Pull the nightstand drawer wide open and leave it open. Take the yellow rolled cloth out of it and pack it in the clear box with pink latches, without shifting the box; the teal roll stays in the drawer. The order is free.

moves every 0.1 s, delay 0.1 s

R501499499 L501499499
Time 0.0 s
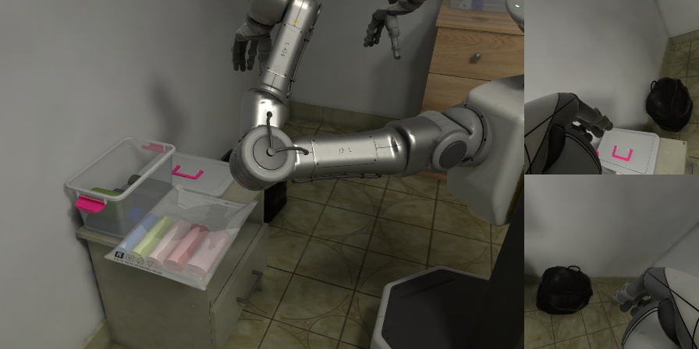C533 R584604571500600500460500591104t509490633i525612635m507613635r489613631e670558591 L497605521500600500541500409104t509510633i525388635m506387635r489387631e502610431

L503505501499500498500t501496501i500504501m500504500r500504500
L506515504498501494500t501493501i500507501m500507500r500507500
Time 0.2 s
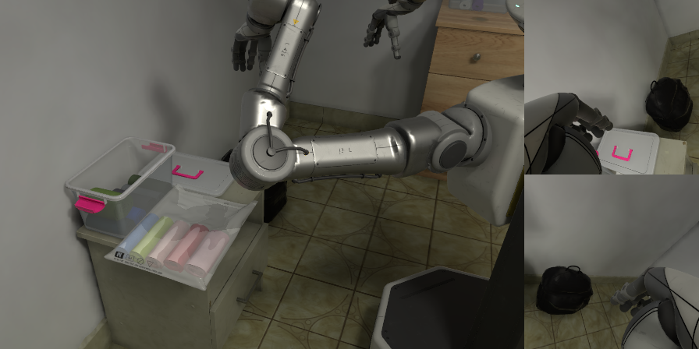C533 R584604571500600500460500591104t509490633i525612635m507613635r489613631e670558591 L497605521500600500541500409104t509510633i525388635m506388635r489387631e502610431

L509529507496502490500t501491500i500509500m500510500r500510500
L512541510494502486500t502490500i500510500m500510500r500510500
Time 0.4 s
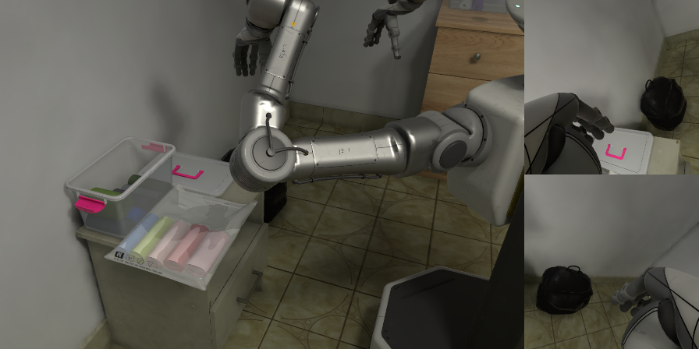C533 R584604571500600500460500591104t509490633i525612635m507613635r489613631e669558591 L499609523505600498540496408095t510504634i525394636m506393635r489392631e502611431

R502499500 L515549513493503484500t502490500i500510500m500511500r500510500
L518551514493503484500t502490500i500510500m500511500r500510500
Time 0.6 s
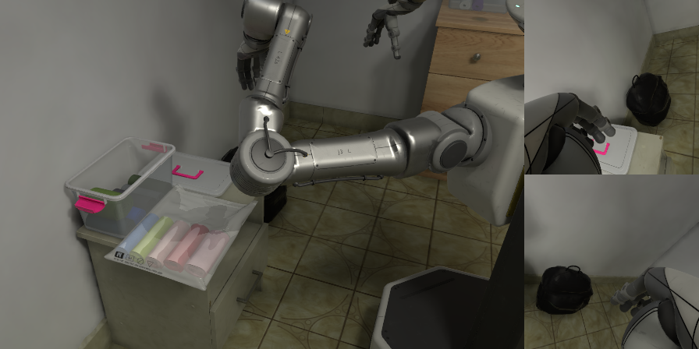C533 R584604571500600500460500591104t509490633i525612635m507613635r489613631e669558591 L502618525516598493537487408081t511498634i525401636m506400635r489399631e502613431

L520551514493503487500t502490500i500510500m500511500r500511500
L522550514492503489500t502490500i500510500m500510500r500511500
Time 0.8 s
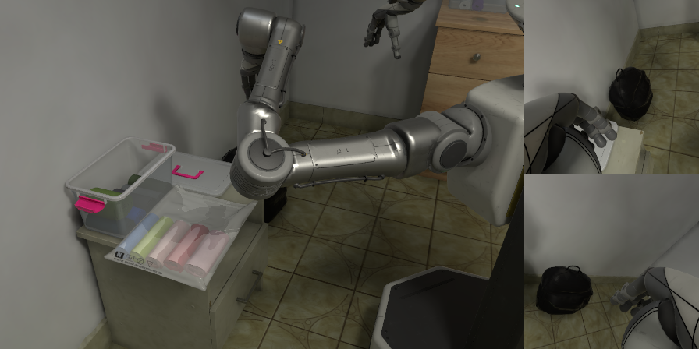C533 R584604571500600500460500591104t509490633i525612635m507613635r489613631e670558591 L506629528526596487533478408068t512491634i525407636m506407635r489406631e502614431

L523550514492504491500t502490500i500510500m500510500r500511500
L524550514492503493500t502490500i500510500m500511500r500510500
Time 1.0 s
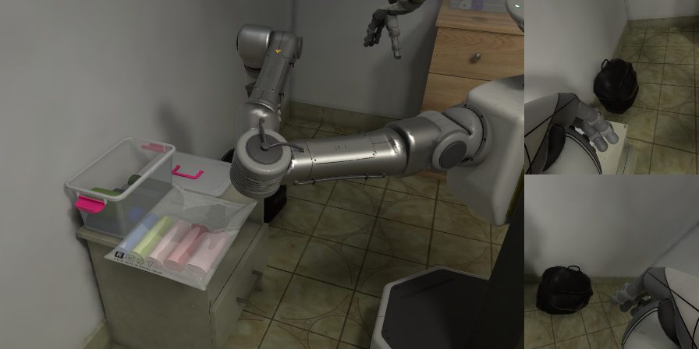C533 R584604571500600500460500591104t509490633i525612635m507613635r489613631e670558591 L510639530533592480529470409055t513485634i525414636m506414635r489413631e501614432

L525550513492503495500t501491500i500506499m500505500r500505500
L525550512492503496500t500498500i500506500m500505500r500505500
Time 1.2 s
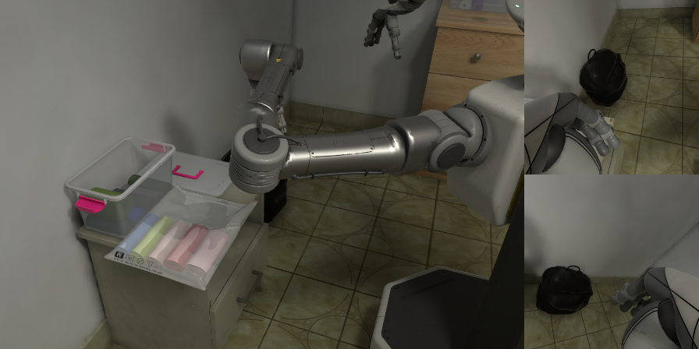C533 R584604571500600500460500591104t509490633i525612635m507613635r489613631e670558591 L515650533537589473525463411042t514479634i525420636m506421635r489420631e500613435

L525551510493502498500t500498500i500503500e494537525
L525552509493502500500t500497500i500503500m500502500
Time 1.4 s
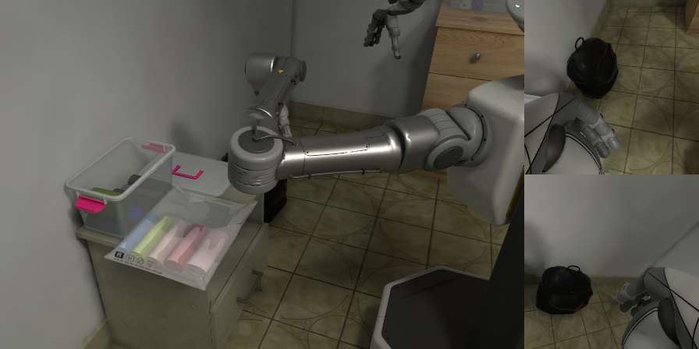C533 R584604571500600500460500591104t509490633i525612635m507613635r489613631e670558591 L520660535539586467522457412038t514477634i525423636m506423635r489422631e499616440

L525551506493501501500t501485497i499508498m500504499
R501499499 L525551505494500503500t500499500i500501500m500501500
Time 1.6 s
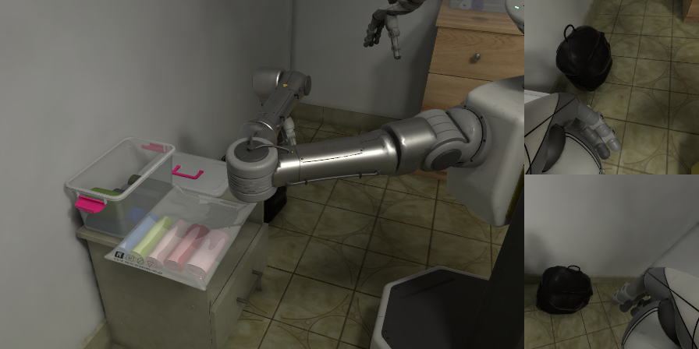C533 R584604571500600500460500591104t509490633i525612635m507613635r489613631e670559590 L526674537538584461521451415030t515471634i524427635m506425635r489423631e498629448

L523552503495499504500i500498500
L521553502496499505500
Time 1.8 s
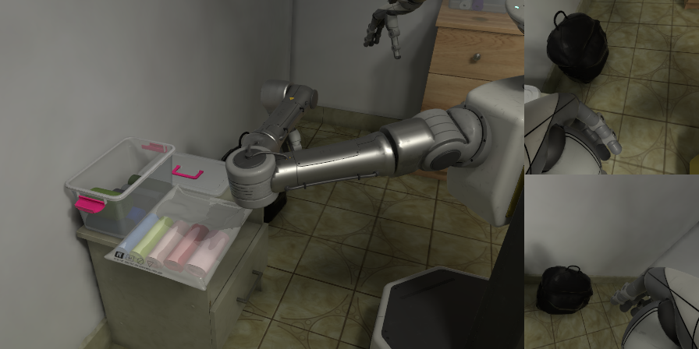C533 R584604571500600500460500591104t509490633i525612635m507613635r489613631e670559590 L531685538536583457522448418030t515472634i524426635m506425635r489423631e498636451

L519554500496497507500m500499500
L518554498498496509500
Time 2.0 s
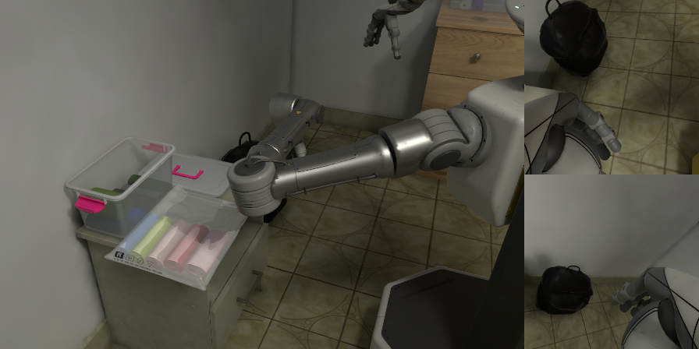C533 R584604571500600500460500591104t509490633i525612635m507613635r489613631e670559590 L533693538535583456524446419033t515474634i524425635m506425635r489423631e499640453

L515554497500494510500
L511555496501492512500
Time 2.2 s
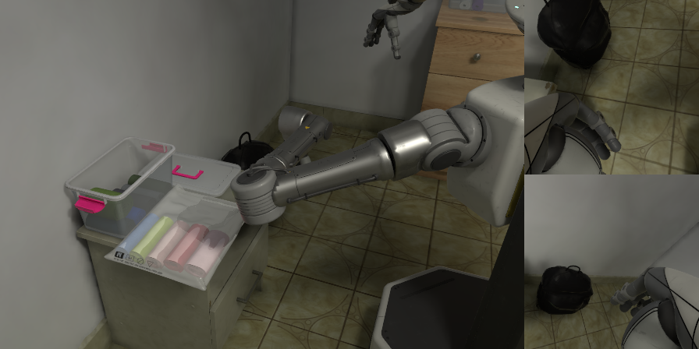C533 R584604571500600500460500591104t509490633i525612635m507613635r489613631e669559590 L537704538531584455530447421034t514474634i524425635m506424635r489423631e500647455

L506554495502490514500
L501550495504489515500
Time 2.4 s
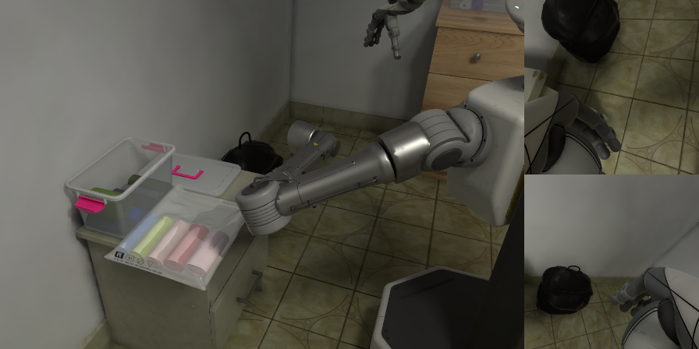C533 R584604571500600500460500591104t509490633i525612635m507613635r489613631e669559590 L538716538527586457539450423034t514474634i524425635m506424635r489424631e503655455

L497544495506489515500
L494539494507489515500
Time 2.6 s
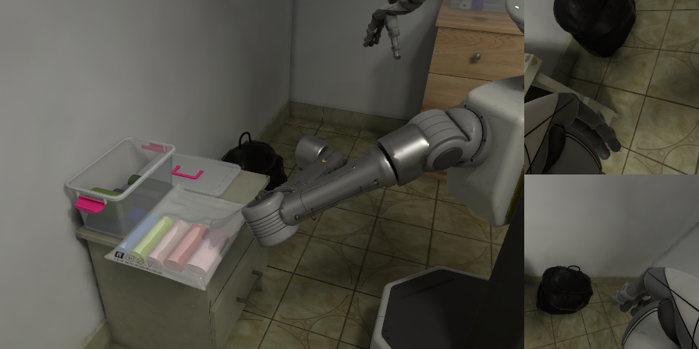C533 R584604571500600500460500591104t509490633i525612635m507613635r489613631e669559590 L538726537521590461550456425034t514474634i524425635m506424635r489424631e507663454

L491534493507488516500
L488530492507488516500
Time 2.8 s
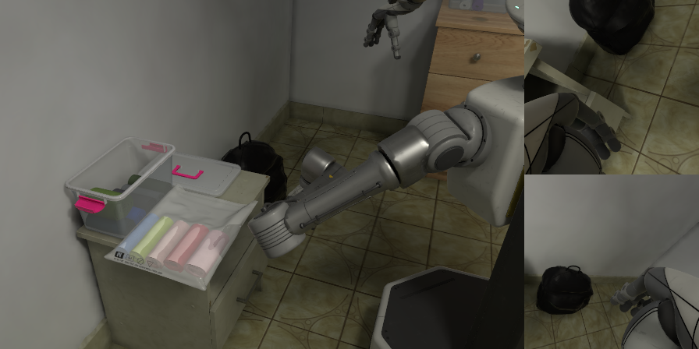C533 R584604571500600500460500591104t509490633i525612635m507613635r489613631e669559590 L536734536515593467560465428034t514474634i524425635m506424635r489424631e511669452

L486527492507489516500
L485525492508490516500
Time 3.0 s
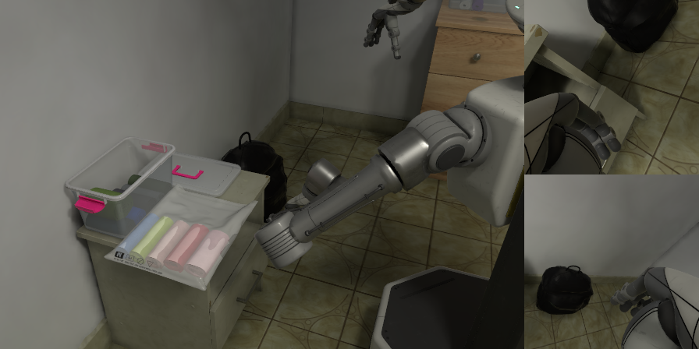C533 R584604571500600500460500591104t509490633i525612635m507613635r489613631e669559590 L534740535507596472569475432034t514474634i524425635m506424635r489424631e514674449

L485522491508491516500
L484520489508491516500
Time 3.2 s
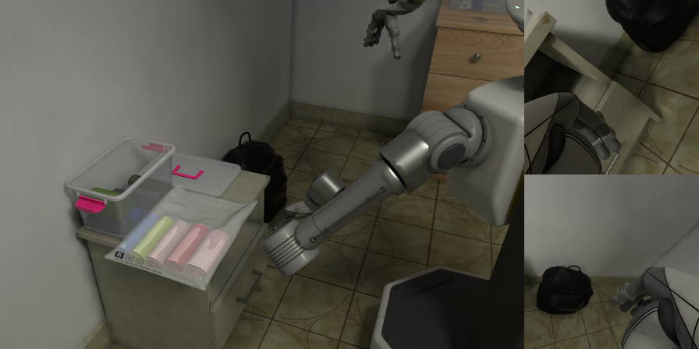C533 R584604571500600500460500591104t509490633i525612635m507613635r489613631e669559590 L531745534498597477576486436034t514474634i524425635m506424635r489424631e518678447

L484518488508491517500
L484517487508492518500
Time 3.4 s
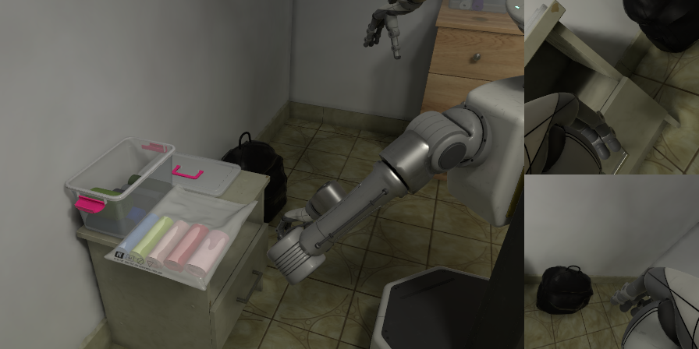C533 R584604571500600500460500591104t509490633i525612635m507613635r489613631e669559590 L526750531486598483581501442034t514474634i524425635m506424635r489424631e523683443

L485516486508493518500
L486515485508495518500
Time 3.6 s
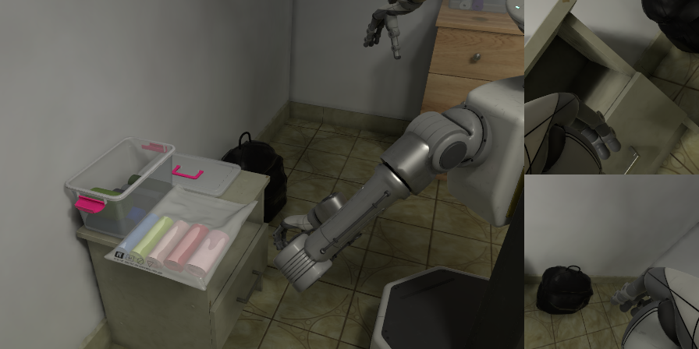C533 R584604571500600500460500591104t509490633i525612635m507613635r489613631e669559590 L524752529478597487583511445034t514475634i524425635m506424635r489424631e525684442

L487515483508496518500
L488515482508497518500
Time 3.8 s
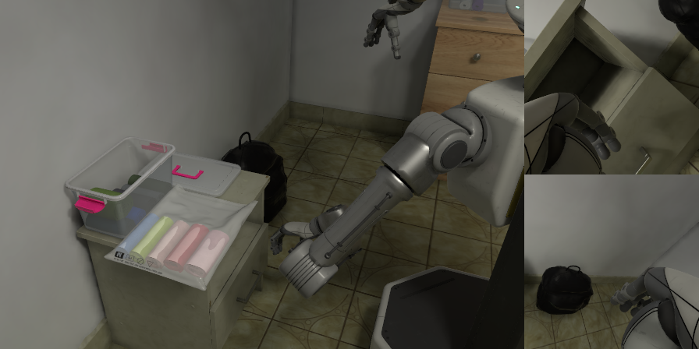C533 R584604571500600500460500591104t509490633i525612635m507613635r489613631e669559590 L520755527466594491582525449034t514475634i524425635m506424635r489424631e528687440

L490515482508498518500e513507494
L491514482507499517500e512507496
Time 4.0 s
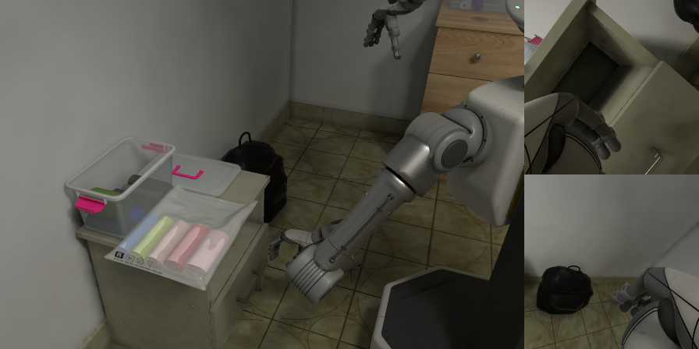C533 R584604571500600500460500591104t509490633i525612635m507613635r489613631e669559590 L518758523455589495580537452034t514475634i524425635m506424635r489424631e531689438

L494512485506499514500e510507498
L496509488504499510500
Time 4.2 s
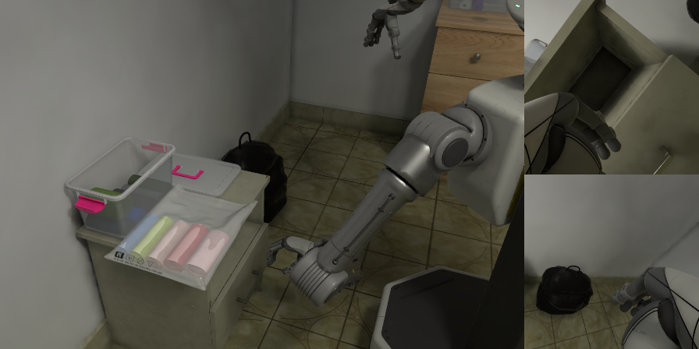C533 R584604571500600500460500591104t509490633i525612635m507613635r489613631e669559591 L516762519443582499574550455034t514475634i524425635m506424635r489424631e535691437

L498504493503500506500
R502499500 L499501497
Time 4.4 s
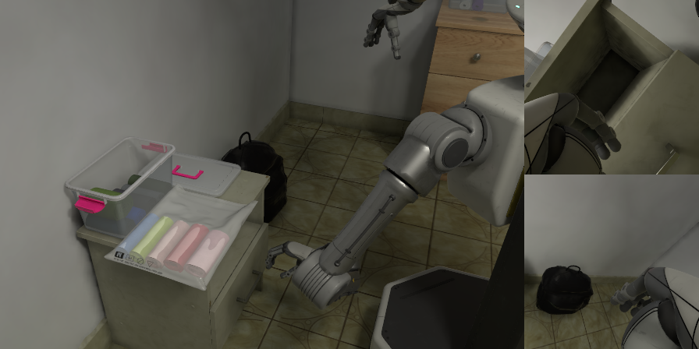C533 R584604571500600500460500591104t509490633i525612635m507613635r489613631e669559590 L515763518440580500572554456034t514475634i524425635m506424635r489424631e535691437

L500499499500500501500
L500499500
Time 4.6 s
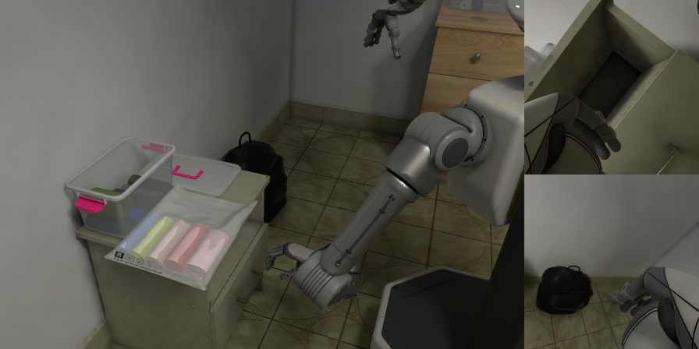C533 R584604571500600500460500591104t509490633i525612635m507613635r489613631e670559591 L515763517439579501571556457034t514475634i524425635m506424635r489424631e536692436

hold
L495503500
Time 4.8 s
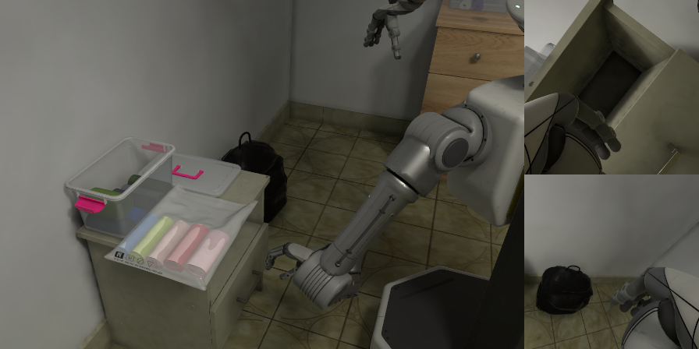C533 R584604571500600500460500591104t509490633i525612635m507613635r489613631e670559591 L515763517439579501571556457034t514475634i524425635m506424635r489424631e536692436

L488510500
L479518501
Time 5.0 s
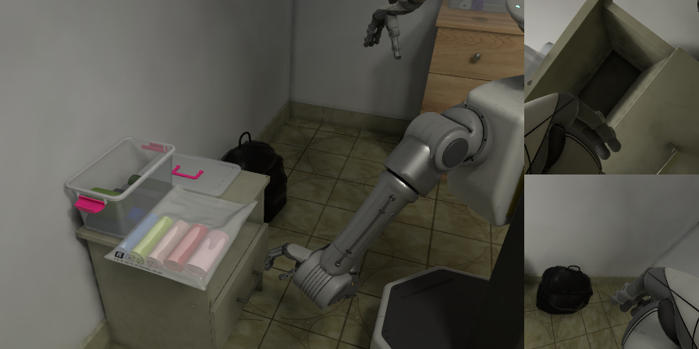C533 R584604571500600500460500591104t509490633i525612635m507613635r489613631e670559591 L513764517439579501571556457034t514474634i524425635m506424635r489424631e536692437

L474523501
L473523501
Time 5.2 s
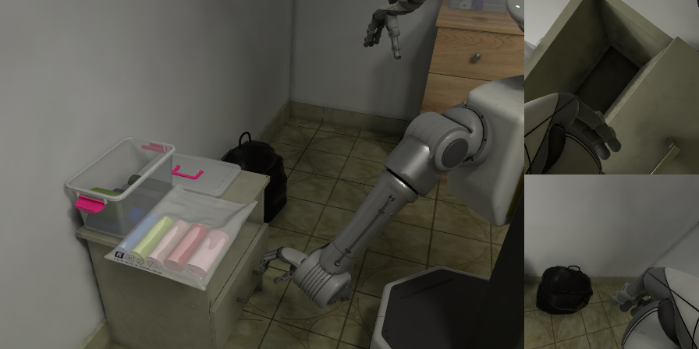C533 R584604571500600500460500591104t509490633i525612635m507613635r489613631e670559591 L509769518439579501571556457034t514474634i524425635m506424635r489424631e536692438

L478520501
L484517501
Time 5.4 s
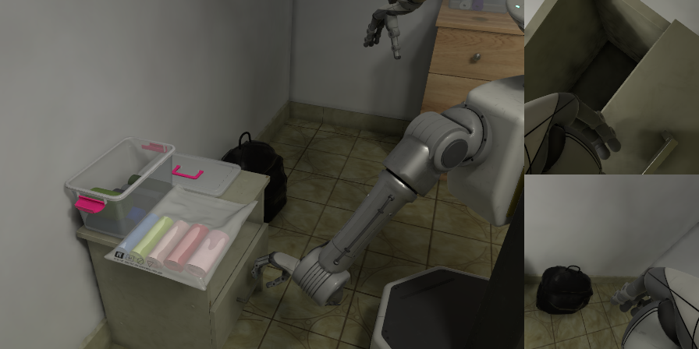C533 R584604571500600500460500591104t509490633i525612635m507613635r489613631e670559591 L503774518438579501571556457034t514475634i524425635m506424635r489424631e536693440

L489515501
L492513501e500502510
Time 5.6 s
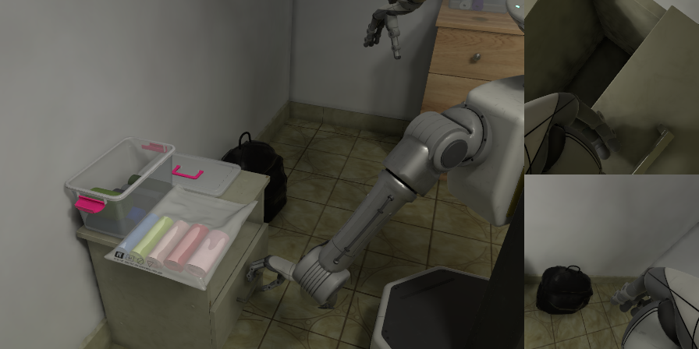C533 R584604571500600500460500591104t509490633i525612635m507613635r489613631e670559591 L500777518439579501571556457034t514475634i524425635m506424635r489424631e536693442

L493513501
L495514501
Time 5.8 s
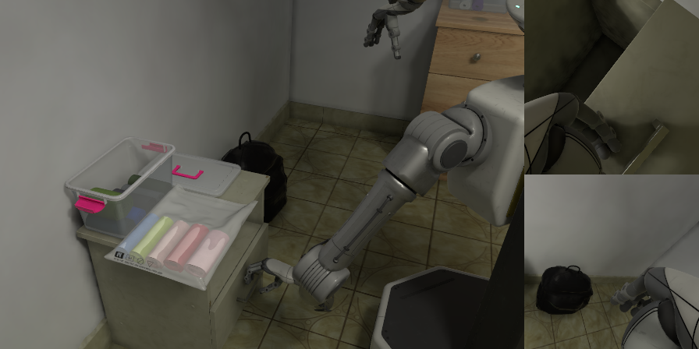C533 R584604571500600500460500591104t509490633i525612635m507613635r489613631e670559591 L498780518439579501571556456034t514475634i524425635m506424635r489424631e536694444

L496513501
L498509501
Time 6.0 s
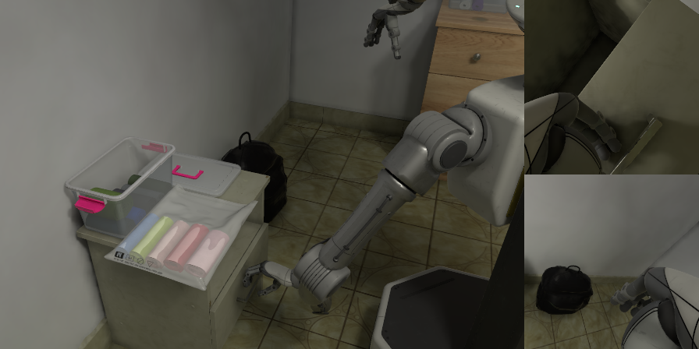C533 R584604571500600500460500591104t509490633i525612635m507613635r489613631e670559591 L497784518439579501571556457033t514475634i524425635m506426635r489424631e537695446

L498504500
Lm500496501
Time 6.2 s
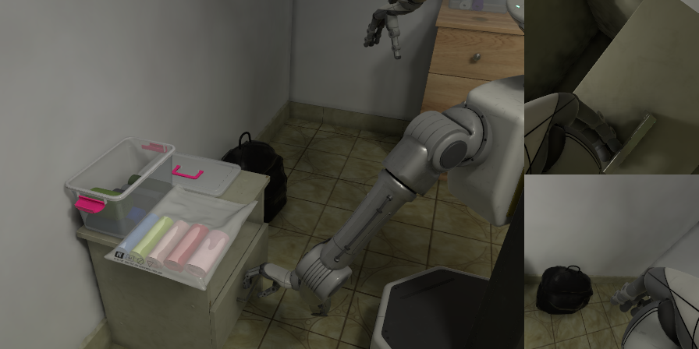C533 R584604571500600500460500591104t509490633i525612635m507613635r489613631e670559591 L497785518438579501571556457032t514475634i524425635m506428634r489424631e538696447

Li500499500
Lt501496500i500503500m500501501r500504500
L499499500t501493500i500506500m500505501r500507500
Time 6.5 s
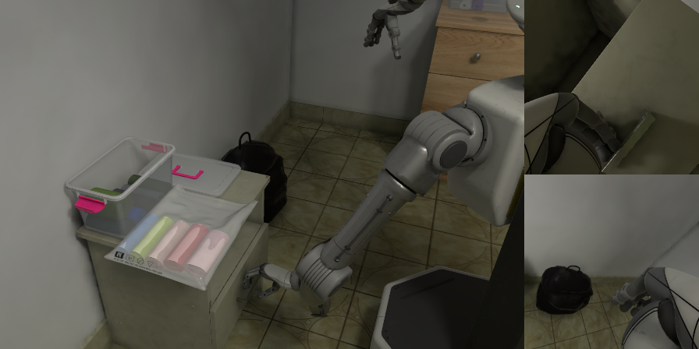C533 R584604571500600500460500591104t509490633i525612635m507613635r489613631e670559591 L497785518438579501571556457032t514475634i524424635m506428634r489424631e538696448

Lt502490500i500509500m500508501r500510500
Lt501494500i500510500m500504500r500505500
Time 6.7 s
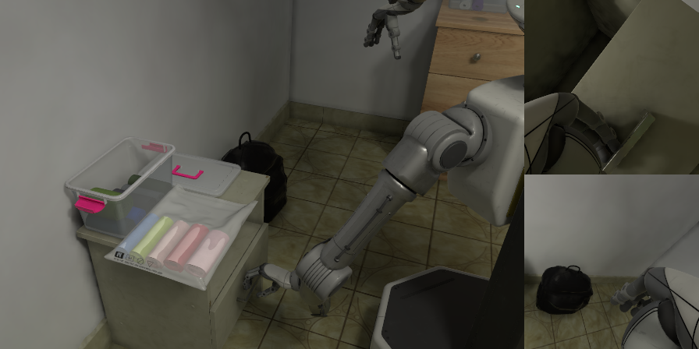C533 R584604571500600500460500591104t509490633i525612635m507613635r489613631e669559591 L497785518438579501571556457023t515469634i524429635m506431635r489429631e538696448

Li500504500m500504500r500505500
Lt500497500i500503500r500503500
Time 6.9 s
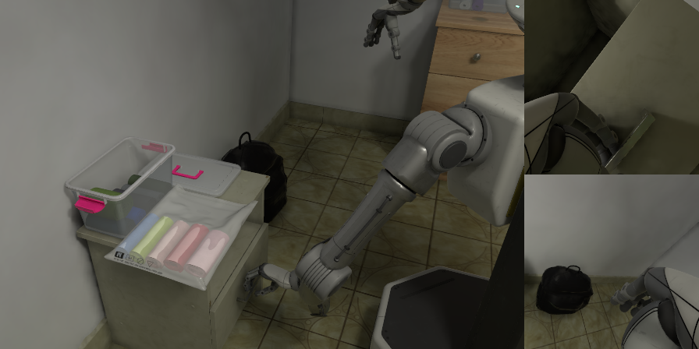C533 R584604571500600500460500591104t509490633i525612635m507613635r489613631e669559591 L497785519439579501571556457015t516465634i525434635m506434635r489433631e538696448

Lt500496499i500502499r500506500
Lt501486495i499508497m500504498
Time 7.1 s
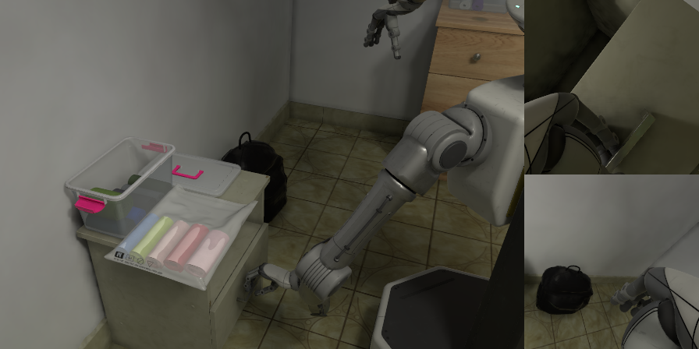C533 R584604571500600500460500591104t509490633i525612635m507613635r489613631e670559591 L497785519439579501571556457013t516465634i525435635m506435636r489435631e538696448

Lt502477491i498513495m500506497
Lt502480492m500506497r500505498
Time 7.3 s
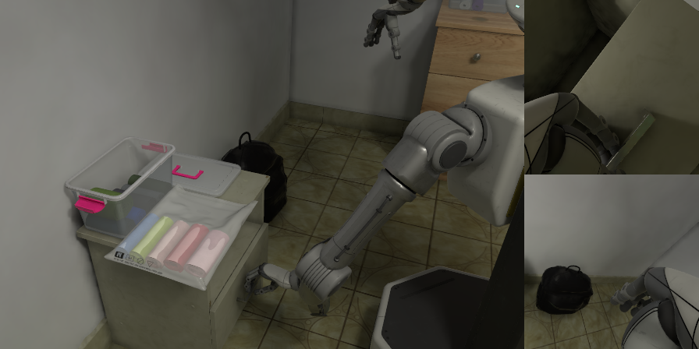C533 R584604571500600500460500591104t509490633i525612635m507613635r489613631e670559591 L497785519439579501571556457007t517460633i525436635m506436635r489437632e538696448

Lt501481492i498513495m500507497r500506498
Lt501482492
Lt501483493i499512496r500505498
Lt501484494i499511497
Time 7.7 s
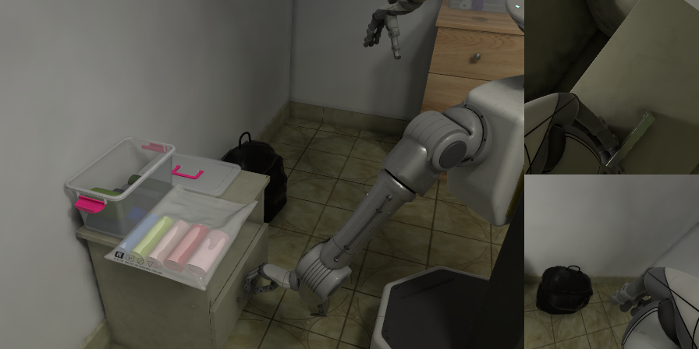C533 R584604571500600500460500591104t509490633i525612635m507613635r489613631e670559591 L496786519439579501571555456004t517458632i524438635m507438634r489438631e538696448

Lt500486495i499510497m500505498
Lt500488496i499508497m500504499r500503499
L507498497t500491497i499506498m499503499
L515498494t499493498i500505498m499502499r500502499
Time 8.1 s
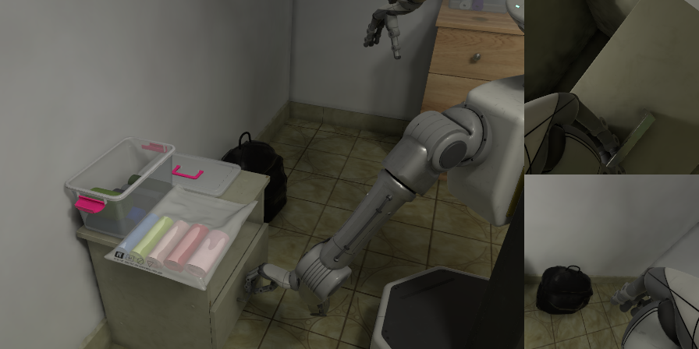C533 R584604571500600500460500591104t509490633i525612635m507613635r489613631e670559591 L496786519439579501571555456004t517458633i524438635m507438635r489439631e538696448

L525499490t499496498i500504498
L533499486t499497499i500503499m500502499
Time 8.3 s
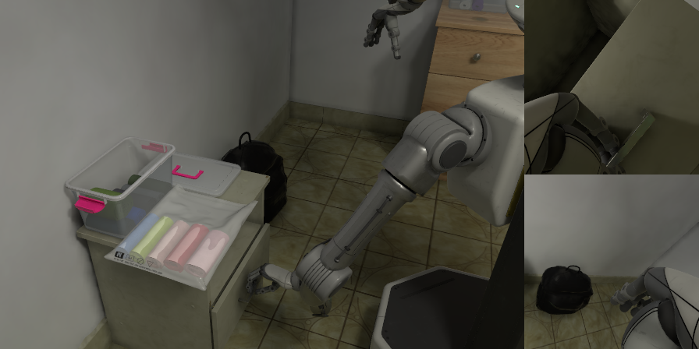C533 R584604571500600500460500591104t509490633i525612635m507613635r489613631e670559591 L499785518439579501571555456005t517459633i524438635m506437635r488438631e539696447

L541499484t499498499r500502499
L545499482t499494498i499505498
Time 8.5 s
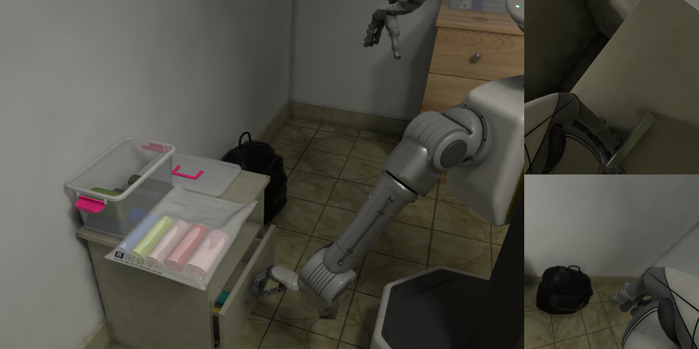C533 R584604571500600500460500591104t509490633i525612635m507613635r489613631e670559591 L505785515439579501571555456006t517459633i525437635m506437635r488438631e541697444

L546499481500500500500t499492498i499506498m500503499e516505486
L547499480t499492498i499507498e517506487
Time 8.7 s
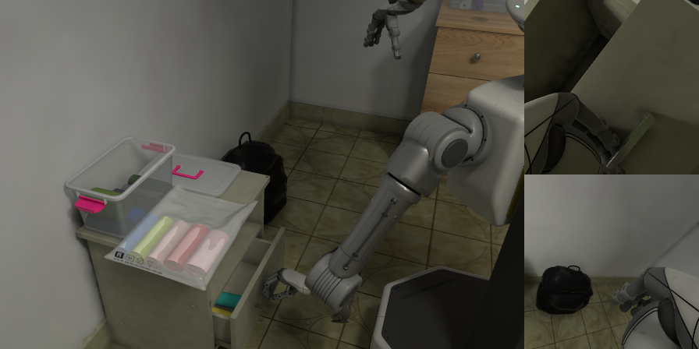C533 R584604571500600500460500591104t509490633i525612635m507613635r489613631e670559591 L513785512439579501571555456006t517459633i525437635m506437635r488438631e544699441

L547499480t499492497m500504499e519506487
L547499481t499493498e522507487
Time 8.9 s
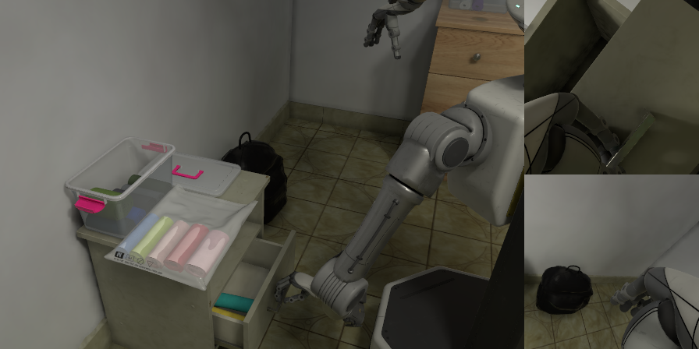C533 R584604571500600500460500591104t509490633i525612635m507613635r489613631e670559591 L523785508439579501571555456005t517458633i525437635m506437635r488438631e547700438

L547499481t499495498i499506498m500503499r500501500e523507488
L546499481t499497499i499504499m500502499e523507489
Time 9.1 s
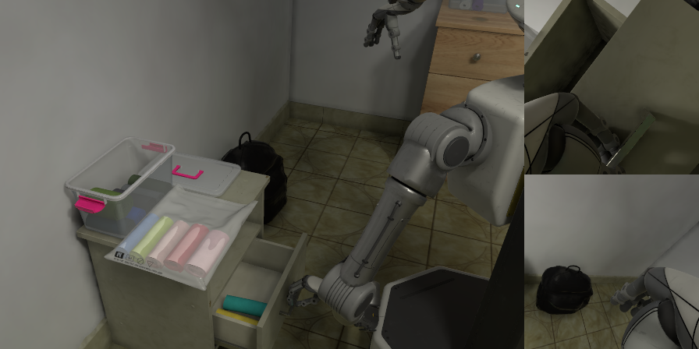C533 R584604571500600500460500591104t509490633i525612635m507613635r489613631e670558591 L532785505439579501571555456005t517459633i525437635m506437635r488438631e552701436

L542499482t499499499
L537499485t499499500i500503499m500501499
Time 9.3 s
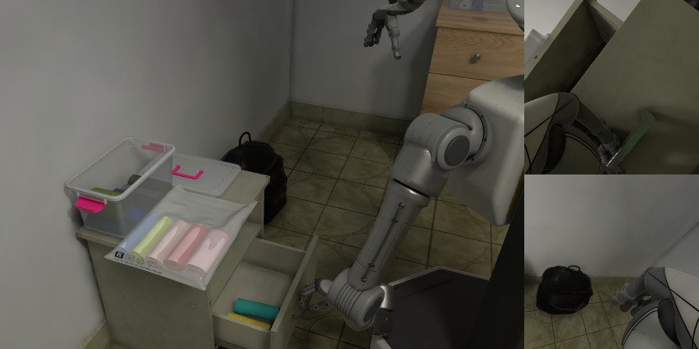C533 R584604571500600500460500591104t509490633i525612635m507613635r489613631e669559591 L543785500439579501571555456006t517459633i525437635m506437636r488438631e559703433

L530499487t499500500
L524499490t499498500
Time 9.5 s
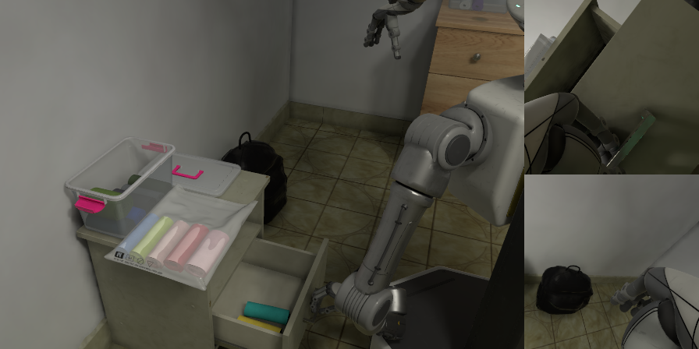C533 R584604571500600500460500591104t509490633i525612635m507613635r489613631e669559591 L550785498439579501571555456007t517460633i525437635m506437635r488438631e562704431

L519499492t499498499i499503499
L516500493t499498499
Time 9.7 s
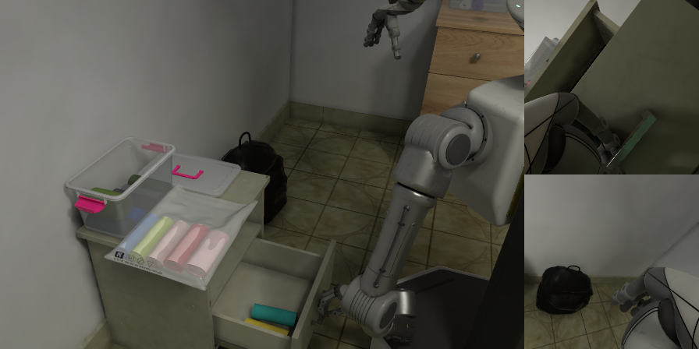C533 R584604571500600500460500591104t509490633i525612635m507613635r489613631e669559591 L554785496439579501571555456007t517460633i525437635m506437635r488438631e564704431

L512499495t499498500
Lt499497499
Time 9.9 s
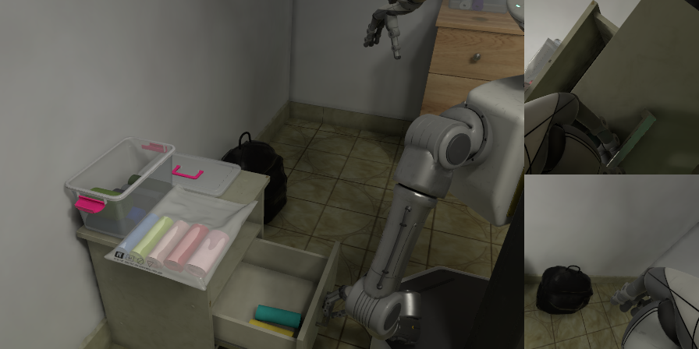C533 R584604571500600500460500591104t509490633i525612635m507613635r489613631e669559591 L557785495439579501571555456007t517460633i525437635m506437635r488438631e566705430

Lt499495498i499505498m500502499
Lt499496498
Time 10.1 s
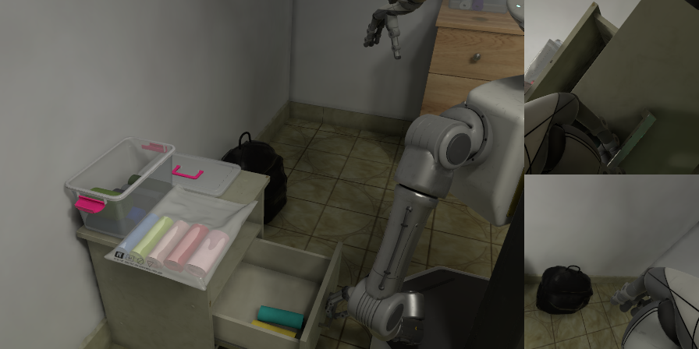C533 R584604571500600500460500591104t509490633i525612635m507613635r489613631e669559591 L558785494439579501571555456007t517460634i525437635m506437635r488438631e567705430

Lt499497499
Lt500498500i500502500m500501500
L500499500t500500501i500499500m500499500r500499500
Lt500501500
Li500499500m500499500r500499500
Lt500501499i500499500m500499500r500499500
Lt500502500i500498500m500498500r500498500
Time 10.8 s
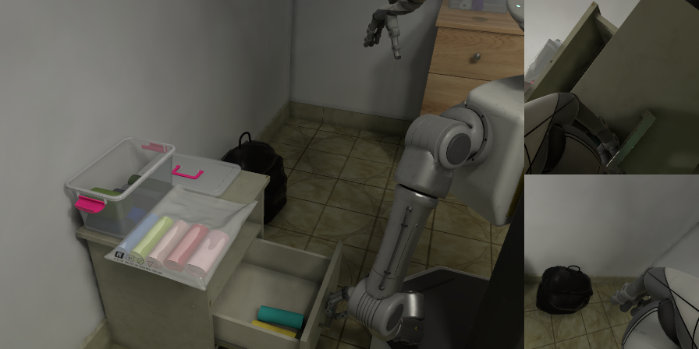C533 R584604571500600500460500591104t509490633i525612635m507613635r489613631e669559591 L558785494439579501571555456009t517461633i524436635m507436635r488437631e567705430

L501491500t499505500i500494500m500494500r500494500
L503480499t498509501i500492500m500491500r500490500
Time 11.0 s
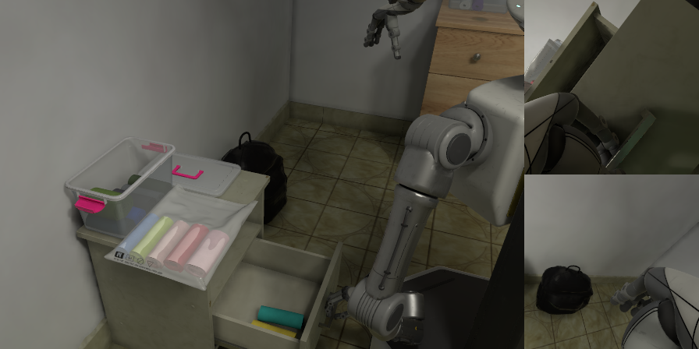C533 R584604571500600500460500591104t509490633i525612635m507613635r489613631e669559591 L558785494439579501571555456011t517462633i524435635m507434635r488435631e566705430

L506469499501498499500t499509501i500493500m500493500
L508464499501495497500t500503500i500499500m500499500r500498500e507493478
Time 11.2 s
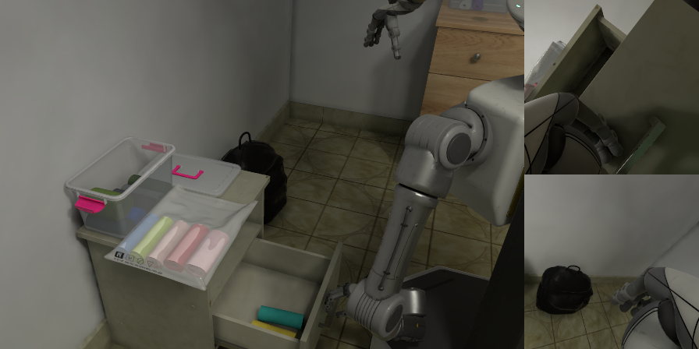C533 R584604571500600500460500591104t509490633i525612635m507613635r489613631e669559591 L559780494439579501571555457023t516468634i524429635m507428635r488429631e566704428

L511461501501491495500t500503500i500499500m500499500r500498500e523495474
L512460502502487493500t499505500i500495500m500496500r500495500e536498475
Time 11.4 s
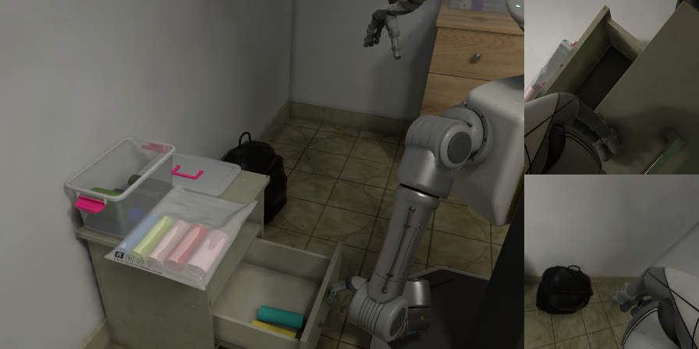C533 R584604571500600500460500591104t509490633i525612635m507613635r489613631e669559591 L561773494442581498575553460026t515470634i524428635m507428635r488427631e566702424

L513460504503484492500t499509500i500491500m500492500r500492500e545500480
L513461504503483491500t498510500i500490500m500490500r500490500e553501485
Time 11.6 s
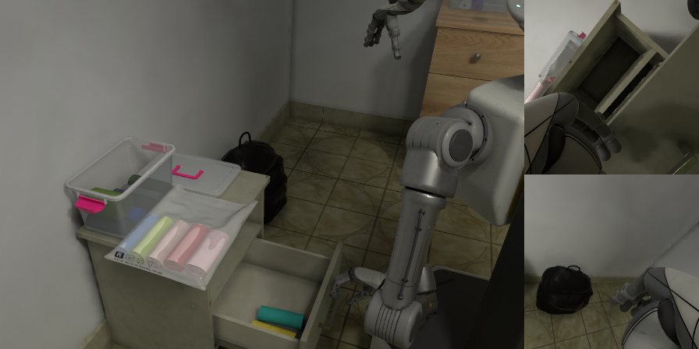C533 R584604571500600500460500591104t509490633i525612635m507613635r489613631e669559591 L564765495447585494582548469033t515474634i524425635m507425635r488424632e573702419

L513462504503483491500t498510500i500491500m500490500r500491500e559501491
L512463503503483492500e558502498
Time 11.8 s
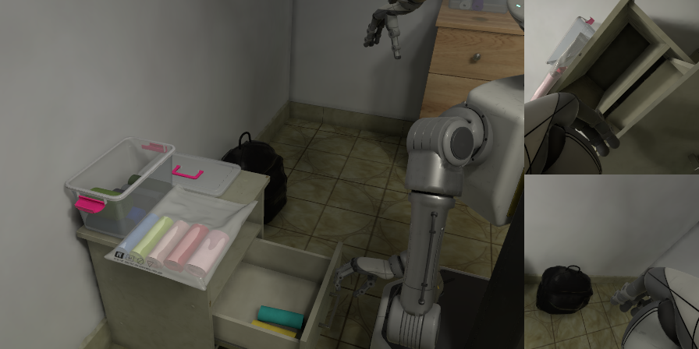C533 R584604571500600500460500591104t509490633i525612635m507613635r489613631e669559591 L566757495455589490588543480046t514480634i525418635m507418635r488417632e583702416

L509465502503482492500
L504470502503482492500
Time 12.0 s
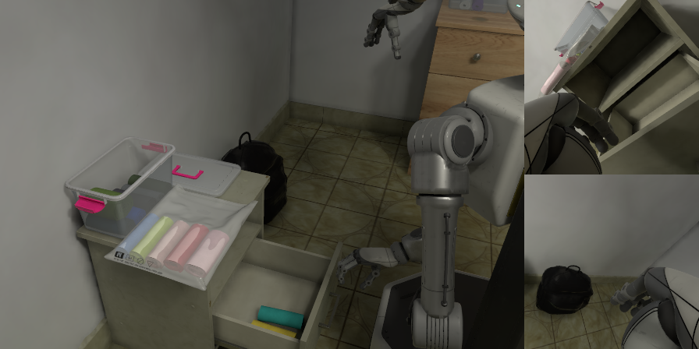C533 R584604571500600500460500591104t509490633i525612635m507613635r489613631e669559591 L569750496462592487592537492054t513484634i525414635m507414635r488414631e595702415

L499477501503482493500
L494482500503482493500
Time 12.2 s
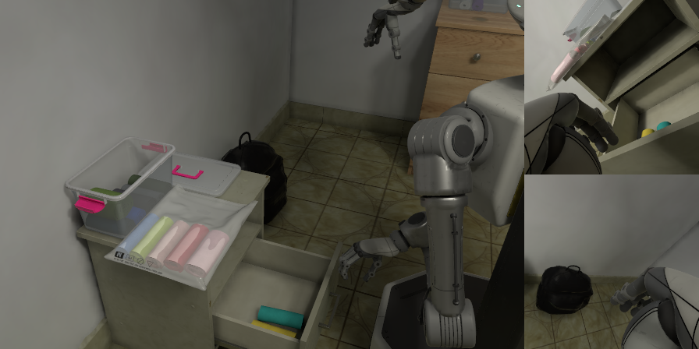C533 R584604571500600500460500591104t509490633i525612635m507613635r489613631e669559591 L570744496470594485595531505055t513485634i524414635m507413635r488413631e602703417

L489487499503482493500
L485491498502482494500
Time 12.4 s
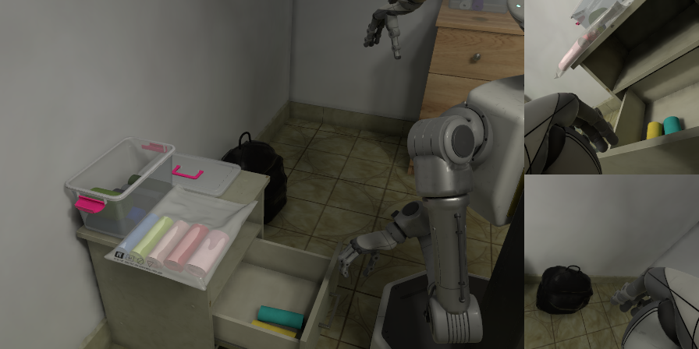C533 R584604571500600500460500591104t509490633i525612635m507613635r489613631e669559591 L568741496477596484595526518055t513485634i525414635m507413635r488413631e607704421

L481495497502481494500
L478498497502481494500
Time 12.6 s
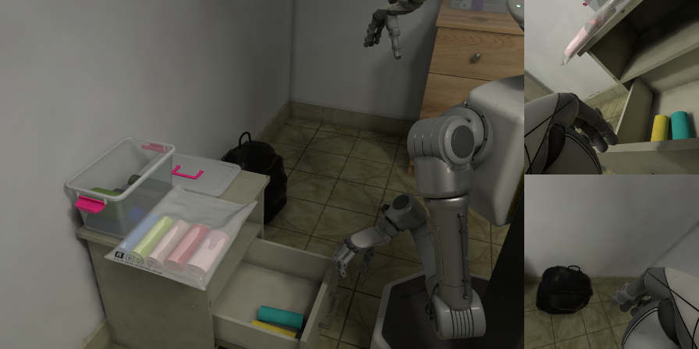C533 R584604571500600500460500591104t509490633i525612635m507613635r489613631e669559591 L564740495486597483592520534055t513485634i525414635m507413635r488413631e610706428

L475502496502481495500
L473504496502481495500e504508528
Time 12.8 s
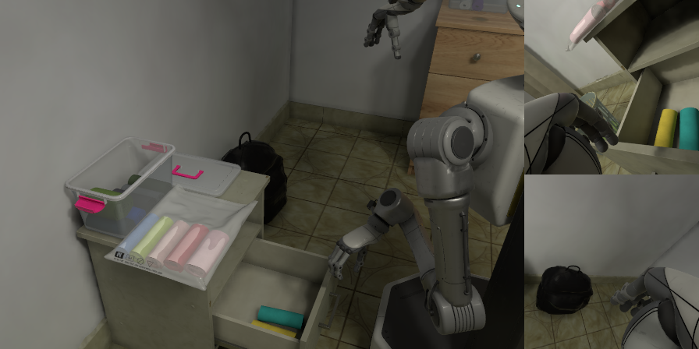C533 R584604571500600500460500591104t509490633i525612635m507613635r489613631e669559591 L561740495491598483589516543055t513485634i525414635m507413635r488413631e611707430

L470506495502481495500e503508531
L468508495502481495500e502508534
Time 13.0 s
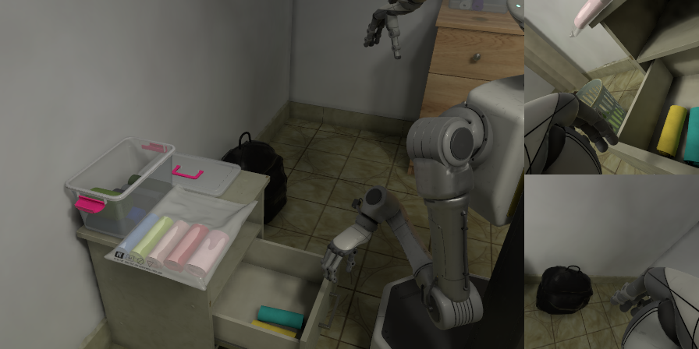C533 R584604571500600500460500591104t509490633i525612635m507613635r489613631e669559591 L554742493499599484581510558055t513485634i525414635m507413635r488413631e612709439

L466511495502481496500e498508536
L465512494502481496500e494507537
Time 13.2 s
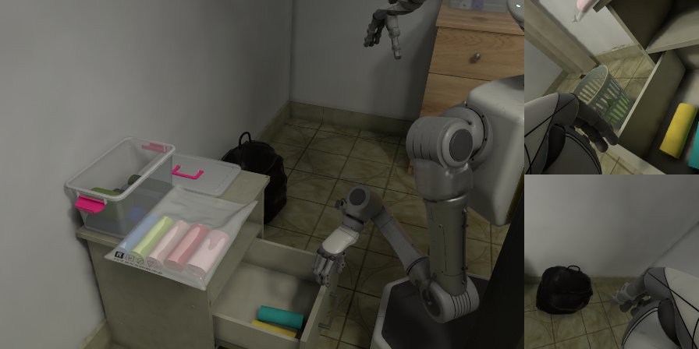C533 R584604571500600500460500591104t509490633i525612635m507613635r489613631e669559591 L549743493504599485575507566055t513485634i525414635m507413635r488413631e612710443

L463514493502481497500e489507538
L461515493501481497500e483506538
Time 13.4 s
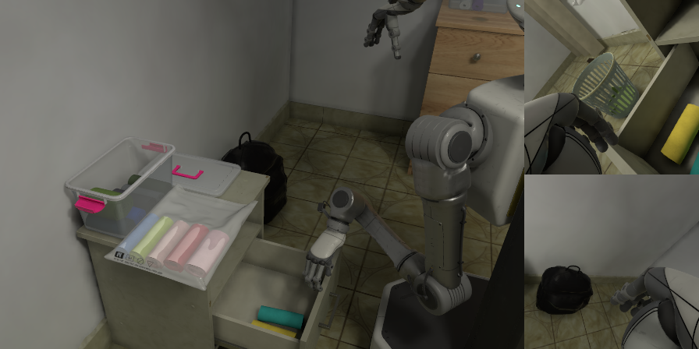C533 R584604571500600500460500591104t509490633i525612635m507613635r489613631e669559591 L542746491509599488565504576055t513485634i525414635m507413635r488413631e611712450

L462517493501482497500e478505537
L462516493502482497500e474504533
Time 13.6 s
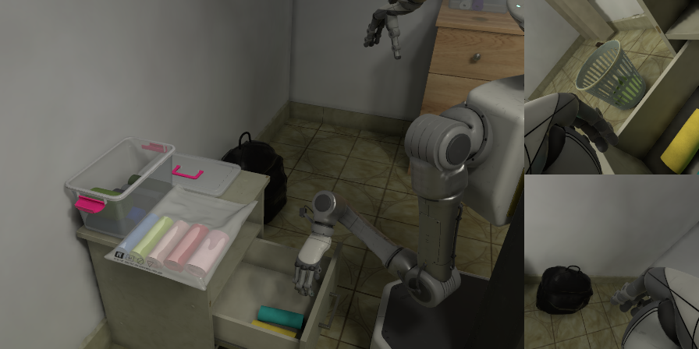C533 R584604571500600500460500591104t509490633i525612635m507613635r489613631e669559591 L534750490514599490554501584055t513485634i525414635m507413635r488413631e608713458

L467514494501485498500e474503526
L475510496501489499500e478501519
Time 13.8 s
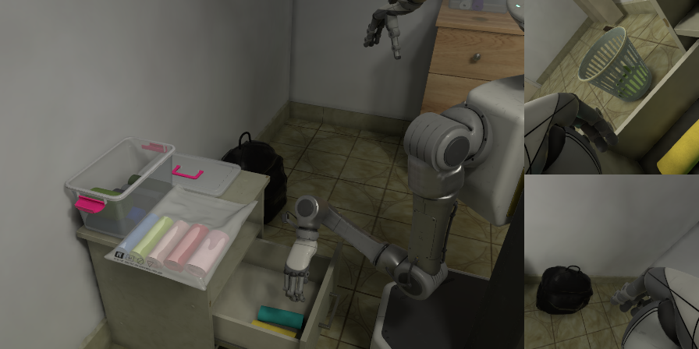C533 R584604571500600500460500591104t509490633i525612635m507613635r489613631e669559591 L526754488518598494541498591055t513485634i525414635m507413635r488413631e600714467

L486506498500494500500
hold
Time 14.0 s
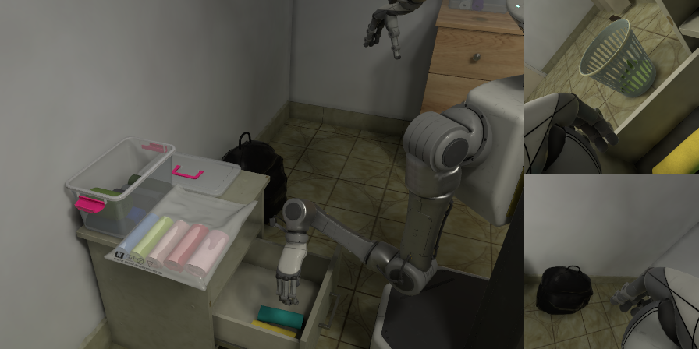C533 R584604571500600500460500591104t509490633i525612635m507613635r489613631e669558591 L522756487519598495537497593055t513485634i525414635m507413635r488413631e597714469

L499499500
L500499499500500500500
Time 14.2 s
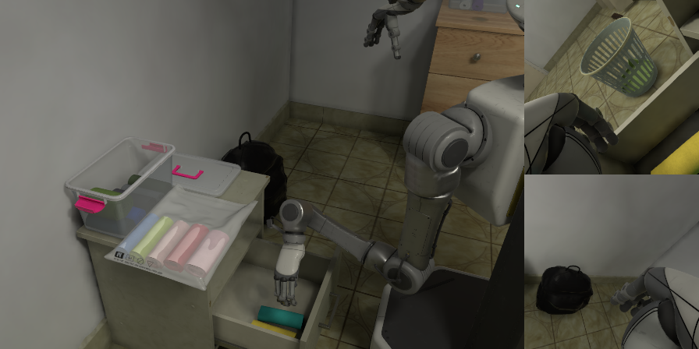C533 R584604571500600500460500591104t509490633i525612635m507613635r489613631e669558591 L522756488519598495536498593055t513485634i525414635m507413635r488413631e596714469

hold
hold
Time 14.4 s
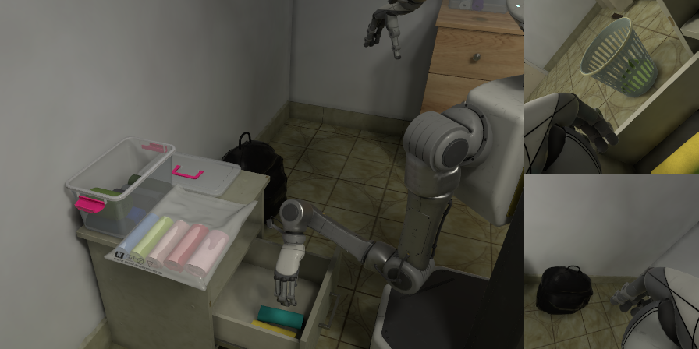C533 R584604571500600500460500591104t509490633i525612635m507613635r489613631e669558591 L522756487519598495536498593055t513485634i525414635m507413635r488413631e596714469

L498505500499500500500
L495515499498500499500e487500493
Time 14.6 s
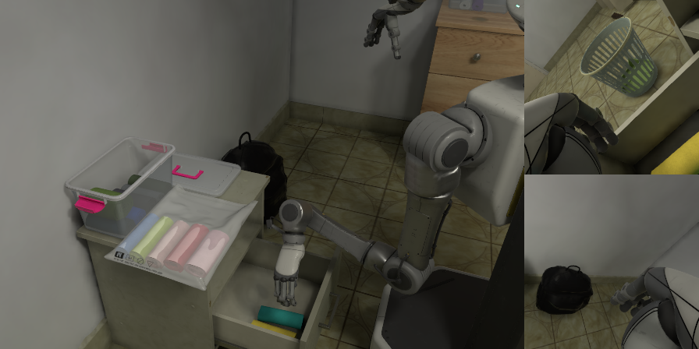C533 R584604571500600500460500591104t509490633i525612635m507613635r489613631e669558591 L522756487519598495536498593055t513485634i525414635m507413635r488413631e596714469

L490527497496500498500e477501489
L486538495494500496500e473500495
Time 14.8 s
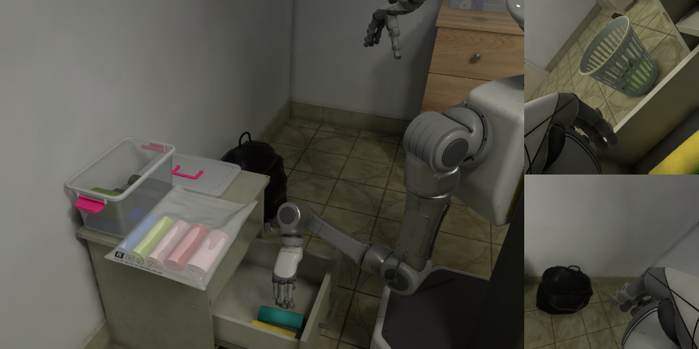C533 R584604571500600500460500591104t509490633i525612635m507613635r489613631e669558591 L521760487520598493536499593055t513485634i525414635m507413635r488413631e594714469

L484543496494499496500e472499506
L484543496494499496500
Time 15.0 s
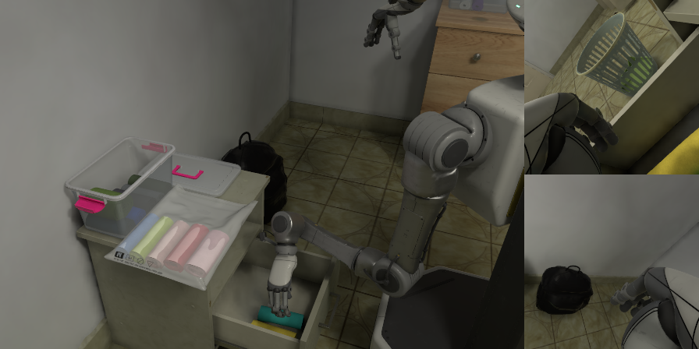C533 R584604571500600500460500591104t509490633i525612635m507613635r489613631e669559591 L517769486524596488536502593055t513485634i525414635m507413635r488413631e589714467

L487536496496499497500e475497508
L491529497497500498500e480497505
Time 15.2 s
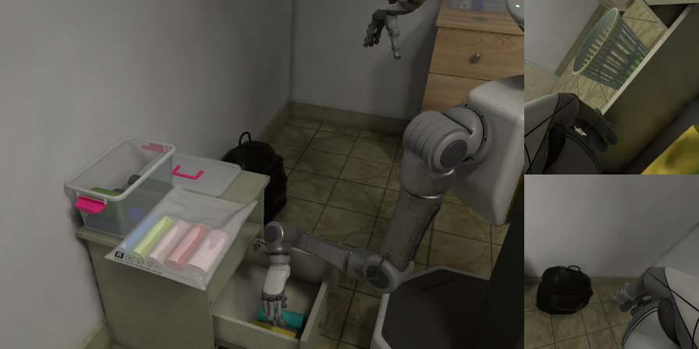C533 R584604571500600500460500591104t509490633i525612635m507613635r489613631e669558591 L514778485527595484535506593055t513485634i525414635m507413635r488413631e583714469

L494523498
L496520499499500500500
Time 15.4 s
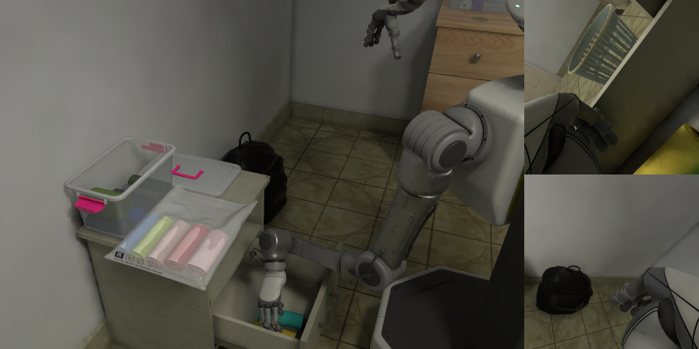C533 R584604571500600500460500591104t509490633i525612635m507613635r489613631e669558591 L513784484529594482535507593055t513485634i525414635m507413635r488413631e578713470

L498520499
L499520498
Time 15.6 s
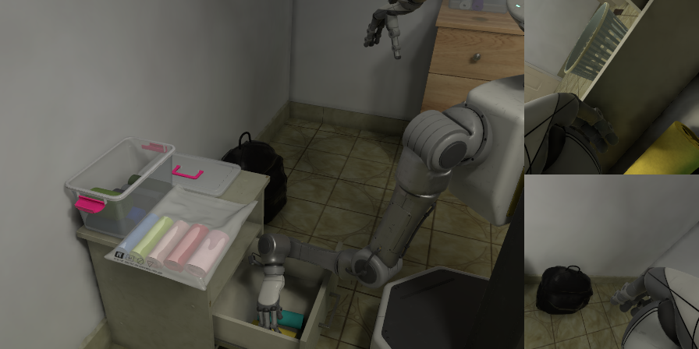C533 R584604571500600500460500591104t509490633i525612635m507613635r489613631e669558591 L512788484529594481535508593055t513485634i525414635m506415635r488413631e576713472

L500519498m500498500
L500517499t500499500m500499500r500501500
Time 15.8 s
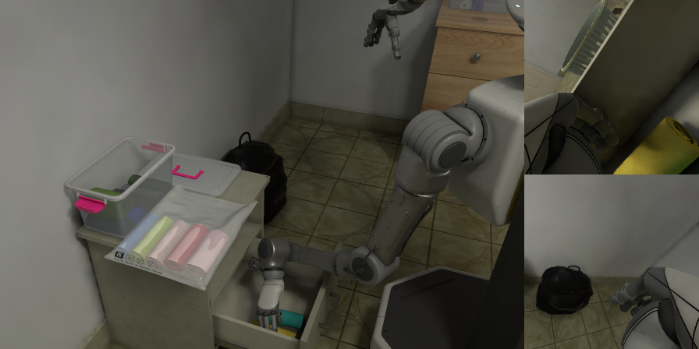C533 R584604571500600500460500591104t509490633i525612635m507613635r489613631e669558591 L512792484529594481535508593054t513485634i525414635m506415635r488413631e574712474

L500514498t501495500i500504500m500503500r500504500
L499509498t501492500i500507500m500507500r500507500
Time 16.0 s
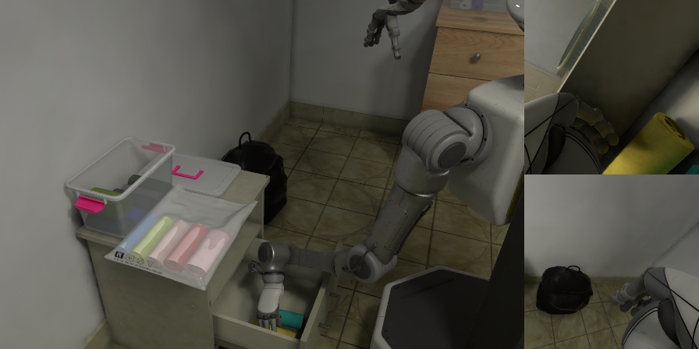C533 R584604571500600500460500591104t509490633i525612635m507613635r489613631e669558591 L512796484529594481535508593054t513485634i525414635m506415635r488414632e573712475

L499505497t502490500i500510500m500509500r500510500
L499504498t502489500i500510500m500510500r500511500
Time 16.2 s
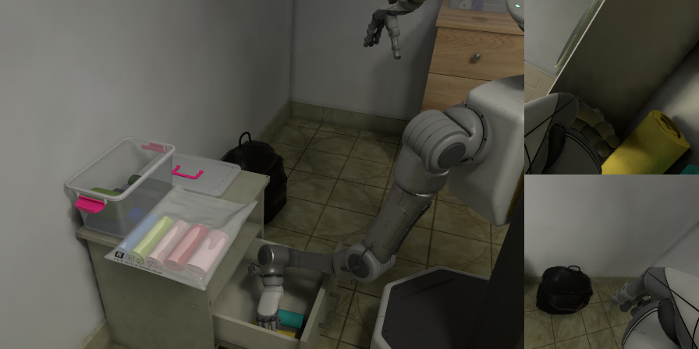C533 R584604571500600500460500591104t509490633i525612635m507613635r489613631e669558591 L512798484529594481535508593043t514479634i525419635m506421635r488419632e572712476

L500504498t502490500i500510500m500511500r500511500
L500502499t501491500i500504500m500505500r500505500
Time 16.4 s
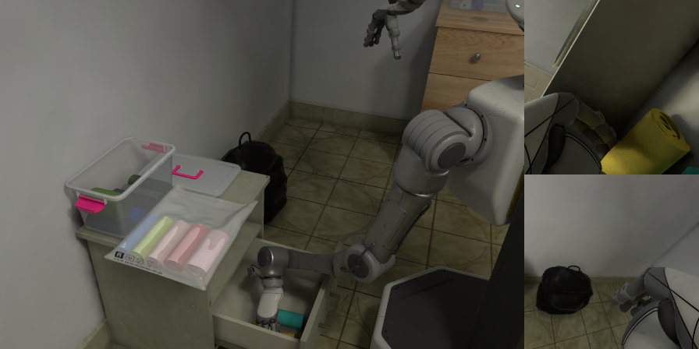C533 R584604571500600500460500591104t509490633i525612635m507613635r489613631e669558591 L511799483529594482535508593027t515472634i525427635m506429635r488428632e572711476

L500501499t500497500i500505500m500504500r500505500
Lt501497500i500505500
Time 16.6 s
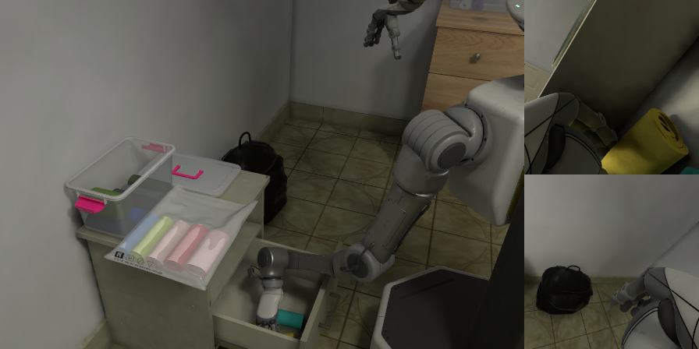C533 R584604571500600500460500591104t509490633i525612635m507613635r489613631e669558591 L511799483529594482535507593023t515469634i525429635m506431635r488431632e572711475

L501500500t501493498i500504499m500503499r500504500
Lt502477493i499512496m500507497r500505500
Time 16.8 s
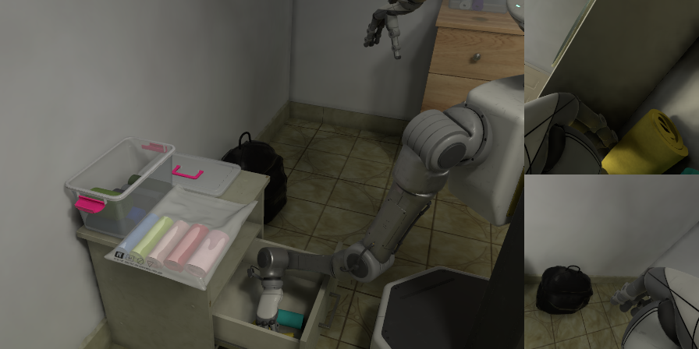C533 R584604571500600500460500591104t509490633i525612635m507613635r489613631e669558591 L511799483529594482535507593022t515470635i525431636m506432636r488433632e571711476

Lt504466486i498518493m500511496
Lt503471489i498515495m500509497
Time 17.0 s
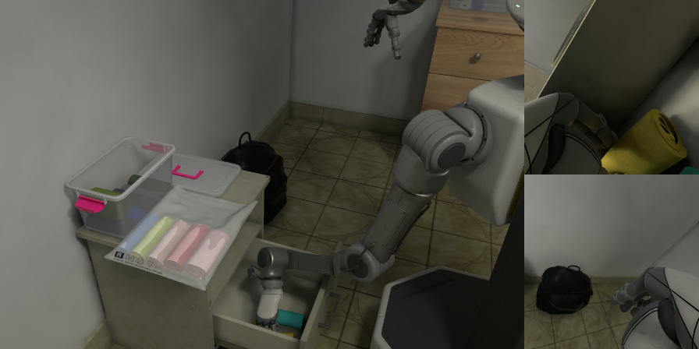C533 R584604571500600500460500591104t509490633i525612635m507613635r489613631e669558591 L511799483529594482535507593014t516464633i525434635m506434634r488435632e572711476

Lt502476490
Lt502479492i499512496m499507498r500502499
L500493500t501482494i499510497m499506498
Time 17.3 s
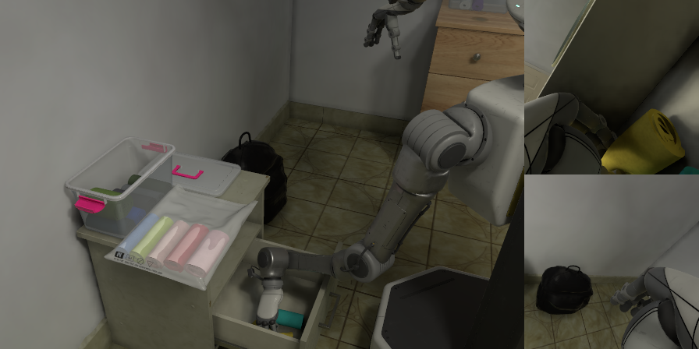C533 R584604571500600500460500591104t509490633i525612635m507613635r489613631e669558591 L512799483529594482535508593012t517462633i524434635m507435635r488436632e572711476

L500484500t501487496i499508498m500505499r500502500
L501475500t501490497i499506498m500504499r500502500
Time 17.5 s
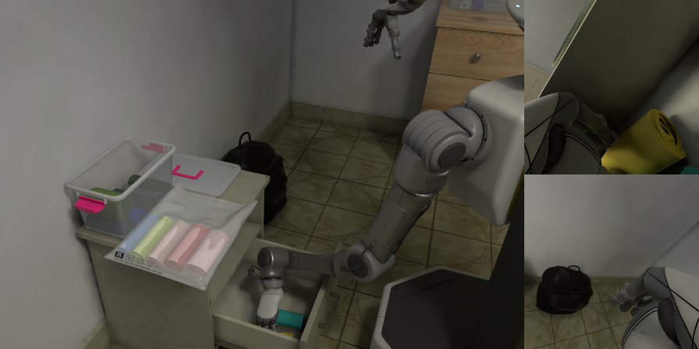C533 R584604571500600500460500591104t509490633i525612635m507613635r489613631e669558591 L511799483529594482535507593012t516463633i525434635m506435635r488437631e572712475

L502469499t500493498i500505499
L503466498t500495499i500504499m500503499
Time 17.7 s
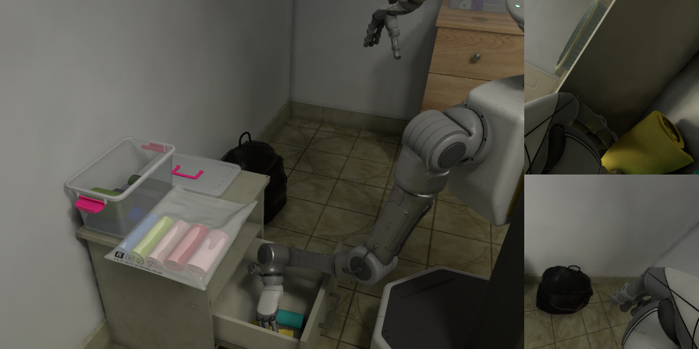C533 R584604571500600500460500591104t509490633i525612635m507613635r489613631e669558591 L512794483528594482535507593013t516464634i524434635m506435635r488438632e574712473

L505465498t500496499i500503499
L509462496t500497500i500502500m500502500
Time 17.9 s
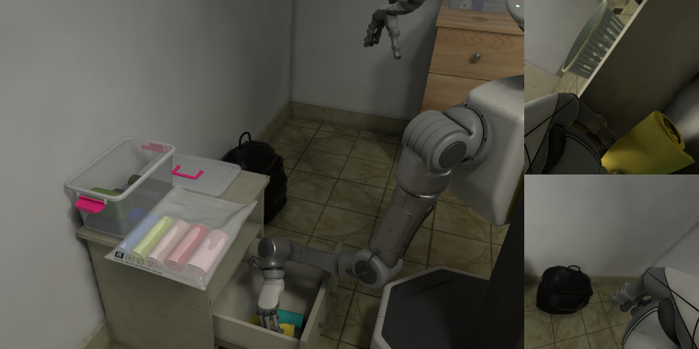C533 R584604571500600500460500591104t509490633i525612635m507613635r489613631e669558591 L512787483528594482535507593015t516465634i525434635m506435635r488438632e577713471

L513457495e514502485
L515454494t500497500i500502500r500501500e522502496
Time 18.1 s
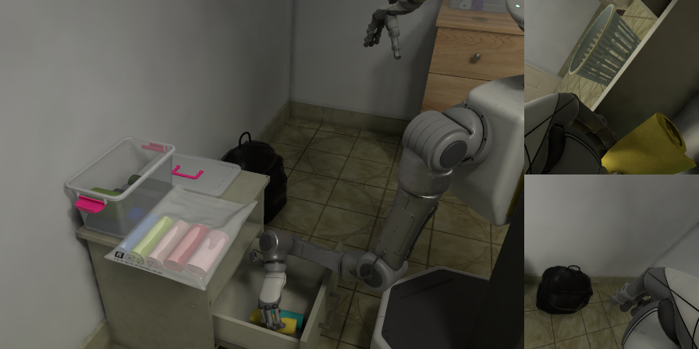C533 R584604571500600500460500591104t509490633i525612635m507613635r489613631e669558591 L514778482528594482535507593016t516466635i525433636m506435636r488439632e582714467

L516452494r500502500e532501516
L516453495m500503499e536499530
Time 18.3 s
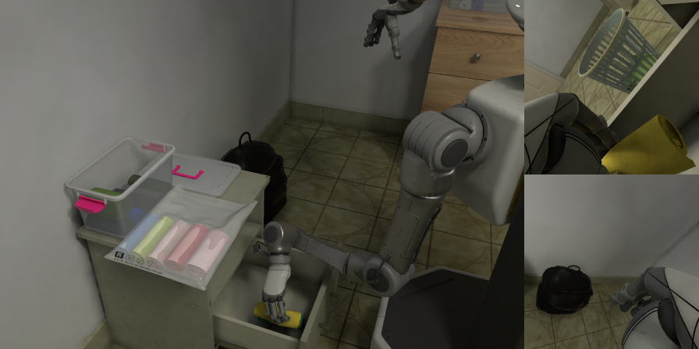C533 R584604571500600500460500591104t509490633i525612635m507613635r489613631e669558591 L516771481528594482535507593016t516467635i525433636m506435636r488439632e584714467

L516456494r500502500e532497531
L513464494e523497525
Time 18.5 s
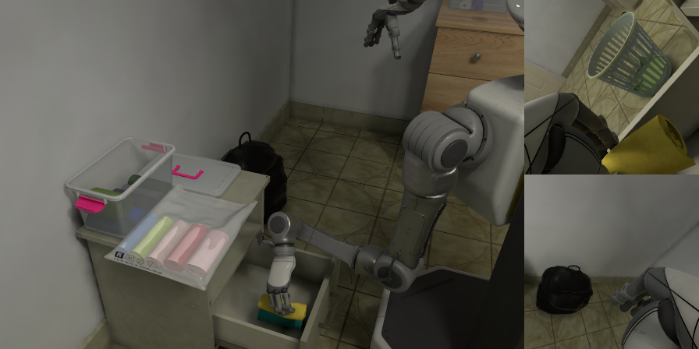C533 R584604571500600500460500591104t509490633i525612635m507613635r489613631e669558591 L520761480528594483535506593017t516467635i525433636m506435636r488440632e592714472

L510474496e515497517
L506484498e507498510
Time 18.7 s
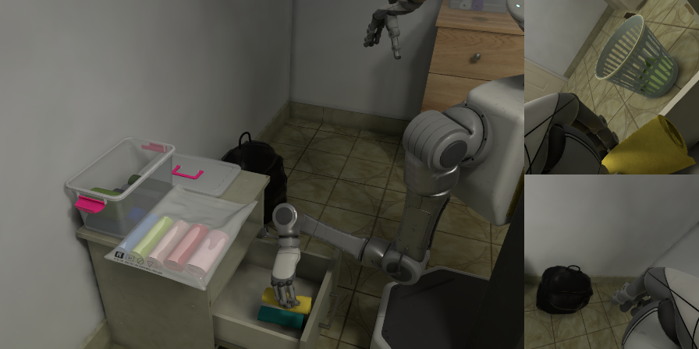C533 R584604571500600500460500591104t509490633i525612635m507613635r489613631e669558591 L522753479528594483535506593016t516467635i525433636m506435636r488440632e597713478

Le502499505
hold
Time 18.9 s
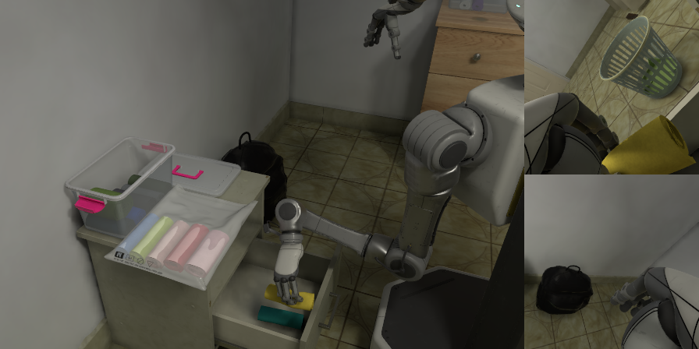C533 R584604571500600500460500591104t509490633i525612635m507613635r489613631e669558590 L524750478528594483535507593016t516467635i525433636m506435636r488441632e599713480

hold
hold
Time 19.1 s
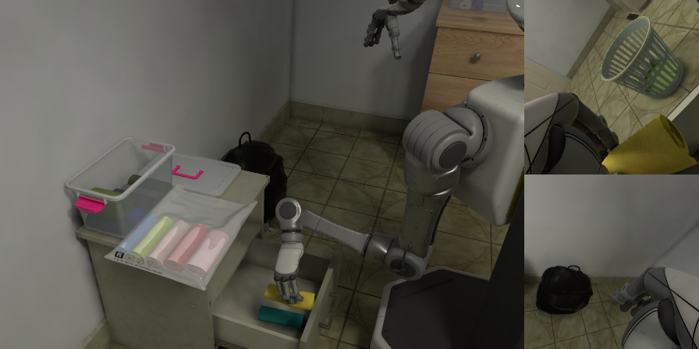C533 R584604571500600500460500591104t509490633i525612635m507613635r489613631e669558591 L524750478529594482535507593016t516467635i525433636m506435636r488441632e599713480

hold
hold
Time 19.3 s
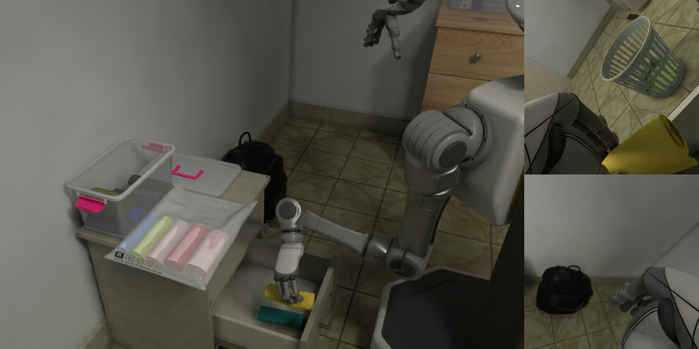C533 R584604571500600500460500591104t509490633i525612635m507613635r489613631e669558591 L524750478529594482535507593016t516467635i525433636m506435636r488441632e599713480

L501498499
hold
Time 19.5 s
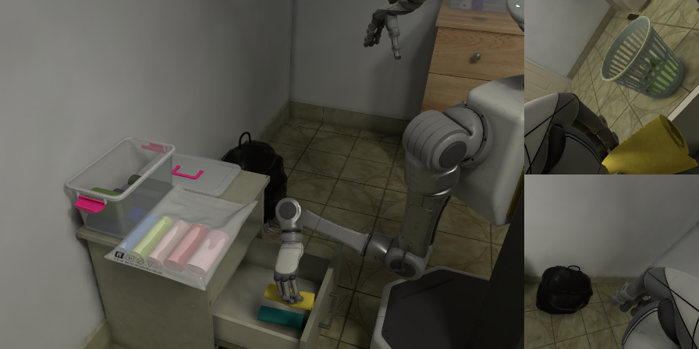C533 R584604571500600500460500591104t509490633i525612635m507613635r489613631e669558591 L524750478529594482535507593016t516467635i525433636m506435636r488441632e599713480

hold
hold
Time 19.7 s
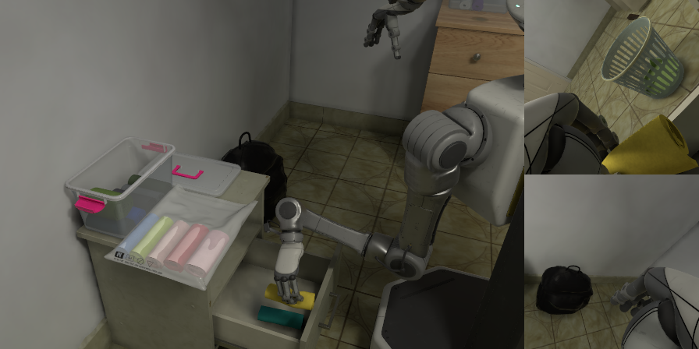C533 R584604571500600500460500591104t509490633i525612635m507613635r489613631e669558591 L524749478529594482535507593016t516467635i525433636m506435636r488441632e599713480

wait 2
L498488501500504500500e500499504
L495475503500508500500e499499507
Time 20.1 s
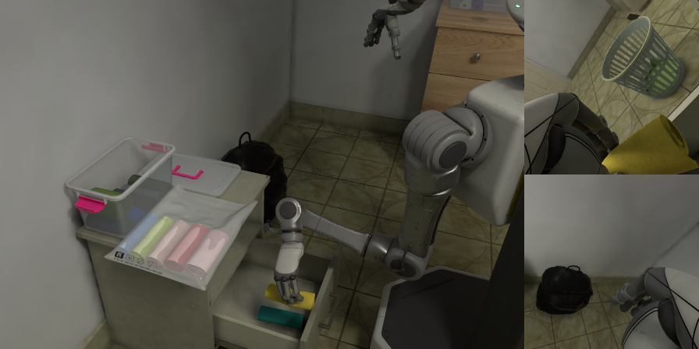C533 R584604571500600500460500591104t509490633i525612635m507613635r489613631e669558591 L524748478528594481537507593016t516467635i525433636m506435636r488441632e599713480

L492460505501512499500e497498510
L490451505500514499500e494498513
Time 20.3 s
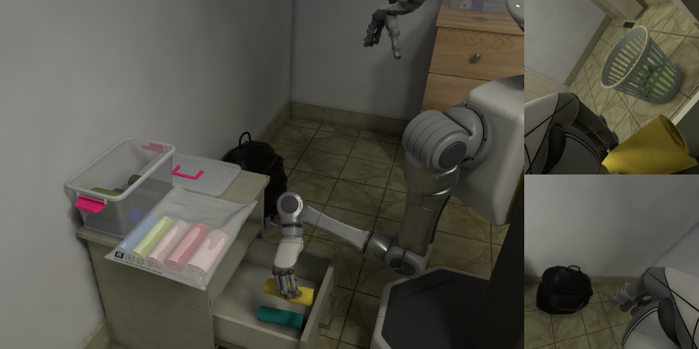C533 R584604571500600500460500591104t509490633i525612635m507613635r489613631e669558591 L522743479528594480542507591016t516467635i525433636m506435636r488441632e599712481

L489445505500516499500e490497515
L489445506500516499500e487497516
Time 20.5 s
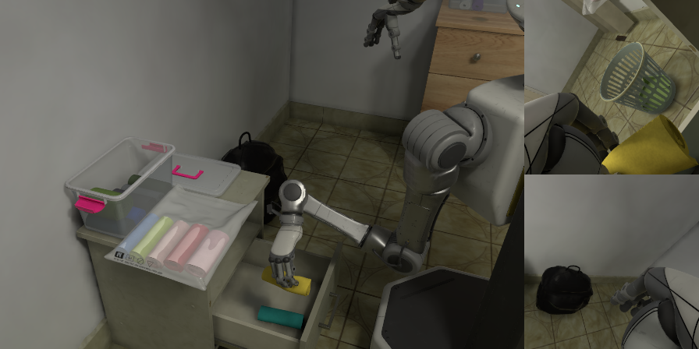C533 R584604571500600500460500591104t509490633i525612635m507613635r489613631e669558591 L520732480526594477551506586016t516467635i525433636m506436636r488441632e598712484

L489444506500516499500e483496518
L488444506500517499500e479495520
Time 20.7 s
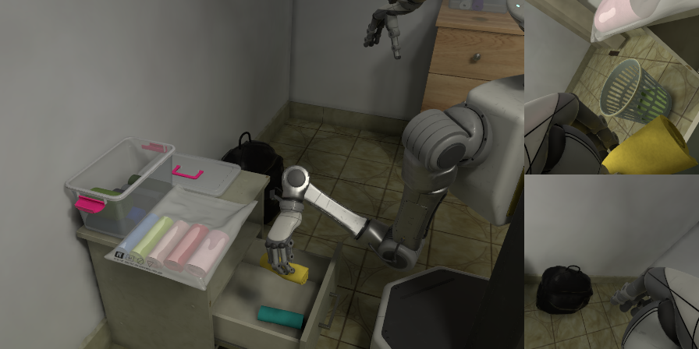C533 R584604571500600500460500591104t509490633i525612635m507613635r489613631e669558591 L518721481524594475561505579016t516467635i525433636m506436636r488441632e595711487

L486444507500517499500e474494523
L484445508500517499500e469491526
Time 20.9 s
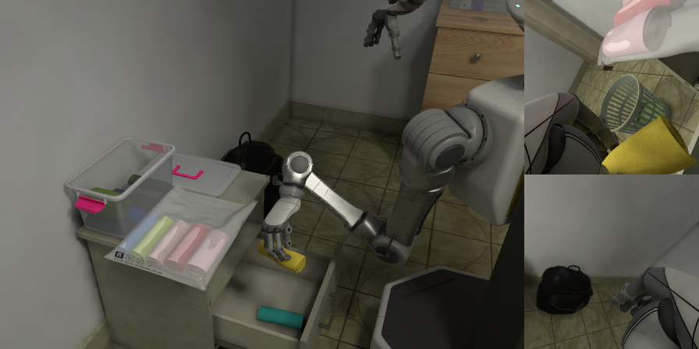C533 R584604571500600500460500591104t509490633i525612635m507613635r489613631e669558591 L514707483521594472572504569016t516467635i525433636m506436636r488441632e588710493

L481446510500517499500e464488528
L478448511500517499500e462483532
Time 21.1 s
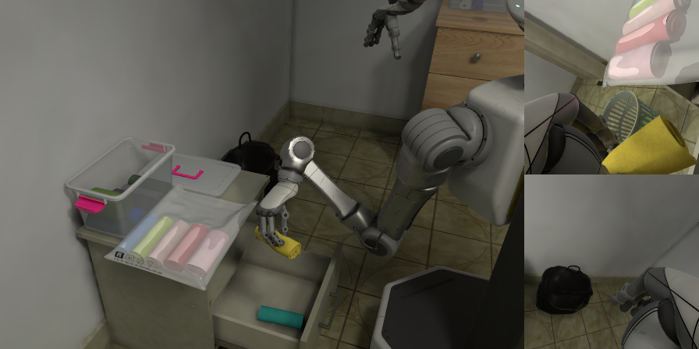C533 R584604571500600500460500591104t509490633i525612635m507613635r489613631e669558591 L511699484519594471578504563016t516467635i525433636m506436636r488441632e585709496

L475451513500517499500e466477540
L472453515500518499500e471469549
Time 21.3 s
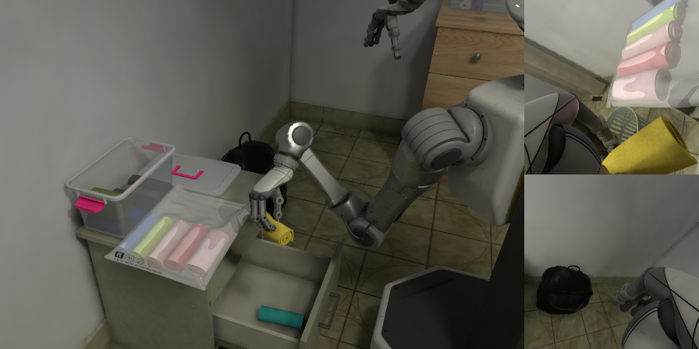C533 R584604571500600500460500591104t509490633i525612635m507613635r489613631e669558591 L506689486516594469585503553016t516467635i525433636m506436636r488441632e577705502

L469457517500518499500e474464551
L466460519500517500500e475462547
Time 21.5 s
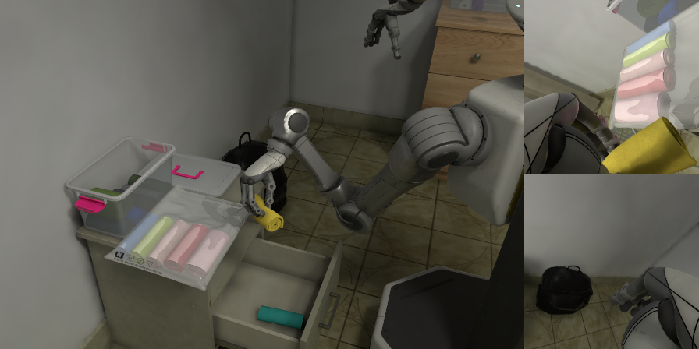C533 R584604571500600500460500591104t509490633i525612635m507613635r489613631e669558591 L500680489513594467591502541016t516467635i525433636m506436636r488441632e570699512

L462465521500516500500e474463537
L459469522500516500500
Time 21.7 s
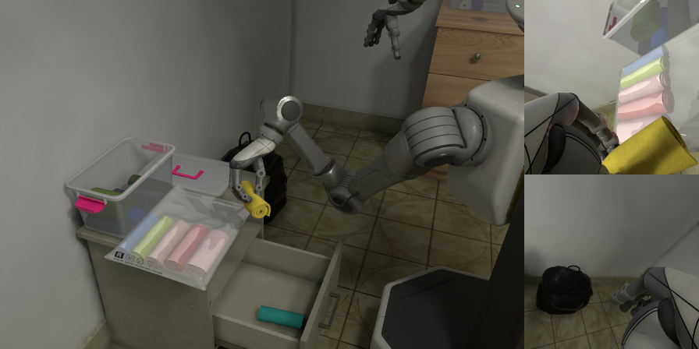C533 R584604571500600500460500591104t509490633i525612635m507613635r489613631e669558590 L492672493510594466595501531016t516467635i525433636m506436636r488441632e564691521

L457474523501515500500
L455478525501514500500
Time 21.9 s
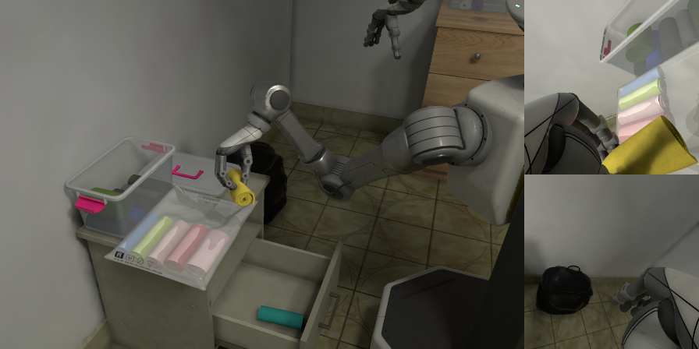C533 R584604571500600500460500591104t509490633i525612635m507613635r489613631e669558590 L481665499506594465598500517016t516467635i525433636m506436636r488441632e554681528

L454483526501513500500
L453487526501513501500e479474510
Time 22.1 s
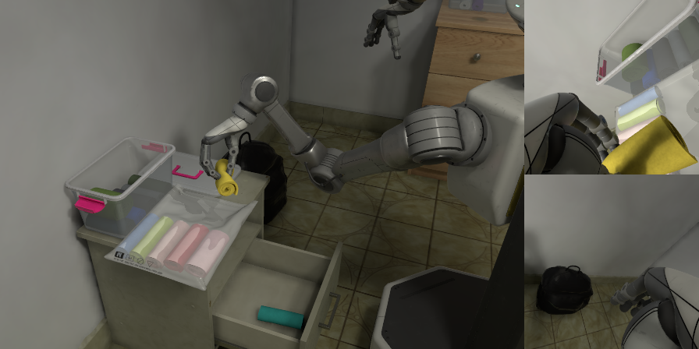C533 R584604571500600500460500591104t509490633i525612635m507613635r489613631e669558590 L473662503505594465599499511016t516467635i525433636m506436636r488441632e551678529

L452492526501512501500e483472513
L452494528501511501500
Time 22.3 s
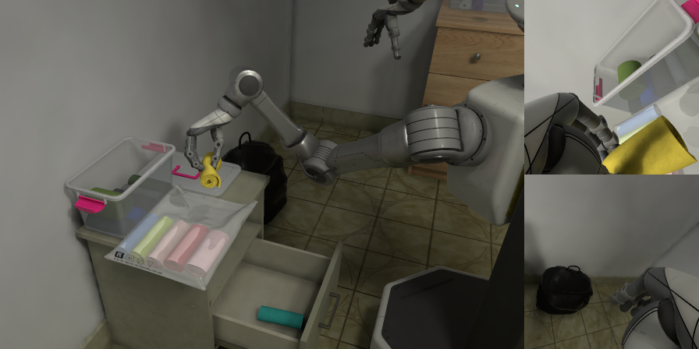C533 R584604571500600500460500591104t509490633i525612635m507613635r489613631e670558591 L463660508502594465600499502016t516467635i525433636m506436636r488441632e546673530

L452497528501510501500
L452499528501510501500
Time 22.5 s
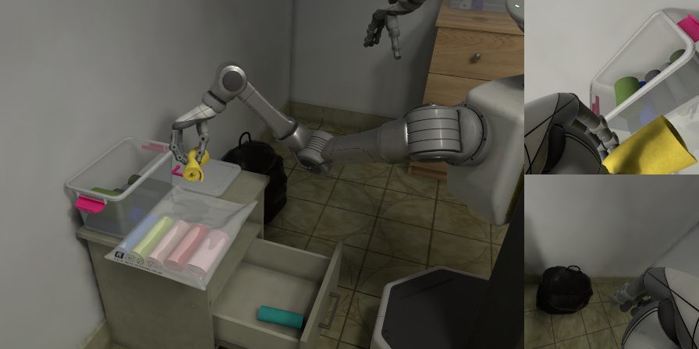C533 R584604571500600500460500591104t509490633i525612635m507613635r489613631e670558591 L453659513500594465600498495016t516467635i525433636m506436636r488441632e542667533

L451500527501510501500
L452499528501510501500
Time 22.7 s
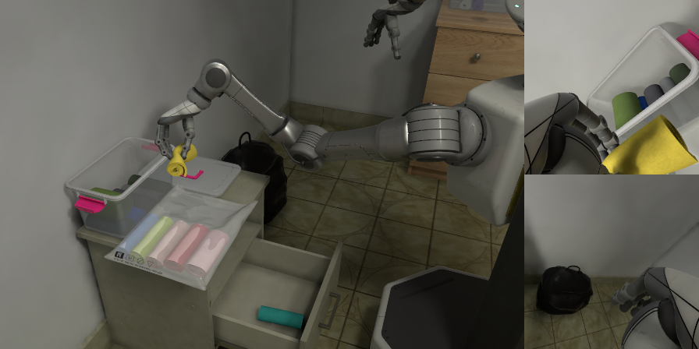C533 R584604571500600500460500591104t509490633i525612635m507613635r489613631e670558590 L443659519498594465599497488016t516467635i525433636m506436636r488441632e536662532

L452499527501510501500e471476488
L452499527502510501500
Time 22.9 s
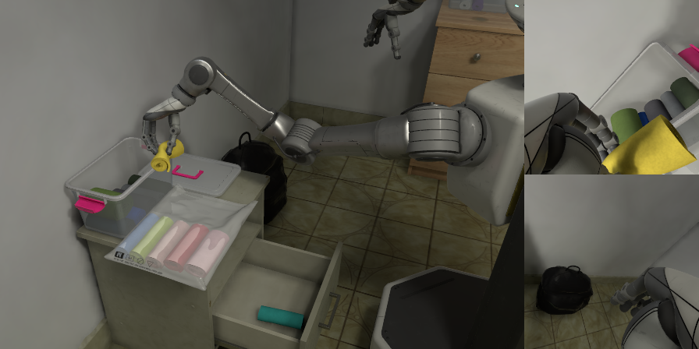C533 R584604571500600500460500591104t509490633i525612635m507613635r489613631e670558590 L432658524496594465598497482016t516467635i525433636m506436636r488441632e531656531

L454500525502510501500
L458500524502509501500
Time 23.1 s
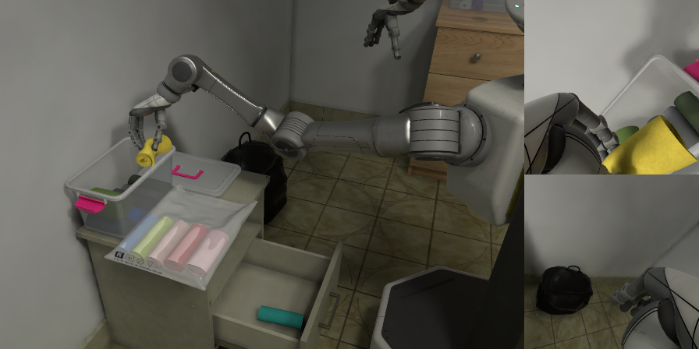C533 R584604571500600500460500591104t509490633i525612635m507613635r489613631e670558590 L422658529494594466597497475016t516467635i525433636m506436636r488441632e524650528

L468500519502507501500
L478500513502505501500
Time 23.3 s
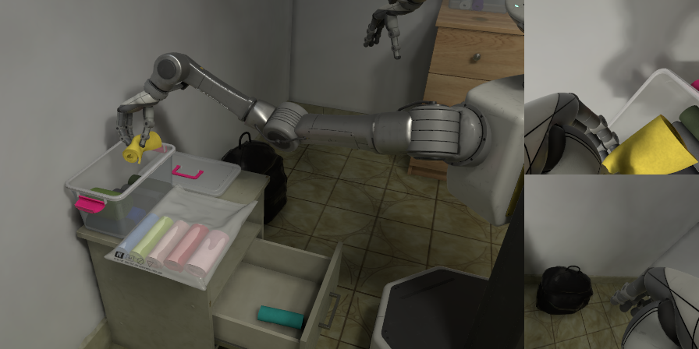C533 R584604571500600500460500591104t509490633i525612635m507613635r489613631e670558591 L413658534493594466595496470016t516467635i525433636m506436636r488441632e519642525

L489500507
hold
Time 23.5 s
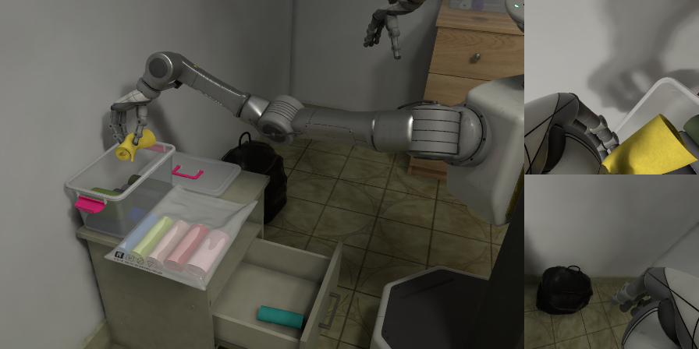C533 R584604571500600500460500591104t509490633i525612635m507613635r489613631e670558591 L409658536492594467594497467016t516467635i525433636m506436636r488441632e515635523

hold
hold
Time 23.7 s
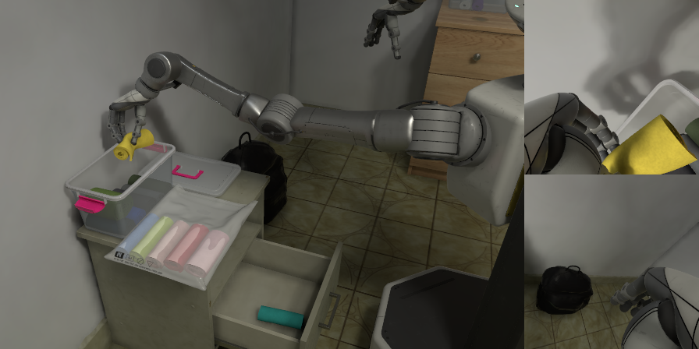C533 R584604571500600500460500591104t509490633i525612635m507613635r489613631e670558591 L409658536491594468594497467016t516467635i525433636m506436636r488441632e515635523

L502499499500501501500
hold
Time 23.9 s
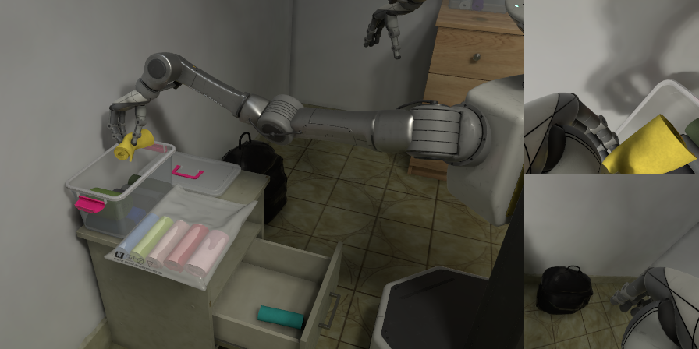C533 R584604571500600500460500591104t509490633i525612635m507613635r489613631e670558591 L409659536491594468594498466016t516467635i525433636m506436636r488441632e515636523

hold
hold
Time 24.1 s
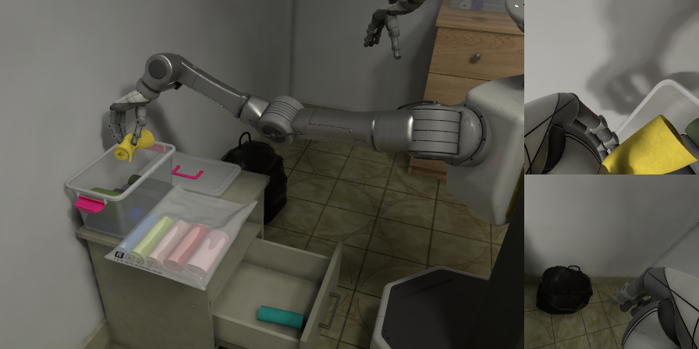C533 R584604571500600500460500591104t509490633i525612635m507613635r489613631e670558591 L409659536490594468594498466016t516467635i525433636m506436636r488441632e515637523

hold
hold
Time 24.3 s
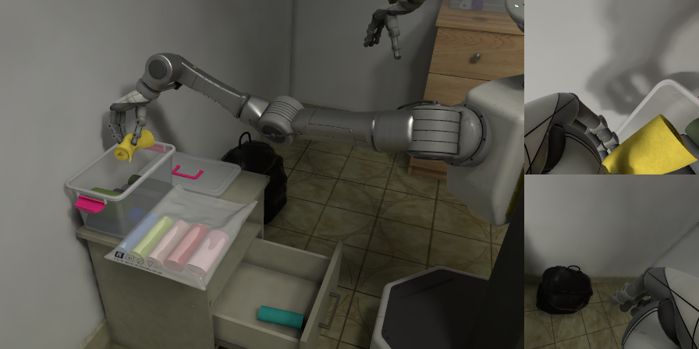C533 R584604571500600500460500591104t509490633i525612635m507613635r489613631e670558591 L409659536490594468594498466016t516467635i525433636m506436636r488441632e515637523

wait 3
L501510500
L501522500
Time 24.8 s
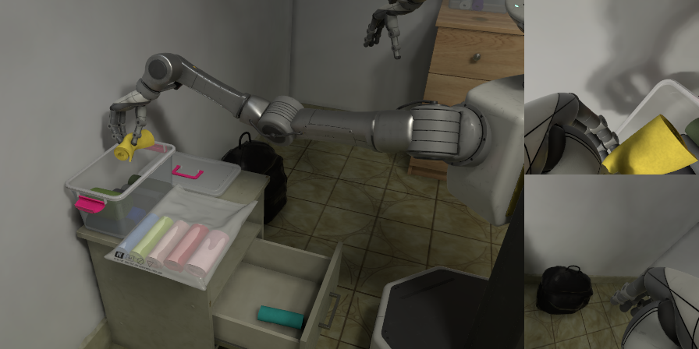C533 R584604571500600500460500591104t509490633i525612635m507613635r489613631e670558591 L409659536490594468594498466016t516467635i525433636m506436636r488441632e515637523

L501535500
L501539500
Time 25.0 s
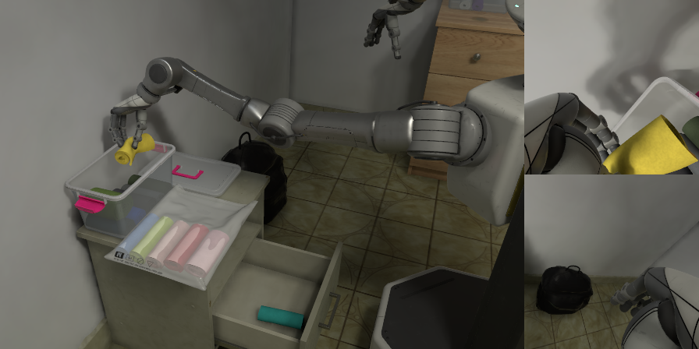C533 R584604571500600500460500591104t509490633i525612635m507613635r489613631e670558591 L409663537490594468594498466016t516467635i525433636m506436636r488441632e516639523

L502540500
L502536500500501500500
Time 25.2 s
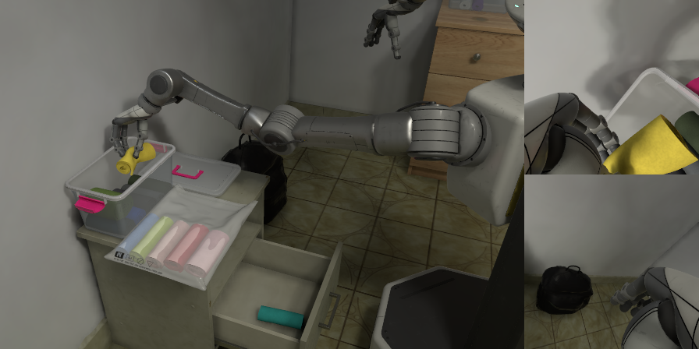C533 R584604571500600500460500591104t509490633i525612635m507613635r489613631e670558591 L409674537491594468594498466016t516467635i525433636m506436636r488441632e517646521

L501532500
L501529500
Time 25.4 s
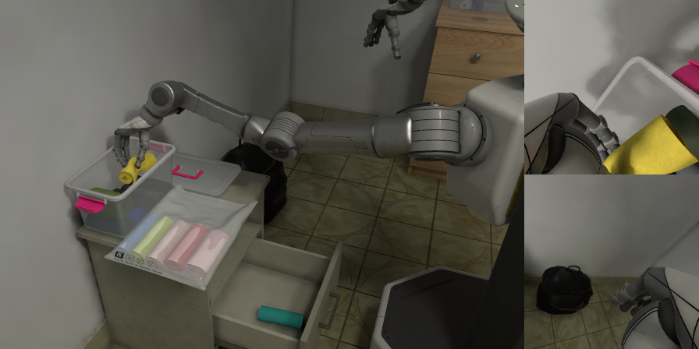C533 R584604571500600500460500591104t509490633i525612635m507613635r489613631e670558591 L409679537491594468594498465016t516467635i525433636m506436636r488441632e517648521

L501528500
L501527500
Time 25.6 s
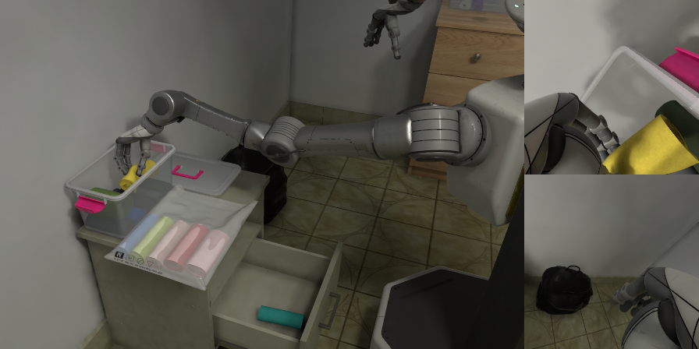C533 R584604571500600500460500591104t509490633i525612635m507613635r489613631e670558591 L409686537491594468594497465016t516467635i525433636m506436636r488441632e518650519

L502524500
L502519499
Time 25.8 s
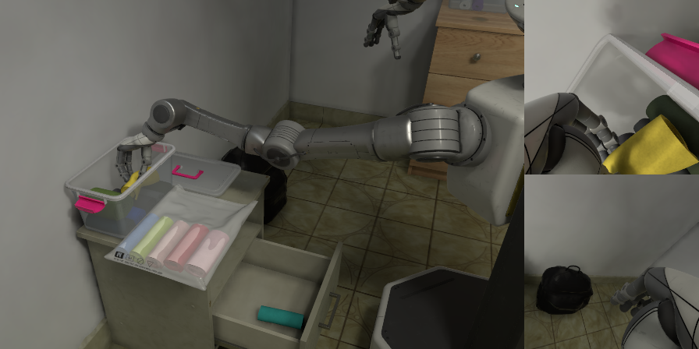C533 R584604571500600500460500591104t509490633i525612635m507613635r489613631e670558591 L409693537491594468594497465016t516467635i525433636m506436636r488441632e518653518

L501510499t500502499i500497500m500496500r500494500
Lt498511499i500487500m500486500r500487500
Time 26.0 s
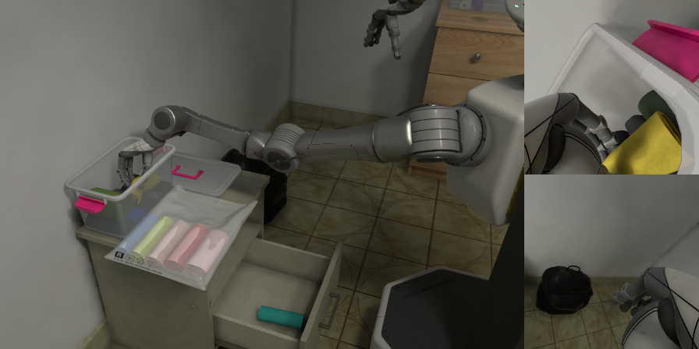C533 R584604571500600500460500591104t509490633i525612635m507613635r489613631e670558591 L409697537491594468594497465016t516467635i525433636m506435636r488441632e518654517

L501497500t497517499i500482500m500482500r500475500
Lt498515500i500485500m500484500
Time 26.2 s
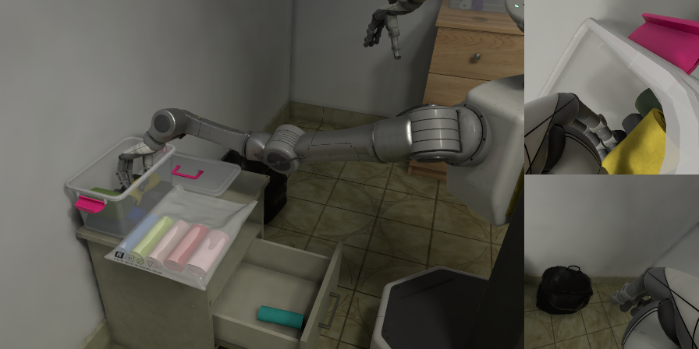C533 R584604571500600500460500591104t509490633i525612635m507613635r489613631e670558591 L409698537491594468594497465025t515470635i525428636m506430636r488435632e518654517

Lm500490500r501486499
hold
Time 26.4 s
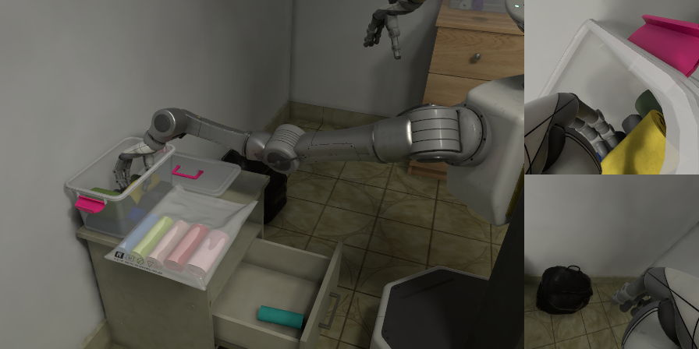C533 R584604571500600500460500591104t509490633i525612635m507613635r489613631e670558591 L409697537490594468594498465049t513482634i525416636m506418636r488418632e518654517

Lr500498500
hold
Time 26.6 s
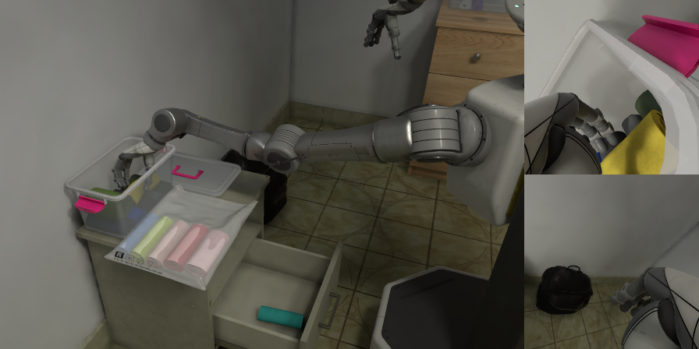C533 R584604571500600500460500591104t509490633i525612635m507613635r489613631e670558591 L409697537490594468594498465056t513485634i525414636m506413636r489413631e518654517

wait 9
L501496499
L502487499
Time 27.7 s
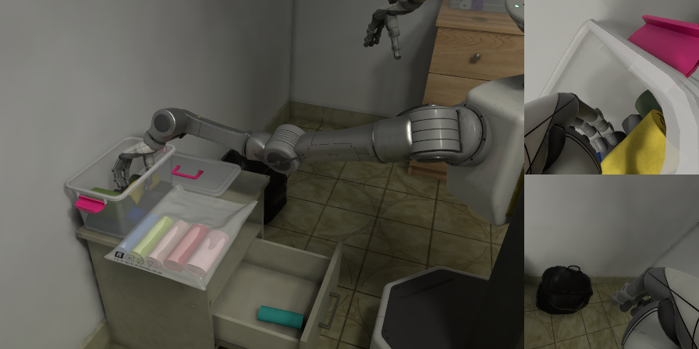C533 R584604571500600500460500591104t509490633i525612635m507613635r489613631e670558591 L409697537490594468594498465056t513486634i525414636m506413636r488413632e518654517

L502475499
L502463500
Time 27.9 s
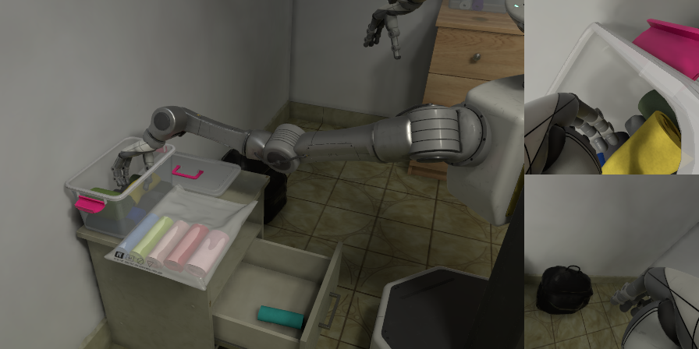C533 R584604571500600500460500591104t509490633i525612635m507613635r489613631e670558591 L409695537490594468594498465056t513485634i525414636m506413636r488413632e518654518

L501455500e497479509
L501451500e496474510
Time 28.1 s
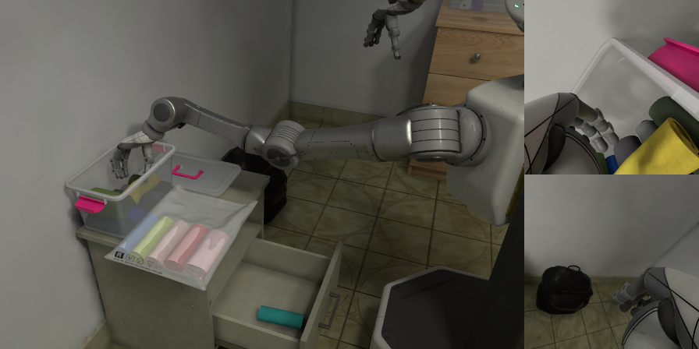C533 R584604571500600500460500591104t509490633i525612635m507613635r489613631e670558591 L409687537490594468594498465056t513485634i525414636m506413636r488413632e518652519

L502447499
L508446497
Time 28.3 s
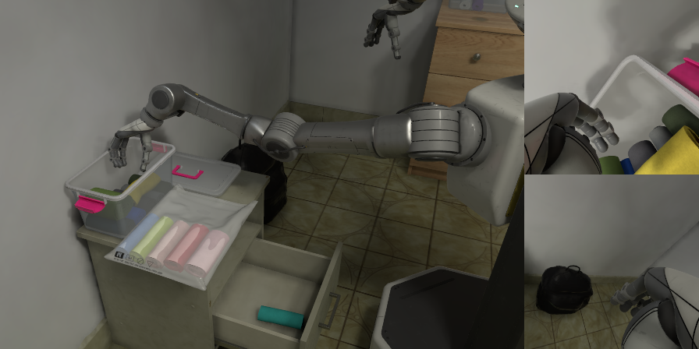C533 R584604571500600500460500591104t509490633i525612635m507613635r489613631e670558591 L409674537490594468594498465056t513485634i525414636m506413636r488413632e517645522

L515447494
L528457489
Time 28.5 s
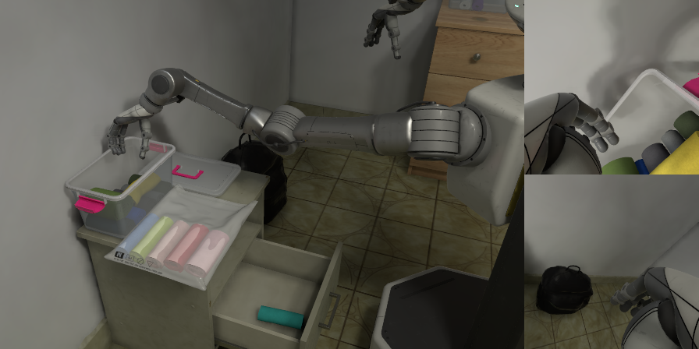C533 R584604571500600500460500591104t509490633i525612635m507613635r489613631e670558590 L411664536490594468594498465056t513485634i525414636m506413636r488413632e518642524

L540467484
L546479482
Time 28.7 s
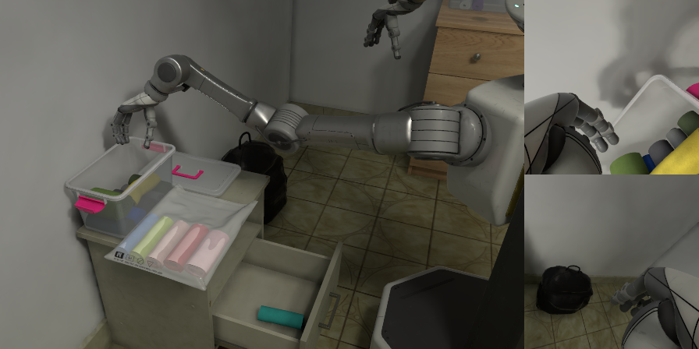C533 R584604571500600500460500591104t509490633i525612635m507613635r489613631e670558591 L417658534490594468594499465056t513485634i525413636m506413636r488413632e519643526

L545484482
L536490485
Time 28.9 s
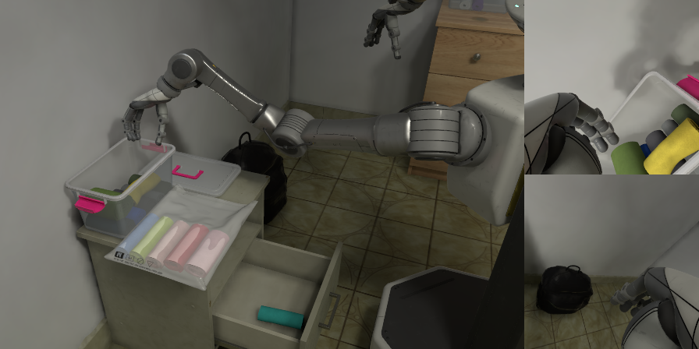C533 R584604571500600500460500591104t509490633i525612635m507613635r489613631e670558591 L426654531489594469594499465056t513485634i525413636m506413636r488413632e524648529

L525493490
L513496495
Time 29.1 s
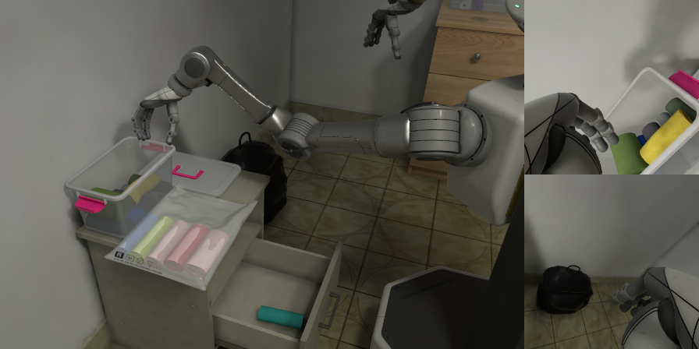C533 R584604571500600500460500591104t509490633i525612635m507613635r489613631e670558591 L432652528489594469594499465056t513485634i525413636m506413636r488413632e528652531

hold
hold
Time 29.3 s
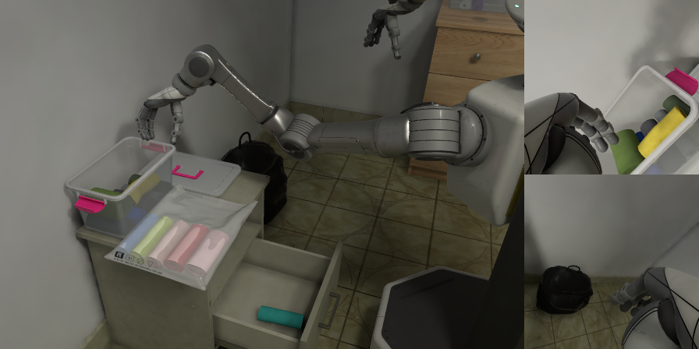C533 R584604571500600500460500591104t509490633i525612635m507613635r489613631e670558590 L435652527490594468594498465056t513485634i525413636m506413636r488413632e529653531

hold
hold
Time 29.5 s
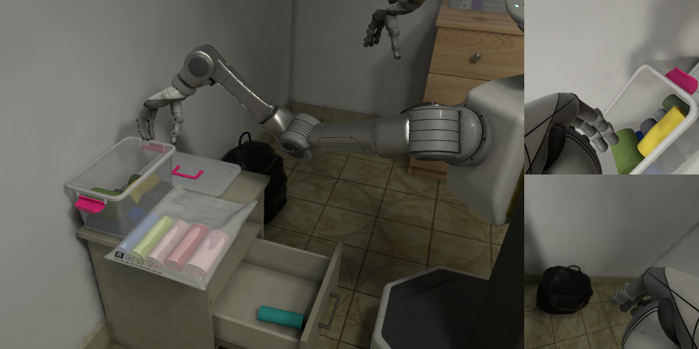C533 R584604571500600500460500591104t509490633i525612635m507613635r489613631e670558590 L434652527490594468594498465056t513485634i525413636m506413636r488413632e529653531

hold
L502498499
hold
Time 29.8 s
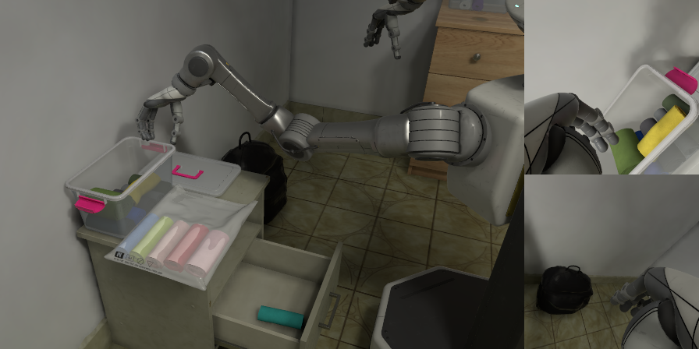C533 R584604571500600500460500591104t509490633i525612635m507613635r489613631e670558590 L435652527491594468594498465056t513485634i525413636m506413636r488413632e529653531

hold
hold
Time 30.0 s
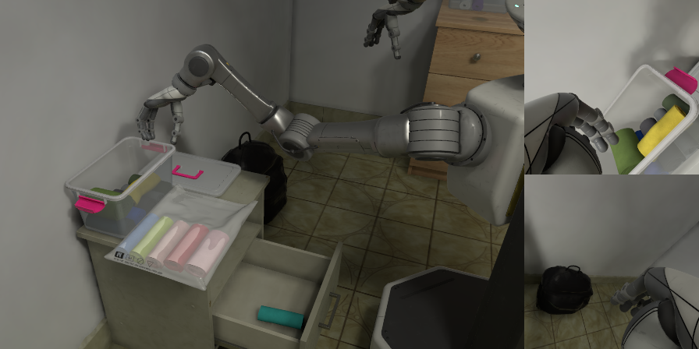C533 R584604571500600500460500591104t509490633i525612635m507613635r489613631e670558590 L435652527490594468594498465056t513485634i525413636m506413636r488413632e529653531

hold
hold
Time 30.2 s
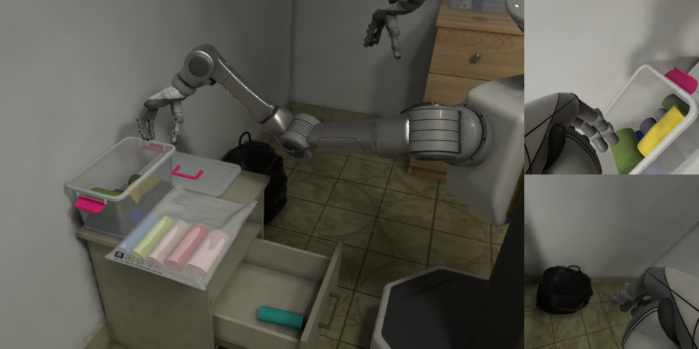C533 R584604571500600500460500591104t509490633i525612635m507613635r489613631e670558590 L435652527491594468594498465056t513485634i525413636m506413636r488413632e529653531

hold
hold
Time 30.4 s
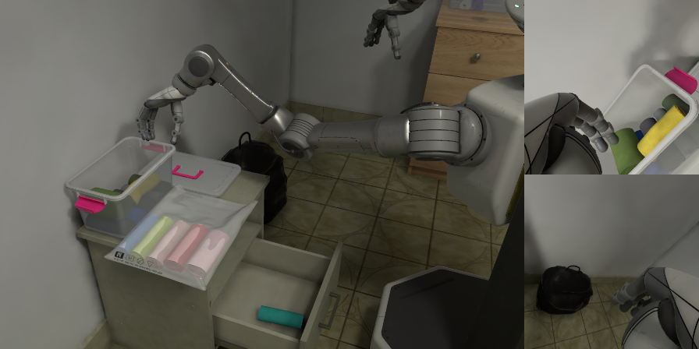C533 R584604571500600500460500591104t509490633i525612635m507613635r489613631e670558590 L435652527491594468594498465056t513485634i525413636m506413636r488413632e529653531

hold
hold
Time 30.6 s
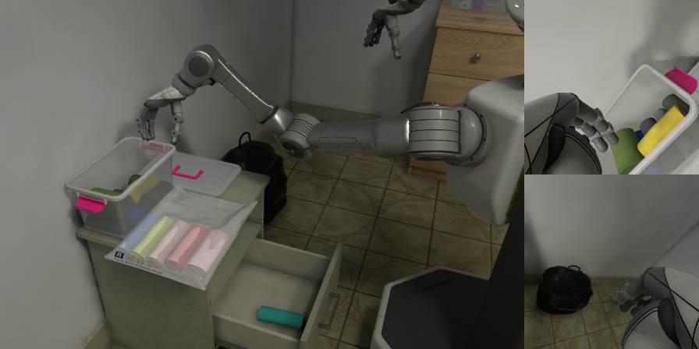C533 R584604571500600500460500591104t509490633i525612635m507613635r489613631e670558590 L435652527491594468594498465056t513485634i525413636m506413636r488413632e529653531

done
